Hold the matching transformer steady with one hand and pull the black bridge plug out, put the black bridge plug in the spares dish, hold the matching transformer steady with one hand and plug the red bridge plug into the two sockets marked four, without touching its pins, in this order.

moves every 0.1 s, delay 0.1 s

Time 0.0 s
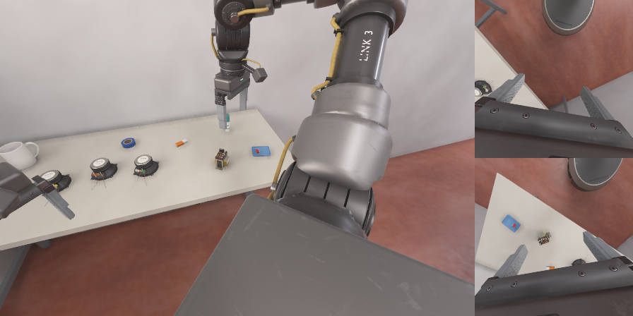C541 R502572383500600500453500412110e560492361 L422576289500600500453500412110e419488226

hold
R500502500 L500503500
R500509500e500509500 L500509500e500509500
R500518500e500518500 L500518499e500518500
R500526500e500526501 L500526499e499525500
R500529500e500527502 L500529500e498526501
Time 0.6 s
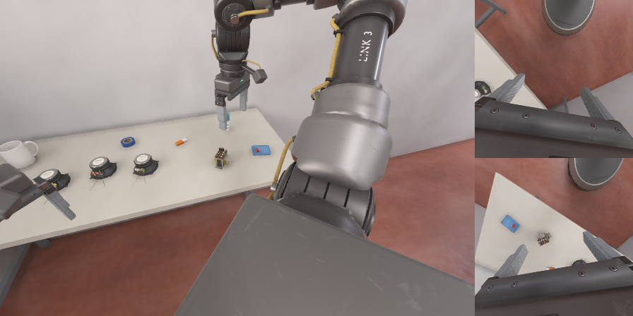C541 R502572383500600500453500412110e560492361 L422576289500600500453500412110e419488227

R500527499e500525502 L500527500e499525501
R500524499e500523500 L500524500e500524500
R500521500e500523499 L500521500e500523499
R500518500e500521498 L500518499e502521499
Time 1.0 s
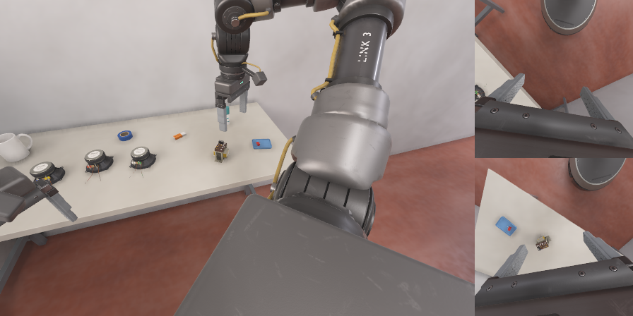C541 R502574383500600500453500412110e560493361 L422578289500600500453500412110e419489227

R500510500e500514497 L500510499e502514498
Le502506499
L500500500
R500500499
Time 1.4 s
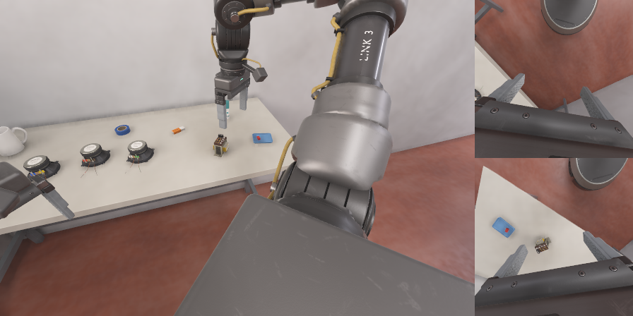C541 R502572383500600500453500412110e560492360 L422575289500600500453500412110e419488226

hold
hold
R497508507500499501472e497500501
R494517515501498502500e494501504
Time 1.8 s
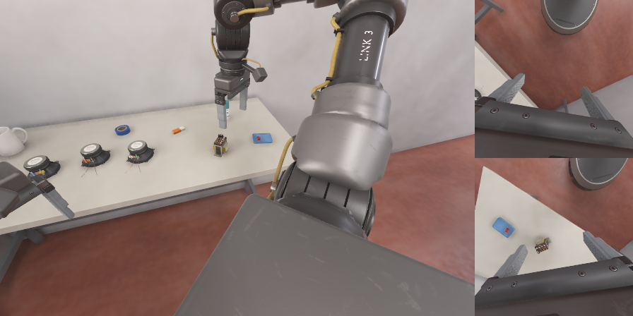C541 R502572383500600500453500412110e560492360 L422576289500600500453500412110e419488226

R490530526502496504500e491511512
R486540536503494505500
R483549543503493507500
R482552547503492507500
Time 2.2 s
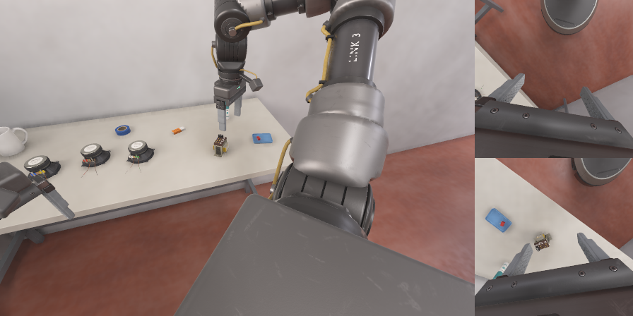C541 R498582392496600501457499410082e556496365 L422576289500600500453500412110e419488227

R483550545504493507500
R484544540504493507500
R488532529503495505500
R493520518502497504500
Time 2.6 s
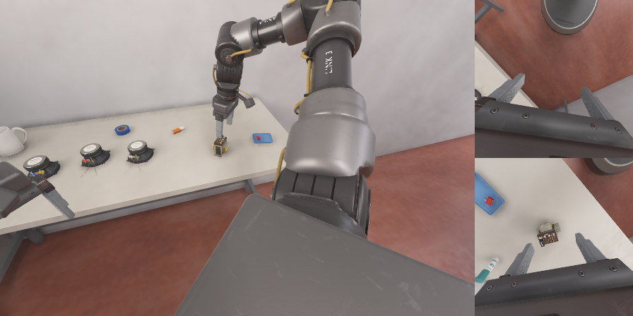C541 R492600408487599504466499406082e550508374 L422576289500600500453500412110e419488226

R496509509
R498504503
hold
hold
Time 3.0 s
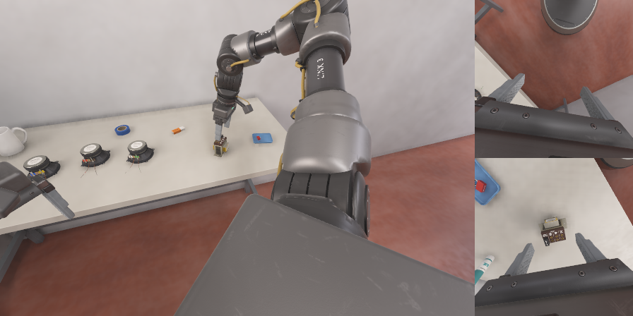C541 R490606413483599505469500405082e549512376 L422576289500600500453500412110e419488226

hold
R499509501
R497519502
R494531503
R492536504500499500500
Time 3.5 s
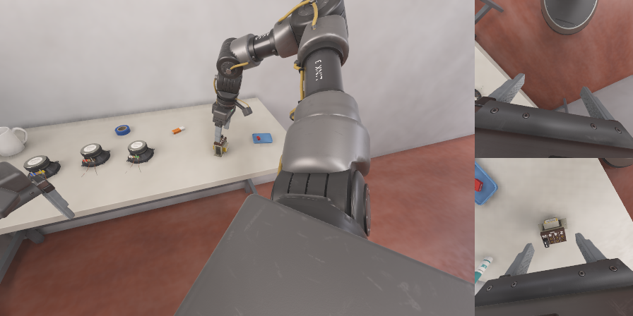C541 R489609414484599505469500405082e547514378 L422576289500600500453500412110e419488226

R493533503
R495525502
R497513501
hold
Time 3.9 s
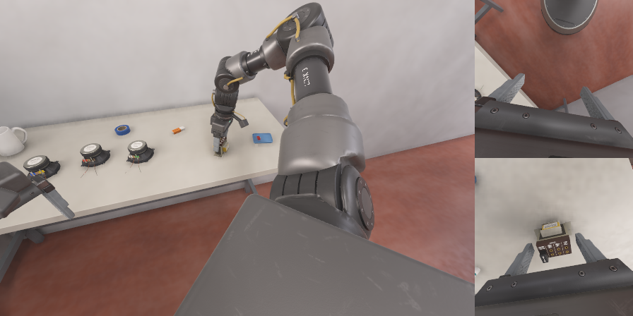C541 R487622415484599505470500405082e542520380 L422576289500600500453500412110e419488226

hold
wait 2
R500500499500500500460 L500500500500500500470
R500500499500500500460
R500500499501500500460
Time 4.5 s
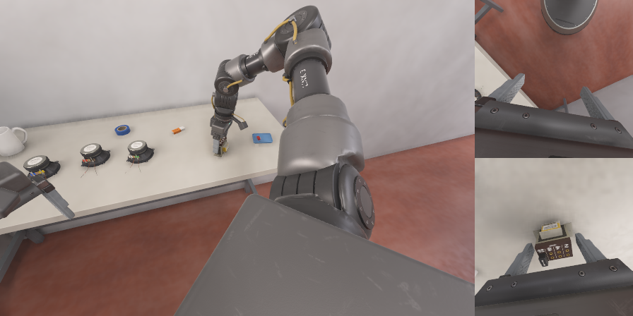C541 R486623415484599505470500405082e542521381 L422576289500600500453500412110e419488226

R500499500501500500460
R500499500500500500460
R500499500500500500490
R500493500500500500490 L502503503500496497500
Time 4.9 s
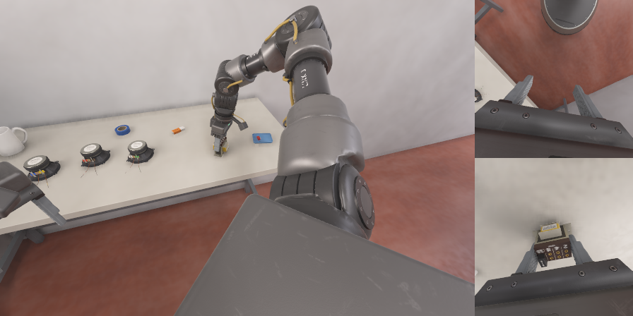C541 R486623415483598505470500405055e542521381 L422576289500600500453500412080e419488226

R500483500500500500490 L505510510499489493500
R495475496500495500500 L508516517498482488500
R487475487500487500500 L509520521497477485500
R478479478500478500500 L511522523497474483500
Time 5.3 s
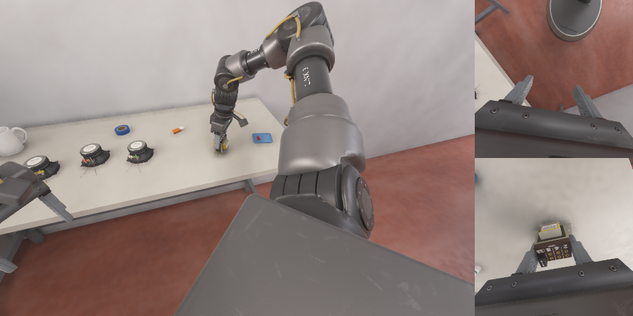C541 R486619414483598505471500404055e543518379 L423579292508600499464502407080e417493229

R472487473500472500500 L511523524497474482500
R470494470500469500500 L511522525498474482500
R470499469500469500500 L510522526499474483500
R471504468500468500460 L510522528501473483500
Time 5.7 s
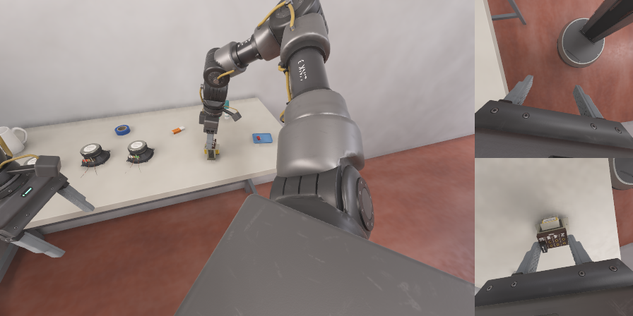C541 R476613406483598499505500400045e536513378 L428587302531595501498502400080e410508236

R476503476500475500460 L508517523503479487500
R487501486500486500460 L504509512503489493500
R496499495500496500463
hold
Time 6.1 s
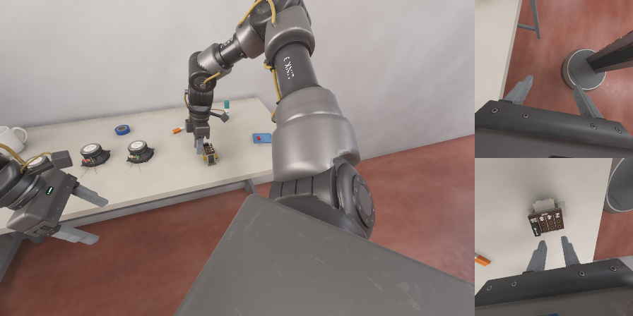C541 R468614396484599494537500407022e527510377 L431594311545588514526501403080e403522236

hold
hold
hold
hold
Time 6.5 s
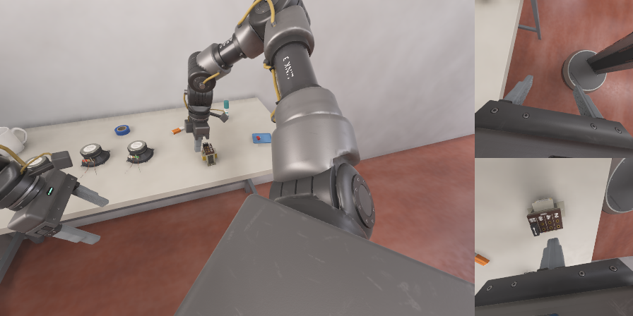C541 R467614396484599494537500407000e527510377 L431594311545588514526502403080e402522236

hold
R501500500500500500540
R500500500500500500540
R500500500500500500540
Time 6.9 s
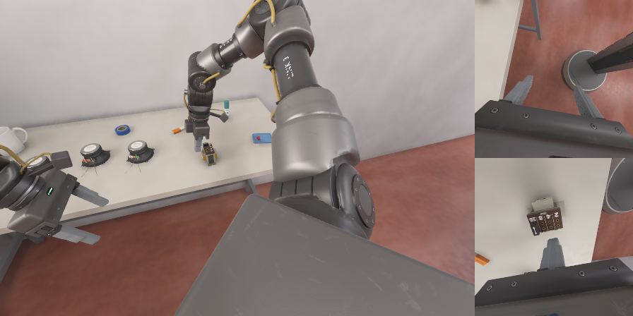C541 R468614396484599494537500407000e527510377 L431594311545588514526502403080e402522236

R500499499500500500540
R500499499500500500540
R500500500500500500540
R500500500500500500540
R500500500500500500540
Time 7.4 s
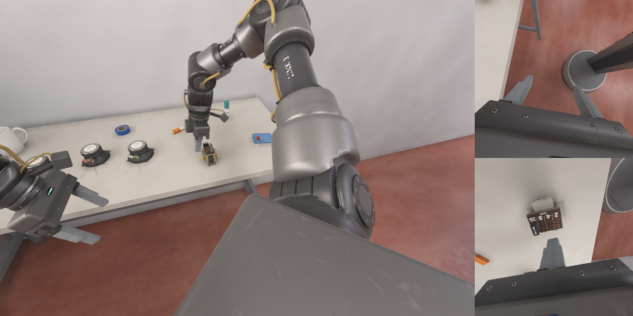C541 R468614396484599494537500407005e527510377 L431594311545588514526502403080e402522236

R500500500500500500540
R500500500500500500540
R500500499500500500534
hold
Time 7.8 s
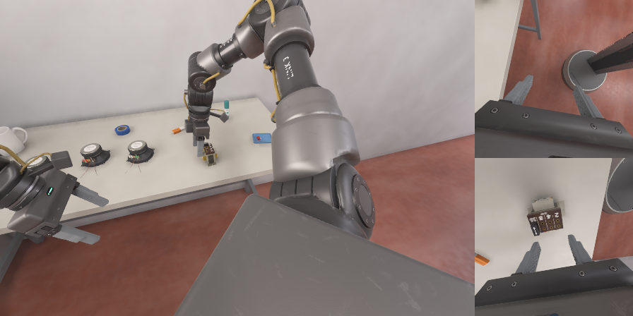C541 R468614396484599494537500407062e527510377 L431594311545588514526502403080e402522236

hold
R500499500
hold
R505503503
R511508506500501500500
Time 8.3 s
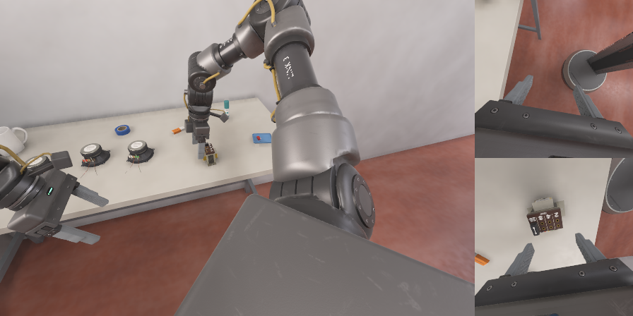C541 R468614396484599494537500407082e527510377 L431594311545588514526502403080e402522236

R519514509500503500500
R523517512500503501500
R519519510500502501500
R511517506
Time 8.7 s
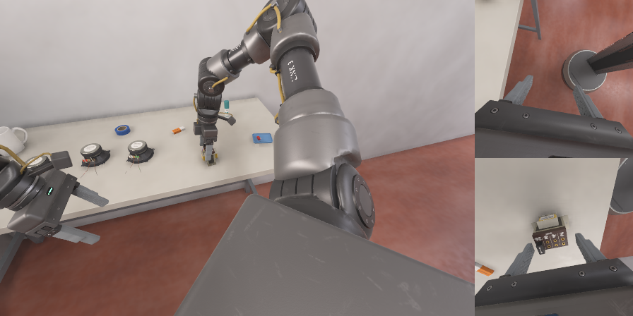C541 R475620400484598494534500406082e531514379 L431594311545588514526502403080e402522236

R503511501
R500505499
hold
hold
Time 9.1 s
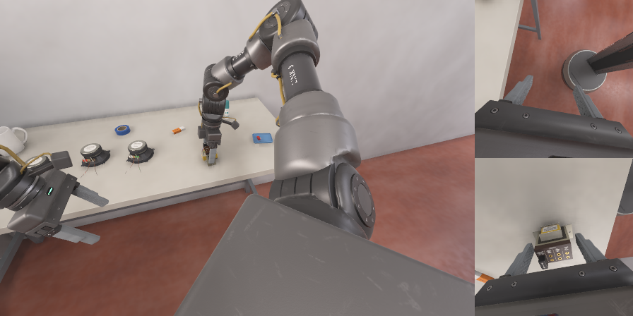C541 R476624401483598494534500406082e533517380 L431594311545588514526502403080e403522236

hold
R500500500500501500460
R500500500500501500460
R500499500500500500460
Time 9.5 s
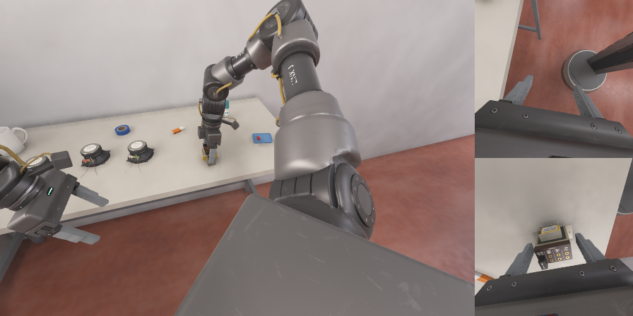C541 R476624401483598494533500406082e533517380 L431594311545588514526502403080e402522236

R500499500
R500499500500500500460
R500500500500500500490
R500496500500500500490 L501502502501498499500
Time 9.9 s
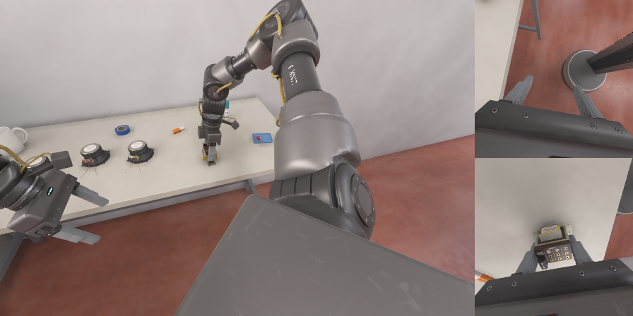C541 R476624401483598494534500406055e533517380 L431594311545588514526502403080e402522236

R499487499500500500490 L502506508504493496500
R494479495500497500500 L504511515507487493500
R484477486501488500500 L505514521509482491500
R475481477501479500500 L506515523511480489500
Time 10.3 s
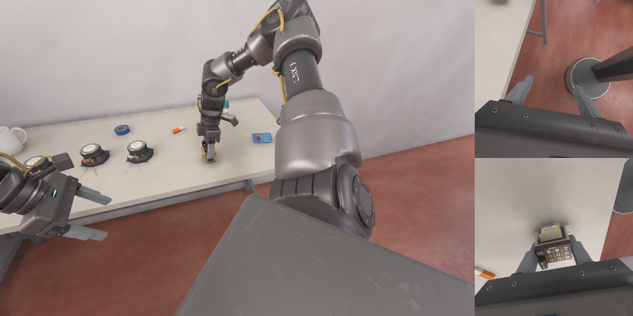C541 R475620399483598493536500407055e533515378 L432597315548584524537506407080e399527233

R468489471500473500500 L506516525512478488500
R465495469500470500500 L505517527512478488500
R464498468500469500500 L506517527512478489500
R464498468500470500500 L505516526512478489500
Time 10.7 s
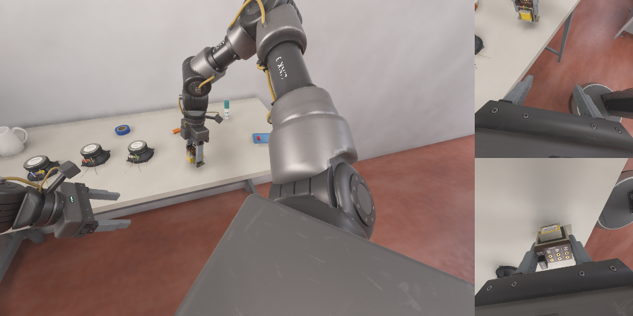C541 R463617389487599489567500425055e522510376 L434603325549572549562511422080e392544228

R464497468500470500500 L505516525512478488500
R465497468500470500500e463503491 L504516525512478488500
R466498469500470500500e467509494 L504517525512478489500
R470503474500473501500e472514497 L504517525512478489500
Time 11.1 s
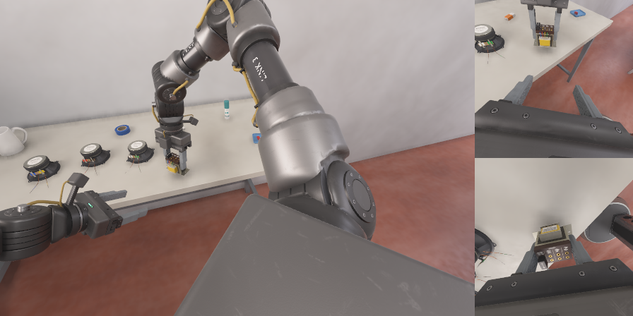C541 R450617377493599484591500458055e506508372 L436610335541555572583510445080e391563225

R479511482500482501500e477516499 L505516526512478489500
R490517490500491501500 L503515523511479489500
R497516496 L503512518509483491500
R500510499 L502508512506488494500
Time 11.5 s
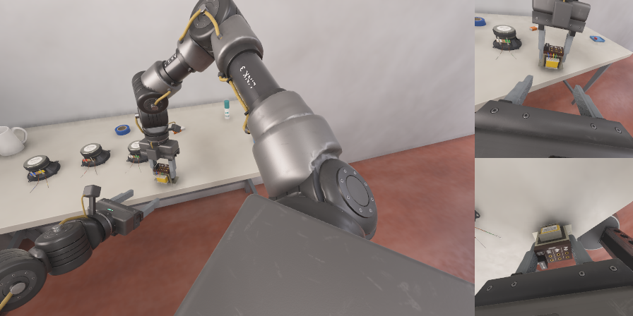C541 R442622371496598483598500479055e497514371 L437616345526539588596502471080e396583224

L502503505504493498500
L500501501
hold
hold
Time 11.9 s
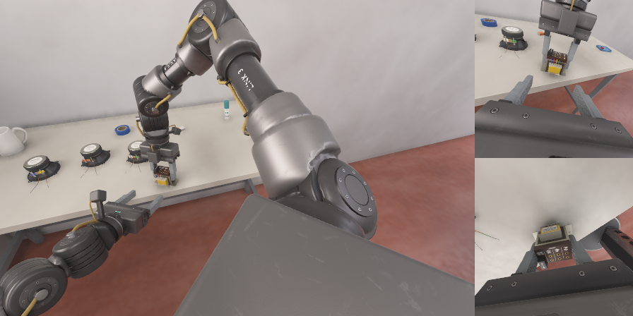C541 R442624371496598483598500479055e496516372 L437618347519534592598500480080e399590224

R500502500500500500515
hold
hold
hold
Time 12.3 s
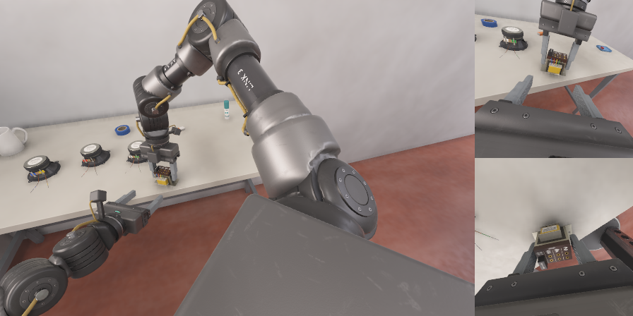C541 R442624371496598483598500479069e495516372 L437618347519534592598500480080e399590224

R500499500
R501490499
R501479499
R501472500503497500500
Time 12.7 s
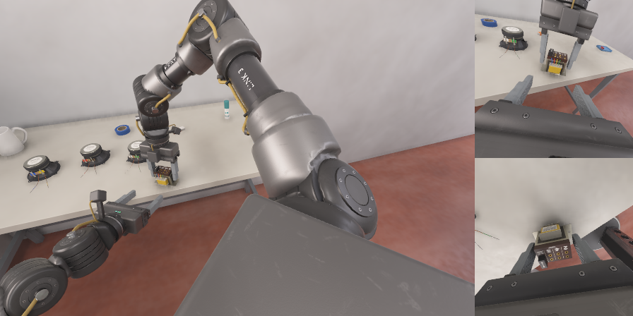C541 R442622370496598483598500479070e496516372 L437618347519534592598500479080e399590224

R501470501506493500500e505479492
R500477502512486500500e503486494
R500488503517480501500e500493496
R501497503520477501500e497498498
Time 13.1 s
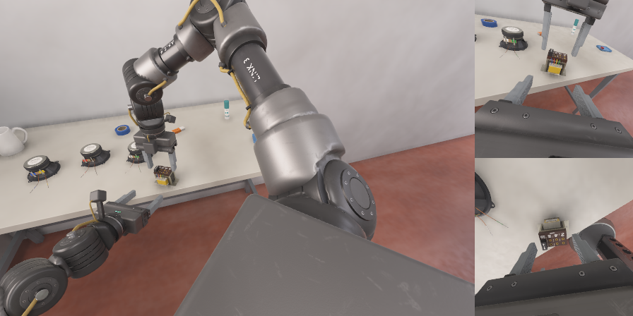C541 R442612371497600493600502491070e498509370 L437617347519534592598500479080e399590224

R501498504521476501500e496499498
R501498503522476501500e497501500 L501500503
R500498503521476503500e499503501 L502501508
R499498502520476506500e506507506 L504503514
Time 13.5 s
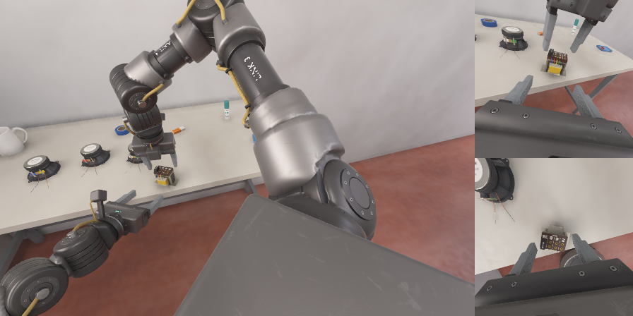C541 R443612373493598520597502524070e497508369 L437618348519534592598500479080e400590225

R498498503519476509500 L505505520
R497498502519475511500 L507505525
R497497501518475512500 L507505527
R496496500517476512500 L506505526
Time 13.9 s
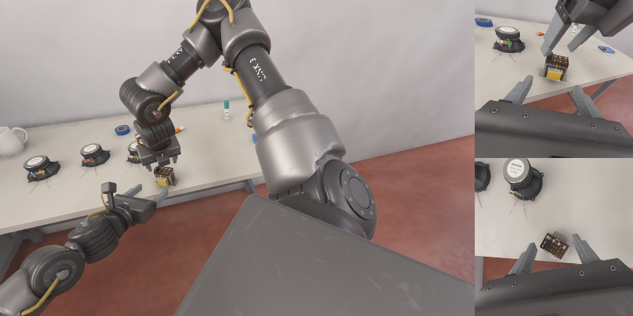C541 R442611373472588538583503555070e501510371 L439619356519534592598500479080e404590231

R496496499517476512500 L505505524
R496497498515477514500 L505504522
R497497497511478516500e562539526 L504504519
R497496497509479517500e575546524 L504503517
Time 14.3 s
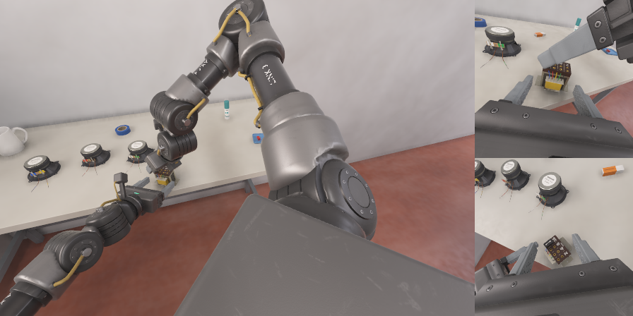C541 R440610373445572542562501579070e511516377 L441621365519534592598500479080e412589239

R498496497508479516500e577551517 L504502515
R497495496508479516500e572554510 L503502514
R496494496508478518500e561549504 L502502512
R497493497508478519500e544537500 L502501509
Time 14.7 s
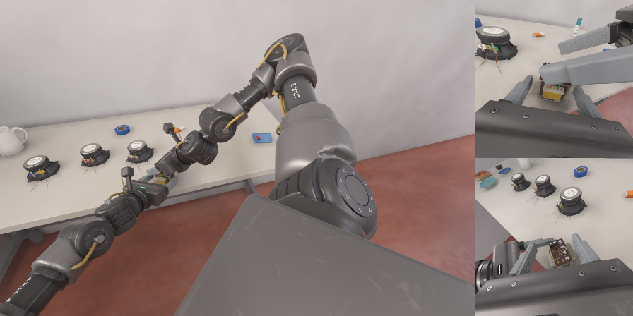C541 R439608371422555530537502593070e537534384 L442622371519534592598501479080e417588245

R499494499507485514500e525520500 L502500505
hold
L499500500
R498498499500499501500
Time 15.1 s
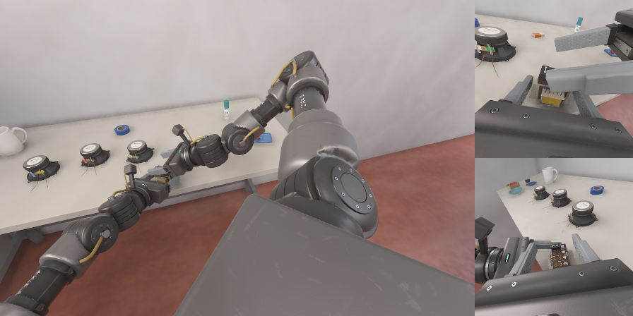C541 R439607371411541520521499598070e548543384 L443622373519534592598501479080e420587247

hold
L501500500
R501500500
R498504500500500500462 L500500499500500499460
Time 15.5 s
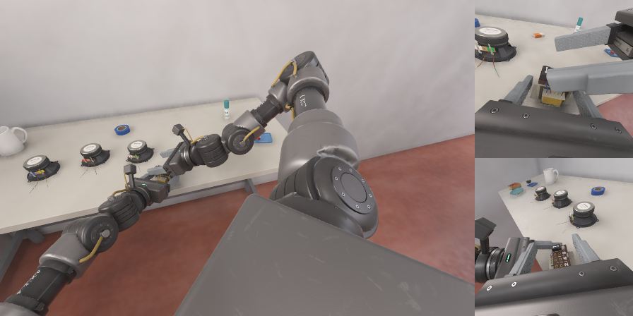C541 R438607370411541519521500598070e548543384 L443622373519534592598501479080e420587247

R493510501500499500500e483497503 L499500500500500499460
R490514501e472494504 L498500500500500500460
R493514501e471492503 L498500500500500500460
R497510500e480494502 L499500500500500500460
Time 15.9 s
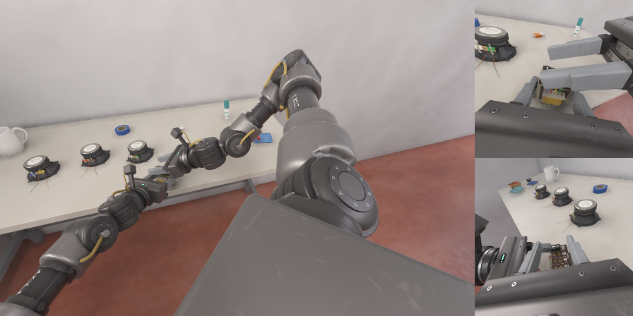C541 R436611371410541518520500598042e543543385 L443623373519534592598500479055e420588247

Re490496501 L499500500500500500490
L499500500500500500490
L499500500500500500490
hold
R500500500
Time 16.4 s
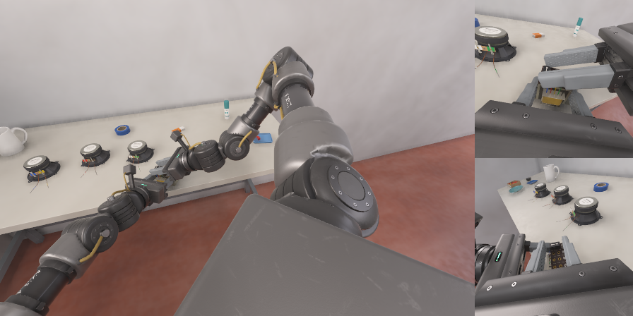C541 R436613371410540518520500598032e537541385 L442623373520534592598500479055e420587248

hold
hold
R500500500500500500468
hold
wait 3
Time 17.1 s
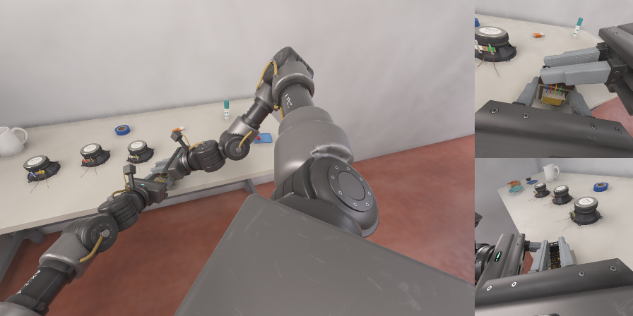C541 R436612371410540518520500598019e537541385 L442623373520534592598500479055e420587248

hold
R500499499
R500497499e499495500
R500494499e496491499
R499492499e496490499
R499488499e499489499
R500485499
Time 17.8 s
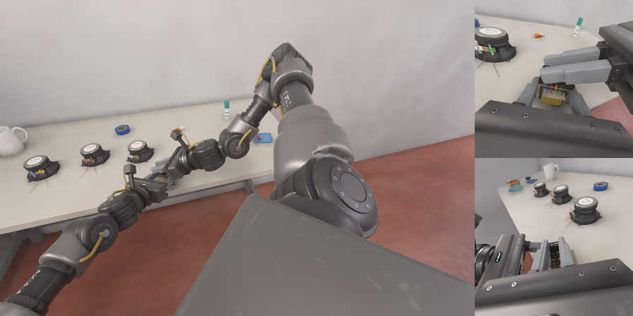C541 R436612371411541518520500598019e536538385 L442622373519534592598501479055e420587247

R501488499
R501495500
hold
hold
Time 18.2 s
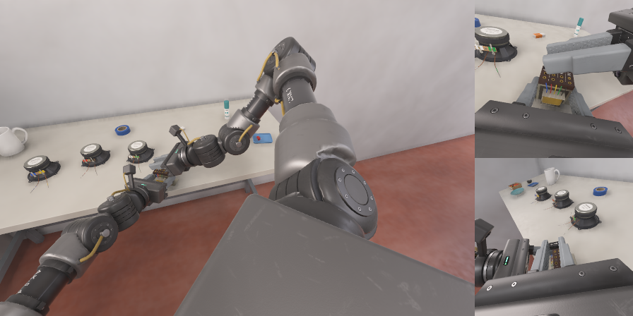C541 R436608371410540518520500598019e537536385 L442623373519534592598500480055e420587248

hold
R508499505499499497500
R517499512499498493500
R529498519499498488500e541483491
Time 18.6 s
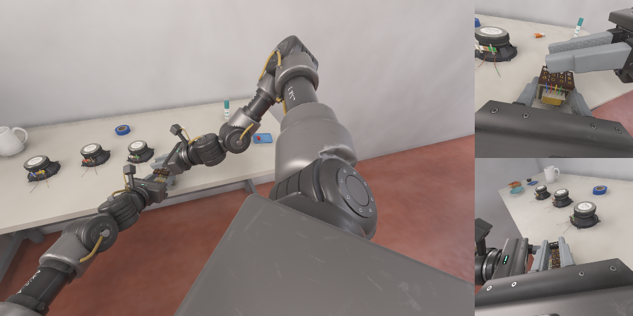C541 R438608372411542517519500598019e539535384 L442623373519534592598500479055e421587248

R536498523498497485500e546482488
R541498526497497482500e539473485
R547499530497496479500e523458482
R553499534498496477500e510446479
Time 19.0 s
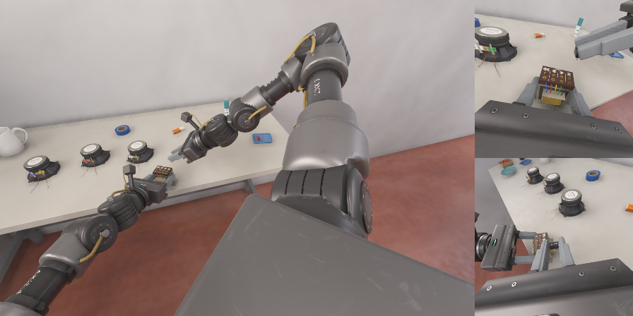C541 R451607381420559512514499599019e554528380 L442623373519534592598500479055e420587248

R560498537497495475500e501445478
R564499540497495474500e493450480
R565502541497495474500e486460484
R565505541498495473500
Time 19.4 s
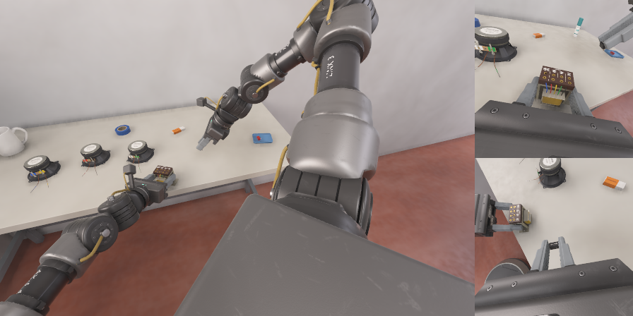C541 R474607395442582505508499600019e557509373 L442623373519534592598500479055e421587248

R565508541499495473500
R566510541500494472500
R566512541501494473500
R564514541501494473500
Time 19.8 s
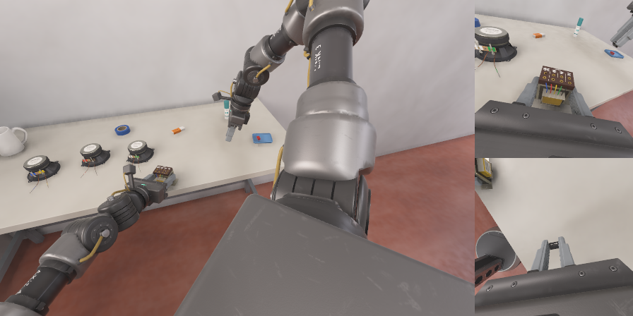C541 R499610411473596501500499600019e548500370 L442623373519534592598500479055e420587248

R564516541501494473500
R563516540501494474500
R557514536502494476500
R549512531502495479500
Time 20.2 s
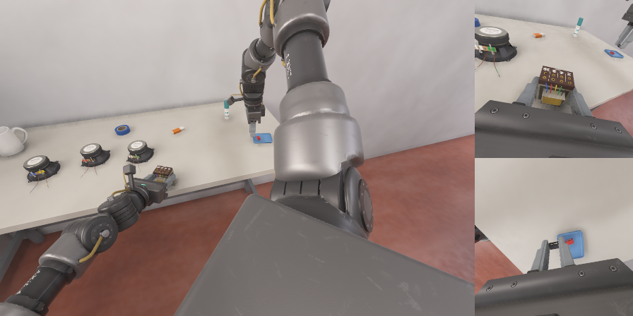C541 R523616426507600501493500600019e533504374 L442623373519534592598500479055e420587247

R535509523501496485500
R522505515501498490500
R511502507
R504501502501499498500
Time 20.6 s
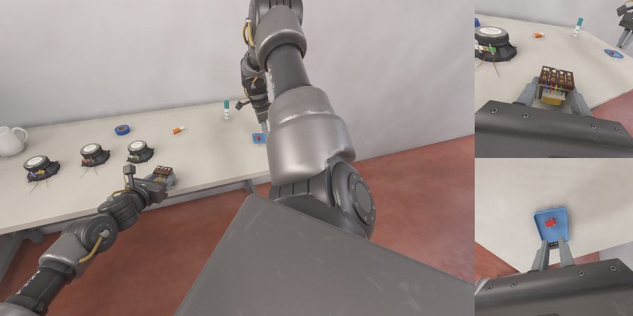C541 R535619434525597502489500599019e523512377 L442623373519534592598500479055e420587247

hold
hold
R499501500
R500507500
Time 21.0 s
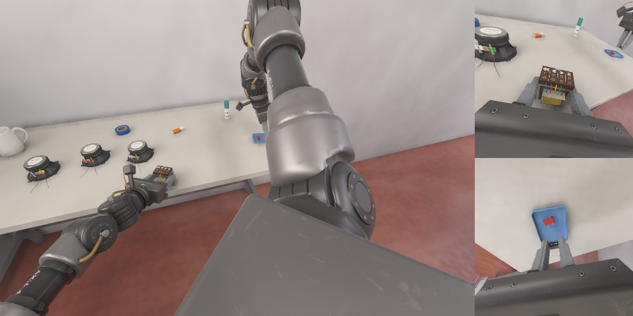C541 R536619435526597503488500599019e523513378 L442623373520534592598500479055e420587248

R500513499
R501516499
R500513500
R500511500
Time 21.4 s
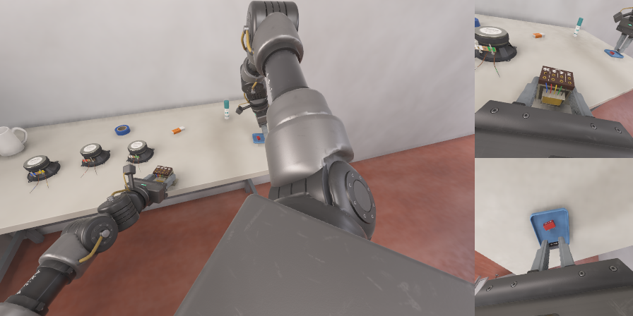C541 R536624434526597503488500599019e522515379 L442623373519534592598500479055e420587247

R499509500
R500506499
hold
hold
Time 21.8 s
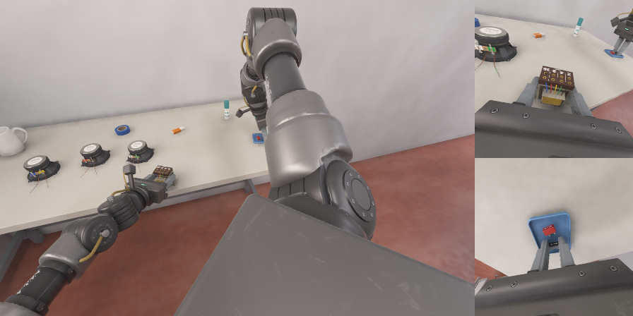C541 R536627435526597503488500599019e522518380 L442623373519534592598500479055e420587247

hold
hold
R500500500500500500510
R500500500500500500507
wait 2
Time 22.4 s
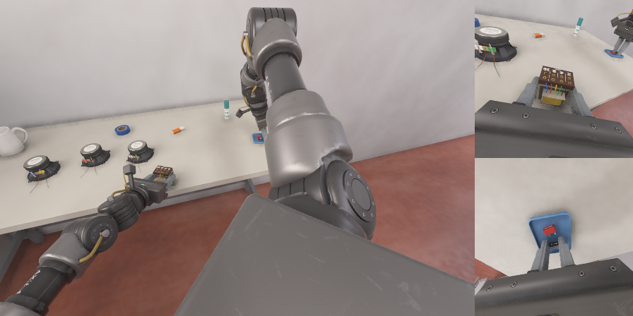C541 R536627434526597503488500599023e522518380 L442623373519534592598500479055e420587248

R499496500
R499489500
R494487499500496500500
R485491498500489500500
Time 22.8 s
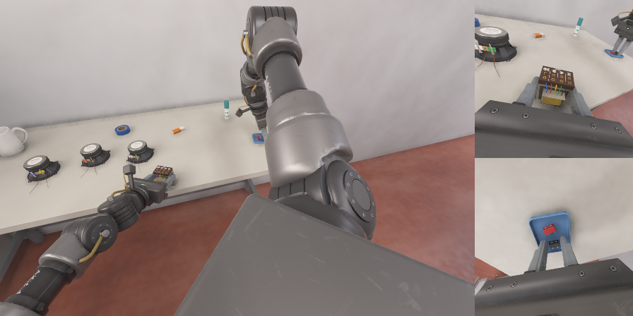C541 R536625435525597503488500599026e522517379 L442623373519534592598500479055e420587247

R480497498500485500500
R481499498500486500500
R487501498500490500500
R493500499
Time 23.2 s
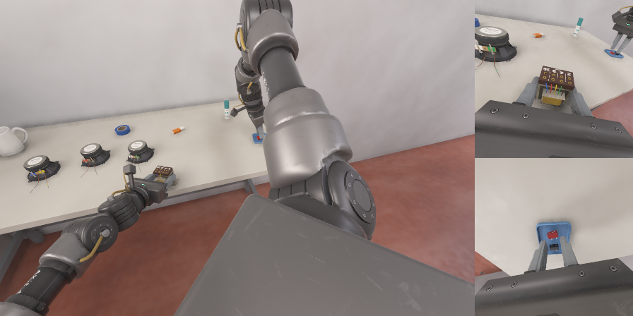C541 R530623434525597507473500596026e519514378 L442623373519534592598500479055e421587248

R498500500500498500500
hold
R500500500
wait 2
R500503499
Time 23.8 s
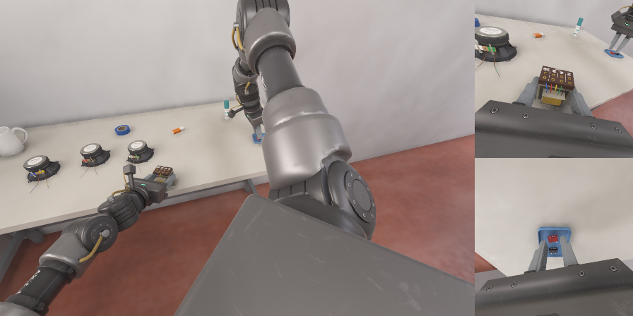C541 R528623434524597508468500595026e517513377 L442623373519534592598500479055e420587248

R500506499
R498508498
R496506498500501500500
R496504498e502503502
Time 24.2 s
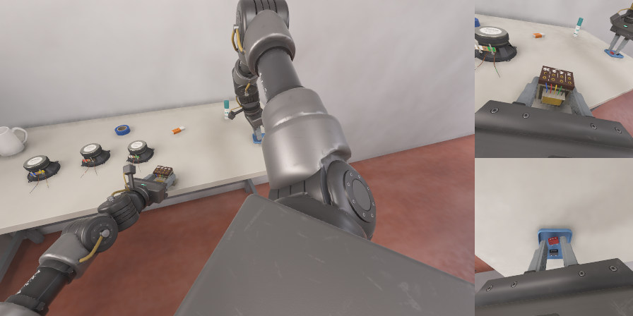C541 R528625433524597508468500595026e517514378 L442623373519534592598500479055e420587248

R497502498e504502502
R498502499e504502501
hold
hold
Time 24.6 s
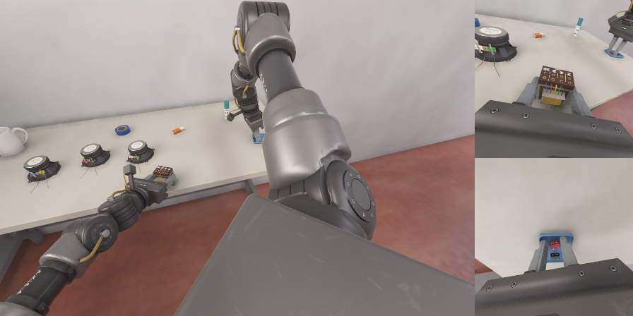C541 R526627433524597508469500595026e518515378 L442623373519534592598500479055e420587248

R500500500
hold
hold
R500500500500500500474
hold
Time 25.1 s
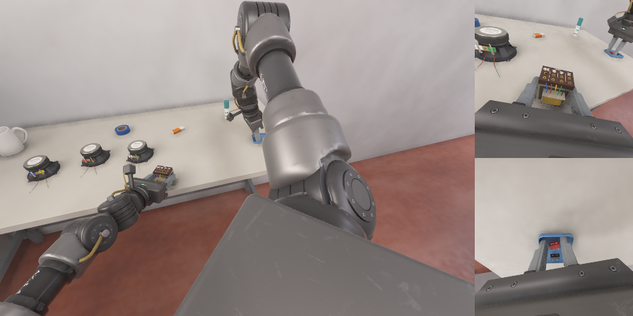C541 R526627433524597508469500595026e518516378 L442622373519534592598500479055e420587248

hold
hold
R499494499
R498483498500500501500
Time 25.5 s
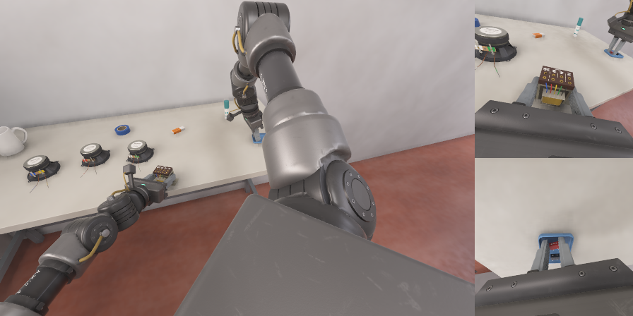C541 R526627433524597508469500595019e518516378 L442622373519534592598500479055e420587248

R487477489499502507500
R470478476496505516500
R455481464494508524500
R446482459492510529500
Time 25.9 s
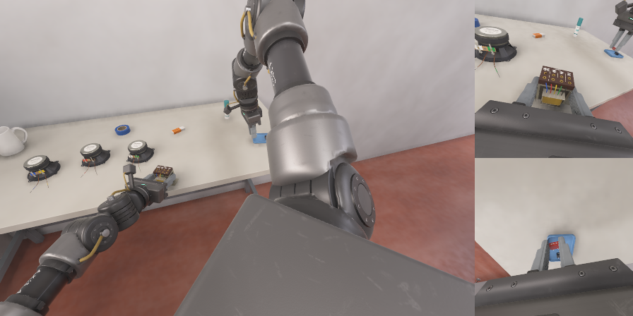C541 R519619427512599505473498596019e523508376 L442623373520534592598500479055e420587248

R442481457492510531500
R442481457493510530500
R442480457495510530500
R441481456496510531500
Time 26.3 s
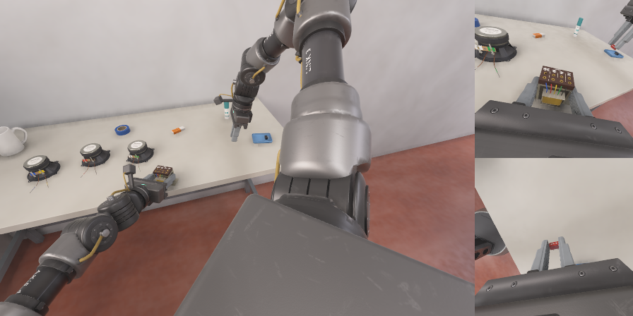C541 R498612411473596497486499599019e543502372 L442622373520534592598500479055e420587248

R440484455497510532500
R438491455498510532500e539535505
R439496456500510531500
R442498458501509531500
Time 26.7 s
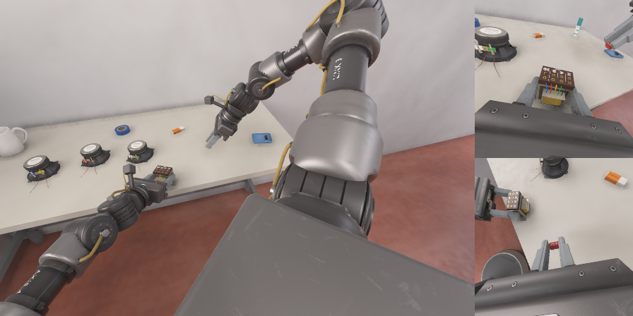C541 R475607394437578501500499600019e562511372 L442623373519534592598500479055e420587248

R445498459502510531500
R445497459503510532500
R449497462504510530500
R457498468503509526500
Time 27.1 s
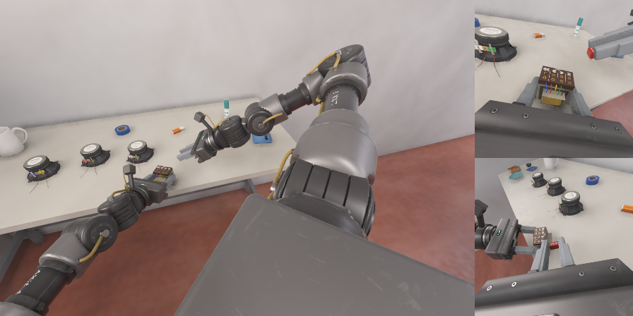C541 R454606378412546512513499599019e569538377 L442623373519534592598500479055e420587248

R470503477502507519500
R483508486
R493510494501501504500
R498507498
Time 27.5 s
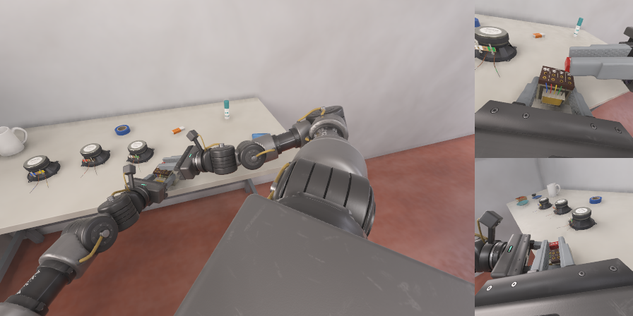C541 R443607370406526520521500598019e569574375 L442623373519534592598500479055e420587247

R500505499
hold
hold
hold
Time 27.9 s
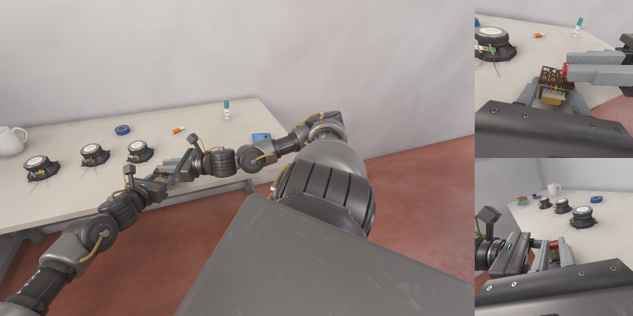C541 R443609370405526520520500598019e569577374 L442623373519534592598500479055e420587248

R499502500
R499504500
R499505500
R499504500
R500504499
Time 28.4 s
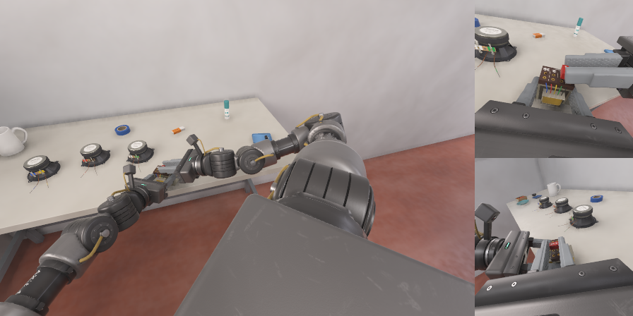C541 R443610370405525520520500598019e569578374 L442623373519534592598500479055e420587248

R500505499
R500507499
R500509500
R500511500
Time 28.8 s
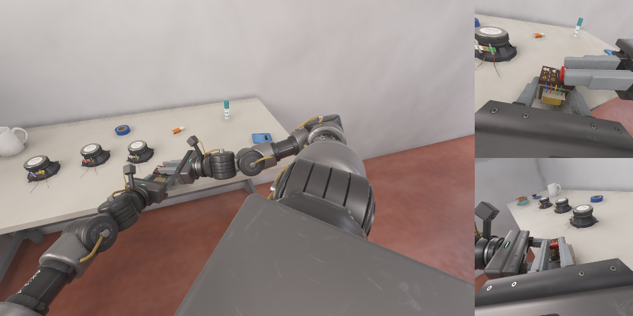C541 R443611370405524520520500598019e569580373 L442623373519534592598500479055e420587248

R500513500
R500513500
R500512500
R500511500
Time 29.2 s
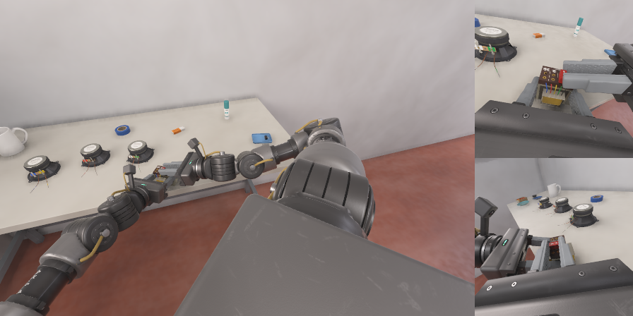C541 R442612370405523520520500598019e569582373 L442623373519534592598500479055e420587248

hold
hold
hold
R500506500
R500502500
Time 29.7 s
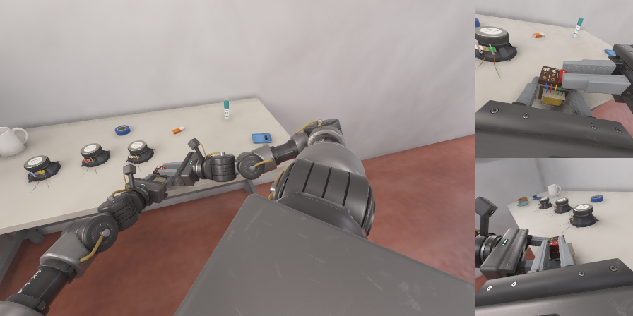C541 R442612370405523520520500598019e569582373 L442623374519534592598500479055e420587248

R500501500
R500499500
hold
hold
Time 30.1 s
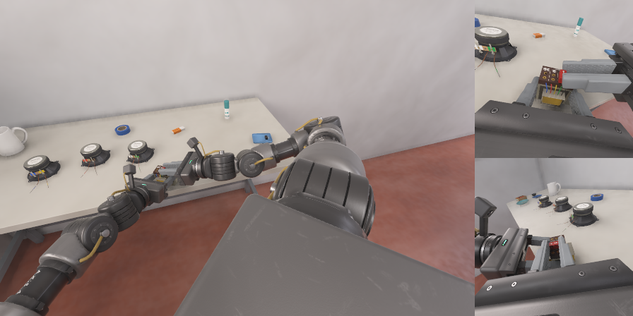C541 R443612370405525520520500598019e569581373 L442623373519534592598500479055e420587248

hold
hold
R500499500500500500540 L500500500500500500525
R500499500500500500540
R500499500500500500540
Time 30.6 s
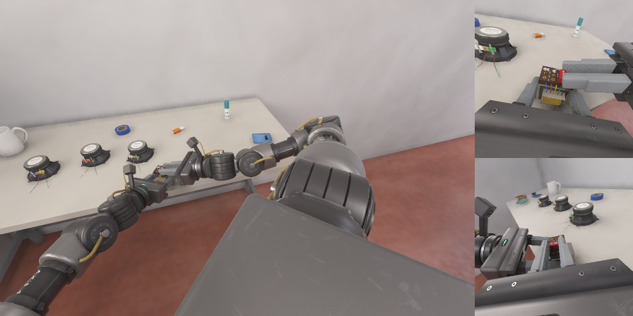C541 R443612370405526520520500598019e569580373 L442623373519534592598500479056e420587248

R501499499500500500540
R501500499500500500536
hold
hold
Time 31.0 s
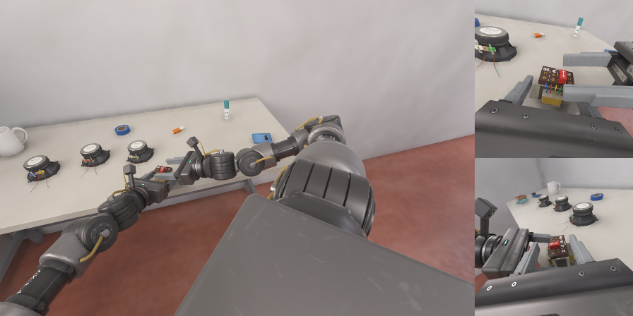C541 R443612370405526520520500598066e569580373 L442623373519534592598500479080e420587248

hold
R499495500 L500499497
R499485500 L499498492
R498482499501494496500 L497497485
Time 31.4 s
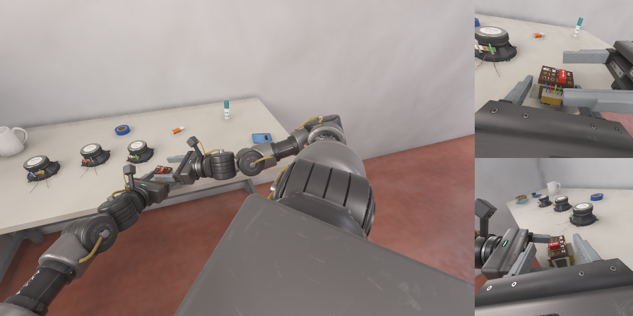C541 R443611370405526520520500598073e569580373 L442623372519534592598500479080e420587247

R497489497501485489500 L495497480
R497498497501478483500 L494496475
R498503498501475481500 L494495472
R500504499501474480500 L493493470
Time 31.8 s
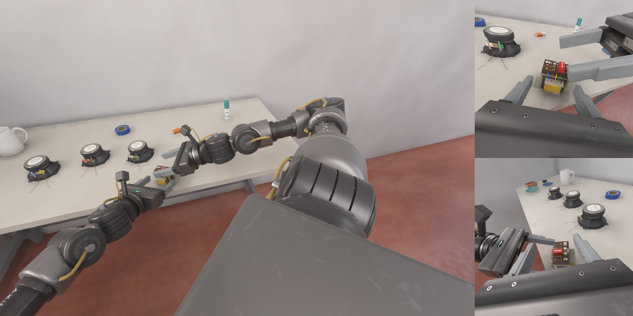C541 R441608369408539501500497600073e567568377 L441621365519534592598500480080e413589241

R501504499501474480500 L493492469
R501503499503475480500 L494492470
R501503499506475482500 L495494474
R500502499509474483500 L496495480
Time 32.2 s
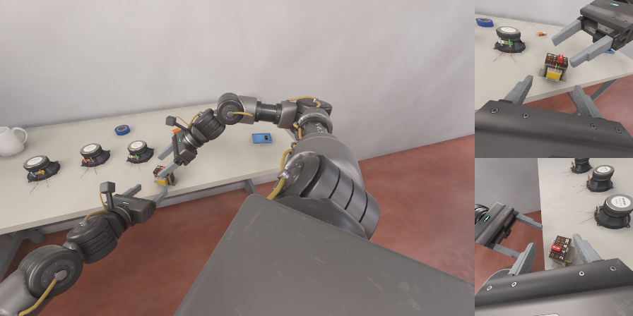C541 R442609369425561474466498594073e557570380 L438618353519534592598500480080e404590231

R500503500510474483500e440492511 L496496486
R500502500510474483500e441478510 L498497492
R501502501511474483500e443466508
R501501502513474485500e448459505
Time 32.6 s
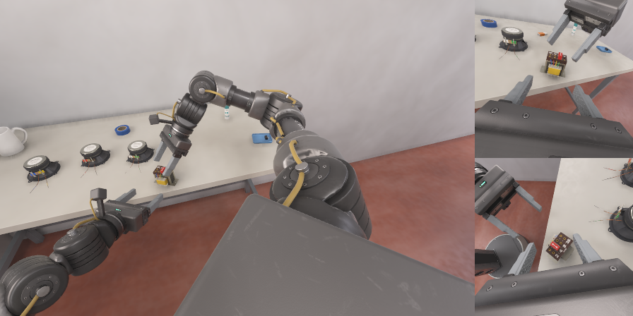C541 R442610369452579462436498577073e537568384 L437617348519534592598500479080e400590225

R501501504515474488500
R501501505517474490500 L500500499
R500502506517474491500
R500501507518475491500
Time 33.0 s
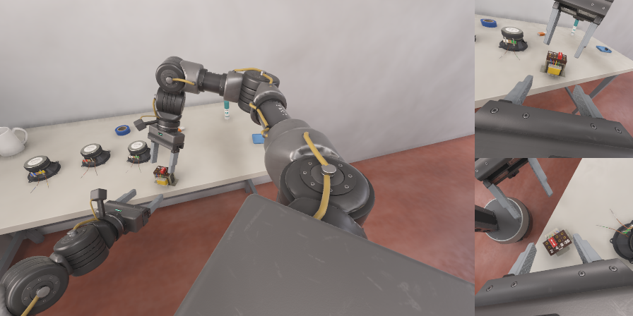C541 R443611370478592467414497550073e519553385 L437618348519534592598500479080e400590225

R500500507518475491500
R500500506514480492500e471466489
R500499504508488495500e484479493
Re494492497
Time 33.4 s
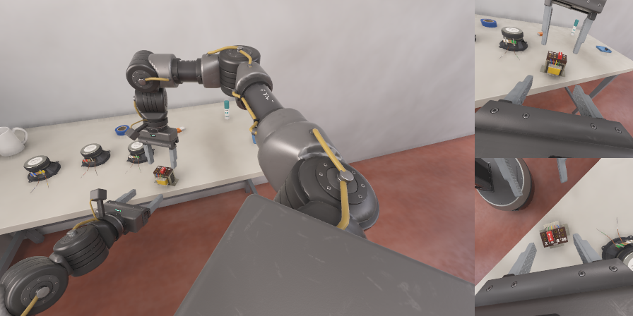C541 R442611373496598482402500522073e506538382 L437617348519534592598500479080e400590225

hold
hold
R499508498e500500500 L500500500
R499516496e500500500
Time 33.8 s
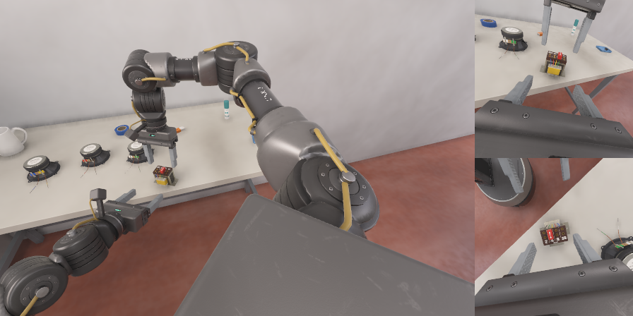C541 R442611373497598483402500520073e504536381 L437617348519534592598500479080e399590225

R499525495e497500499
R499528496e497500499
R499526496500499501500e496502499
R500519497e499502500
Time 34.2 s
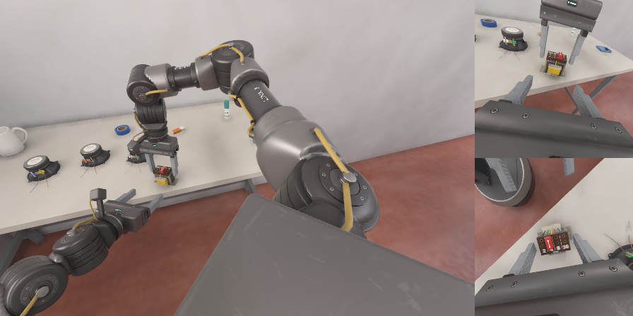C541 R442620372497599483402500520073e503536380 L437617348519534592598500479080e399590225

R500510498
R501504499500500500500
hold
hold
R500499500500500500460
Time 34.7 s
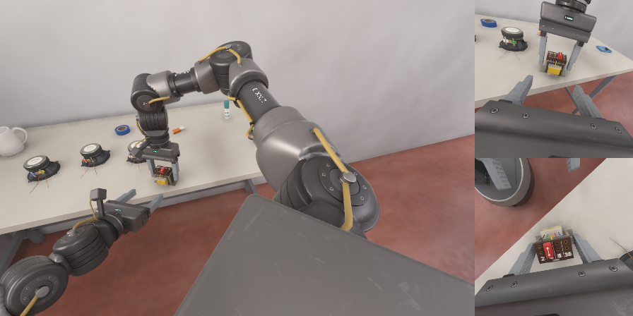C541 R442624371496598483402500520073e503536380 L437617348519534592598500479080e399590225

R500499500500500500460
R500500500500500500460
R500500500500500500460
R500498500500500500490
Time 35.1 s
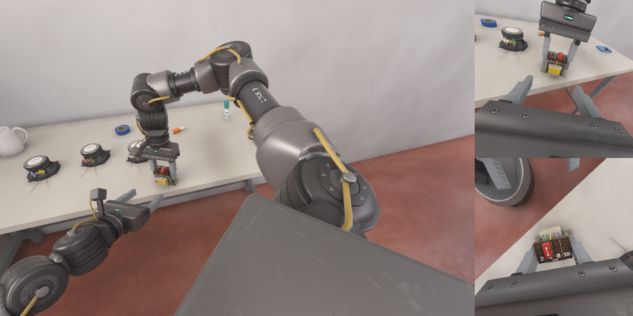C541 R442624371496598483402500520055e503536380 L437617348519534592598500479080e400590225

R500490500500500500490
R502480502500502500490
R509476508500510500500
R518479515500519500500e528490506
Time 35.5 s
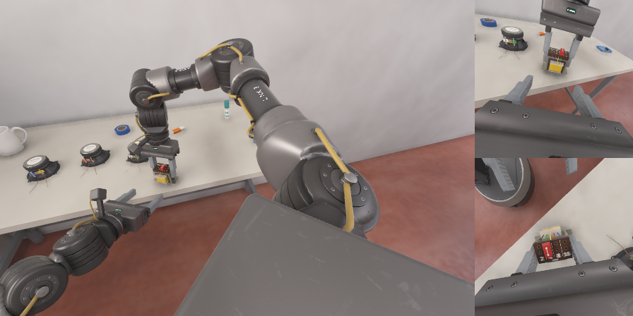C541 R443620372496598483402500521055e504535380 L437617348519534592598500479080e400590224

R525488522500527500500e535492507
R528494526500530500500e537497507
R529498527500531500500e539504507
R529498527500531500500e538507506
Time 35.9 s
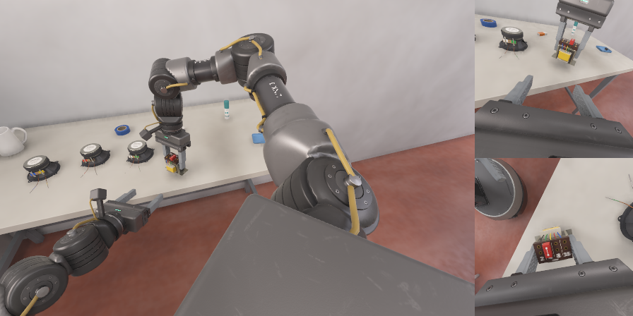C541 R452617380491598485416500554055e515532382 L437617348519534592598500479080e399590225

R529497527500531500500e536506504
R530497527500531500500
R530498527500531500500
R530498527500531500500
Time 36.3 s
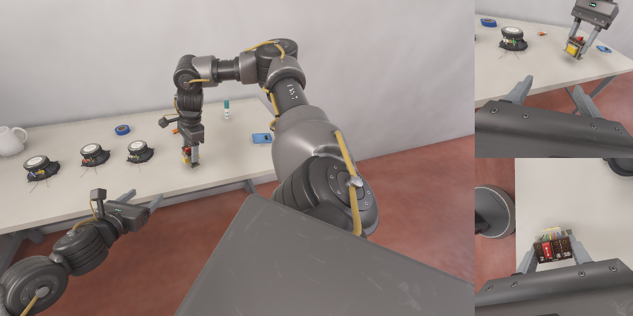C541 R463617391486598490445500583055e529535384 L437617348519534592598500479080e400590225

R530498527501531500500
R529498527501531500500
R530498526500531500500
R530498526500531500500
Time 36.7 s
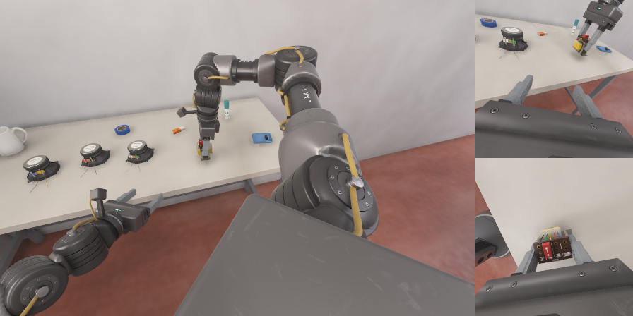C541 R474617402483598497484500599055e541539384 L437617348519534592598500479080e399590225

R530498526500531500500
R527500525501530500500
R521508518500522500500
R513516511501512500500
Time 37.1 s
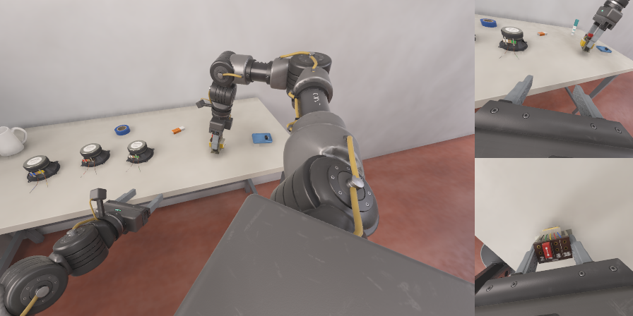C541 R485618412483598504524500597055e550542383 L437617348519534592598500479080e399590225

R506517504500505500500
R502512501
R500505499
hold
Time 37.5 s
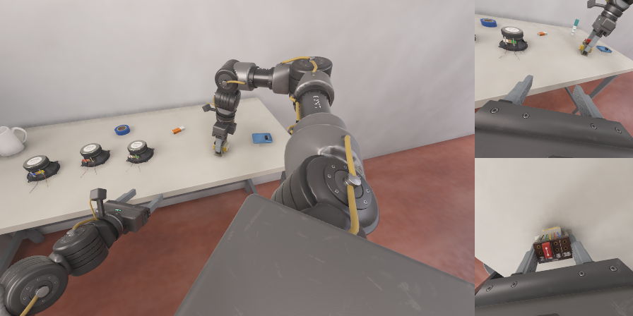C541 R488624414483598505531500595055e552544383 L437617348519534592598500479080e400590225

hold
hold
R500503499500500500527
hold
hold
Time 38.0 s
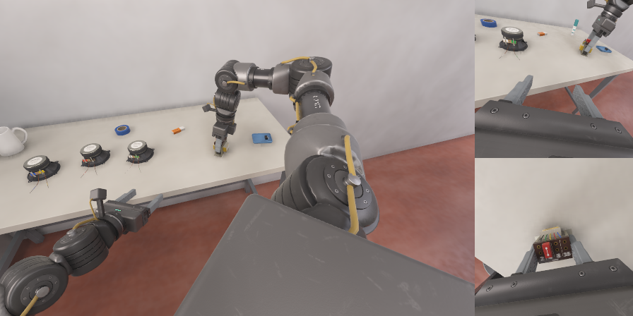C541 R487624415483598505531500595055e552544384 L437617348519534592598500479080e399590225

hold
hold
hold
R501494499
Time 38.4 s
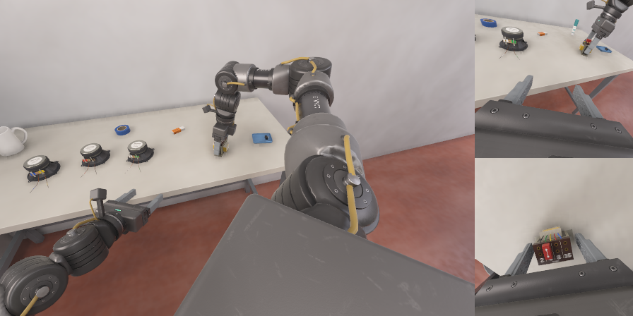C541 R488625414483598505531500595082e552545383 L437617348519534592598500479080e400590225

R502487499
R504476499
R506465498e508489497
R507459497e507486497
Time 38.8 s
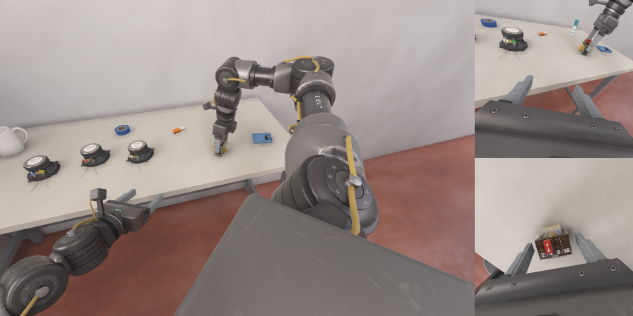C541 R488620414483598505531500595082e553544383 L437617348519534592598500479080e400590225

R506460497e505482497
R505466497e502479497
R504473499e502476496
R504479499e502480496
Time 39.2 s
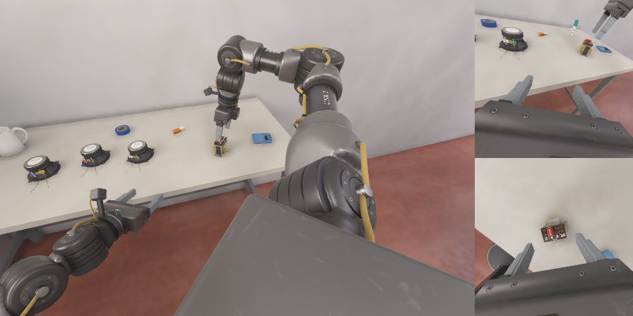C541 R491606413483598505531500595082e555538382 L437617348519534592598500479080e399590225

R503487499e500489498
Re500495499
hold
hold
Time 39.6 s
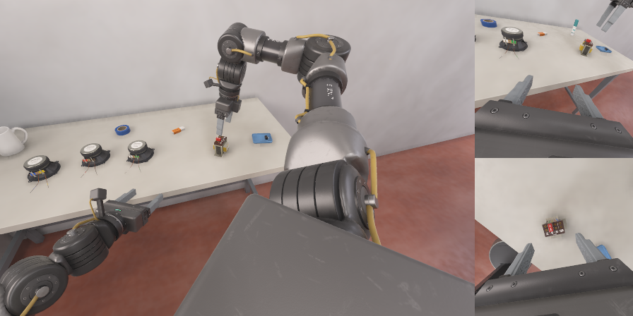C541 R492600413483598505531500595082e556533381 L437617348519534592598500479080e399590225

hold
hold
hold
hold
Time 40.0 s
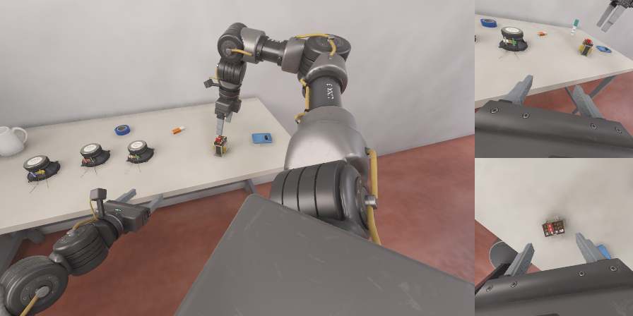C541 R492600413483598505531500595082e556532381 L437617348519534592598500479080e399590225

hold
hold
hold
hold
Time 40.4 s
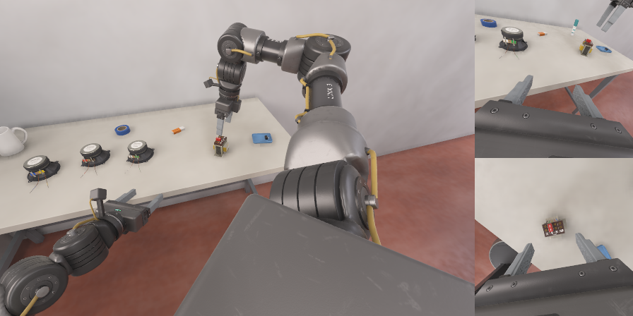C541 R492600413483598505531500595082e556532381 L437617348519534592598500479080e400590225

hold
hold
hold
hold
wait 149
done
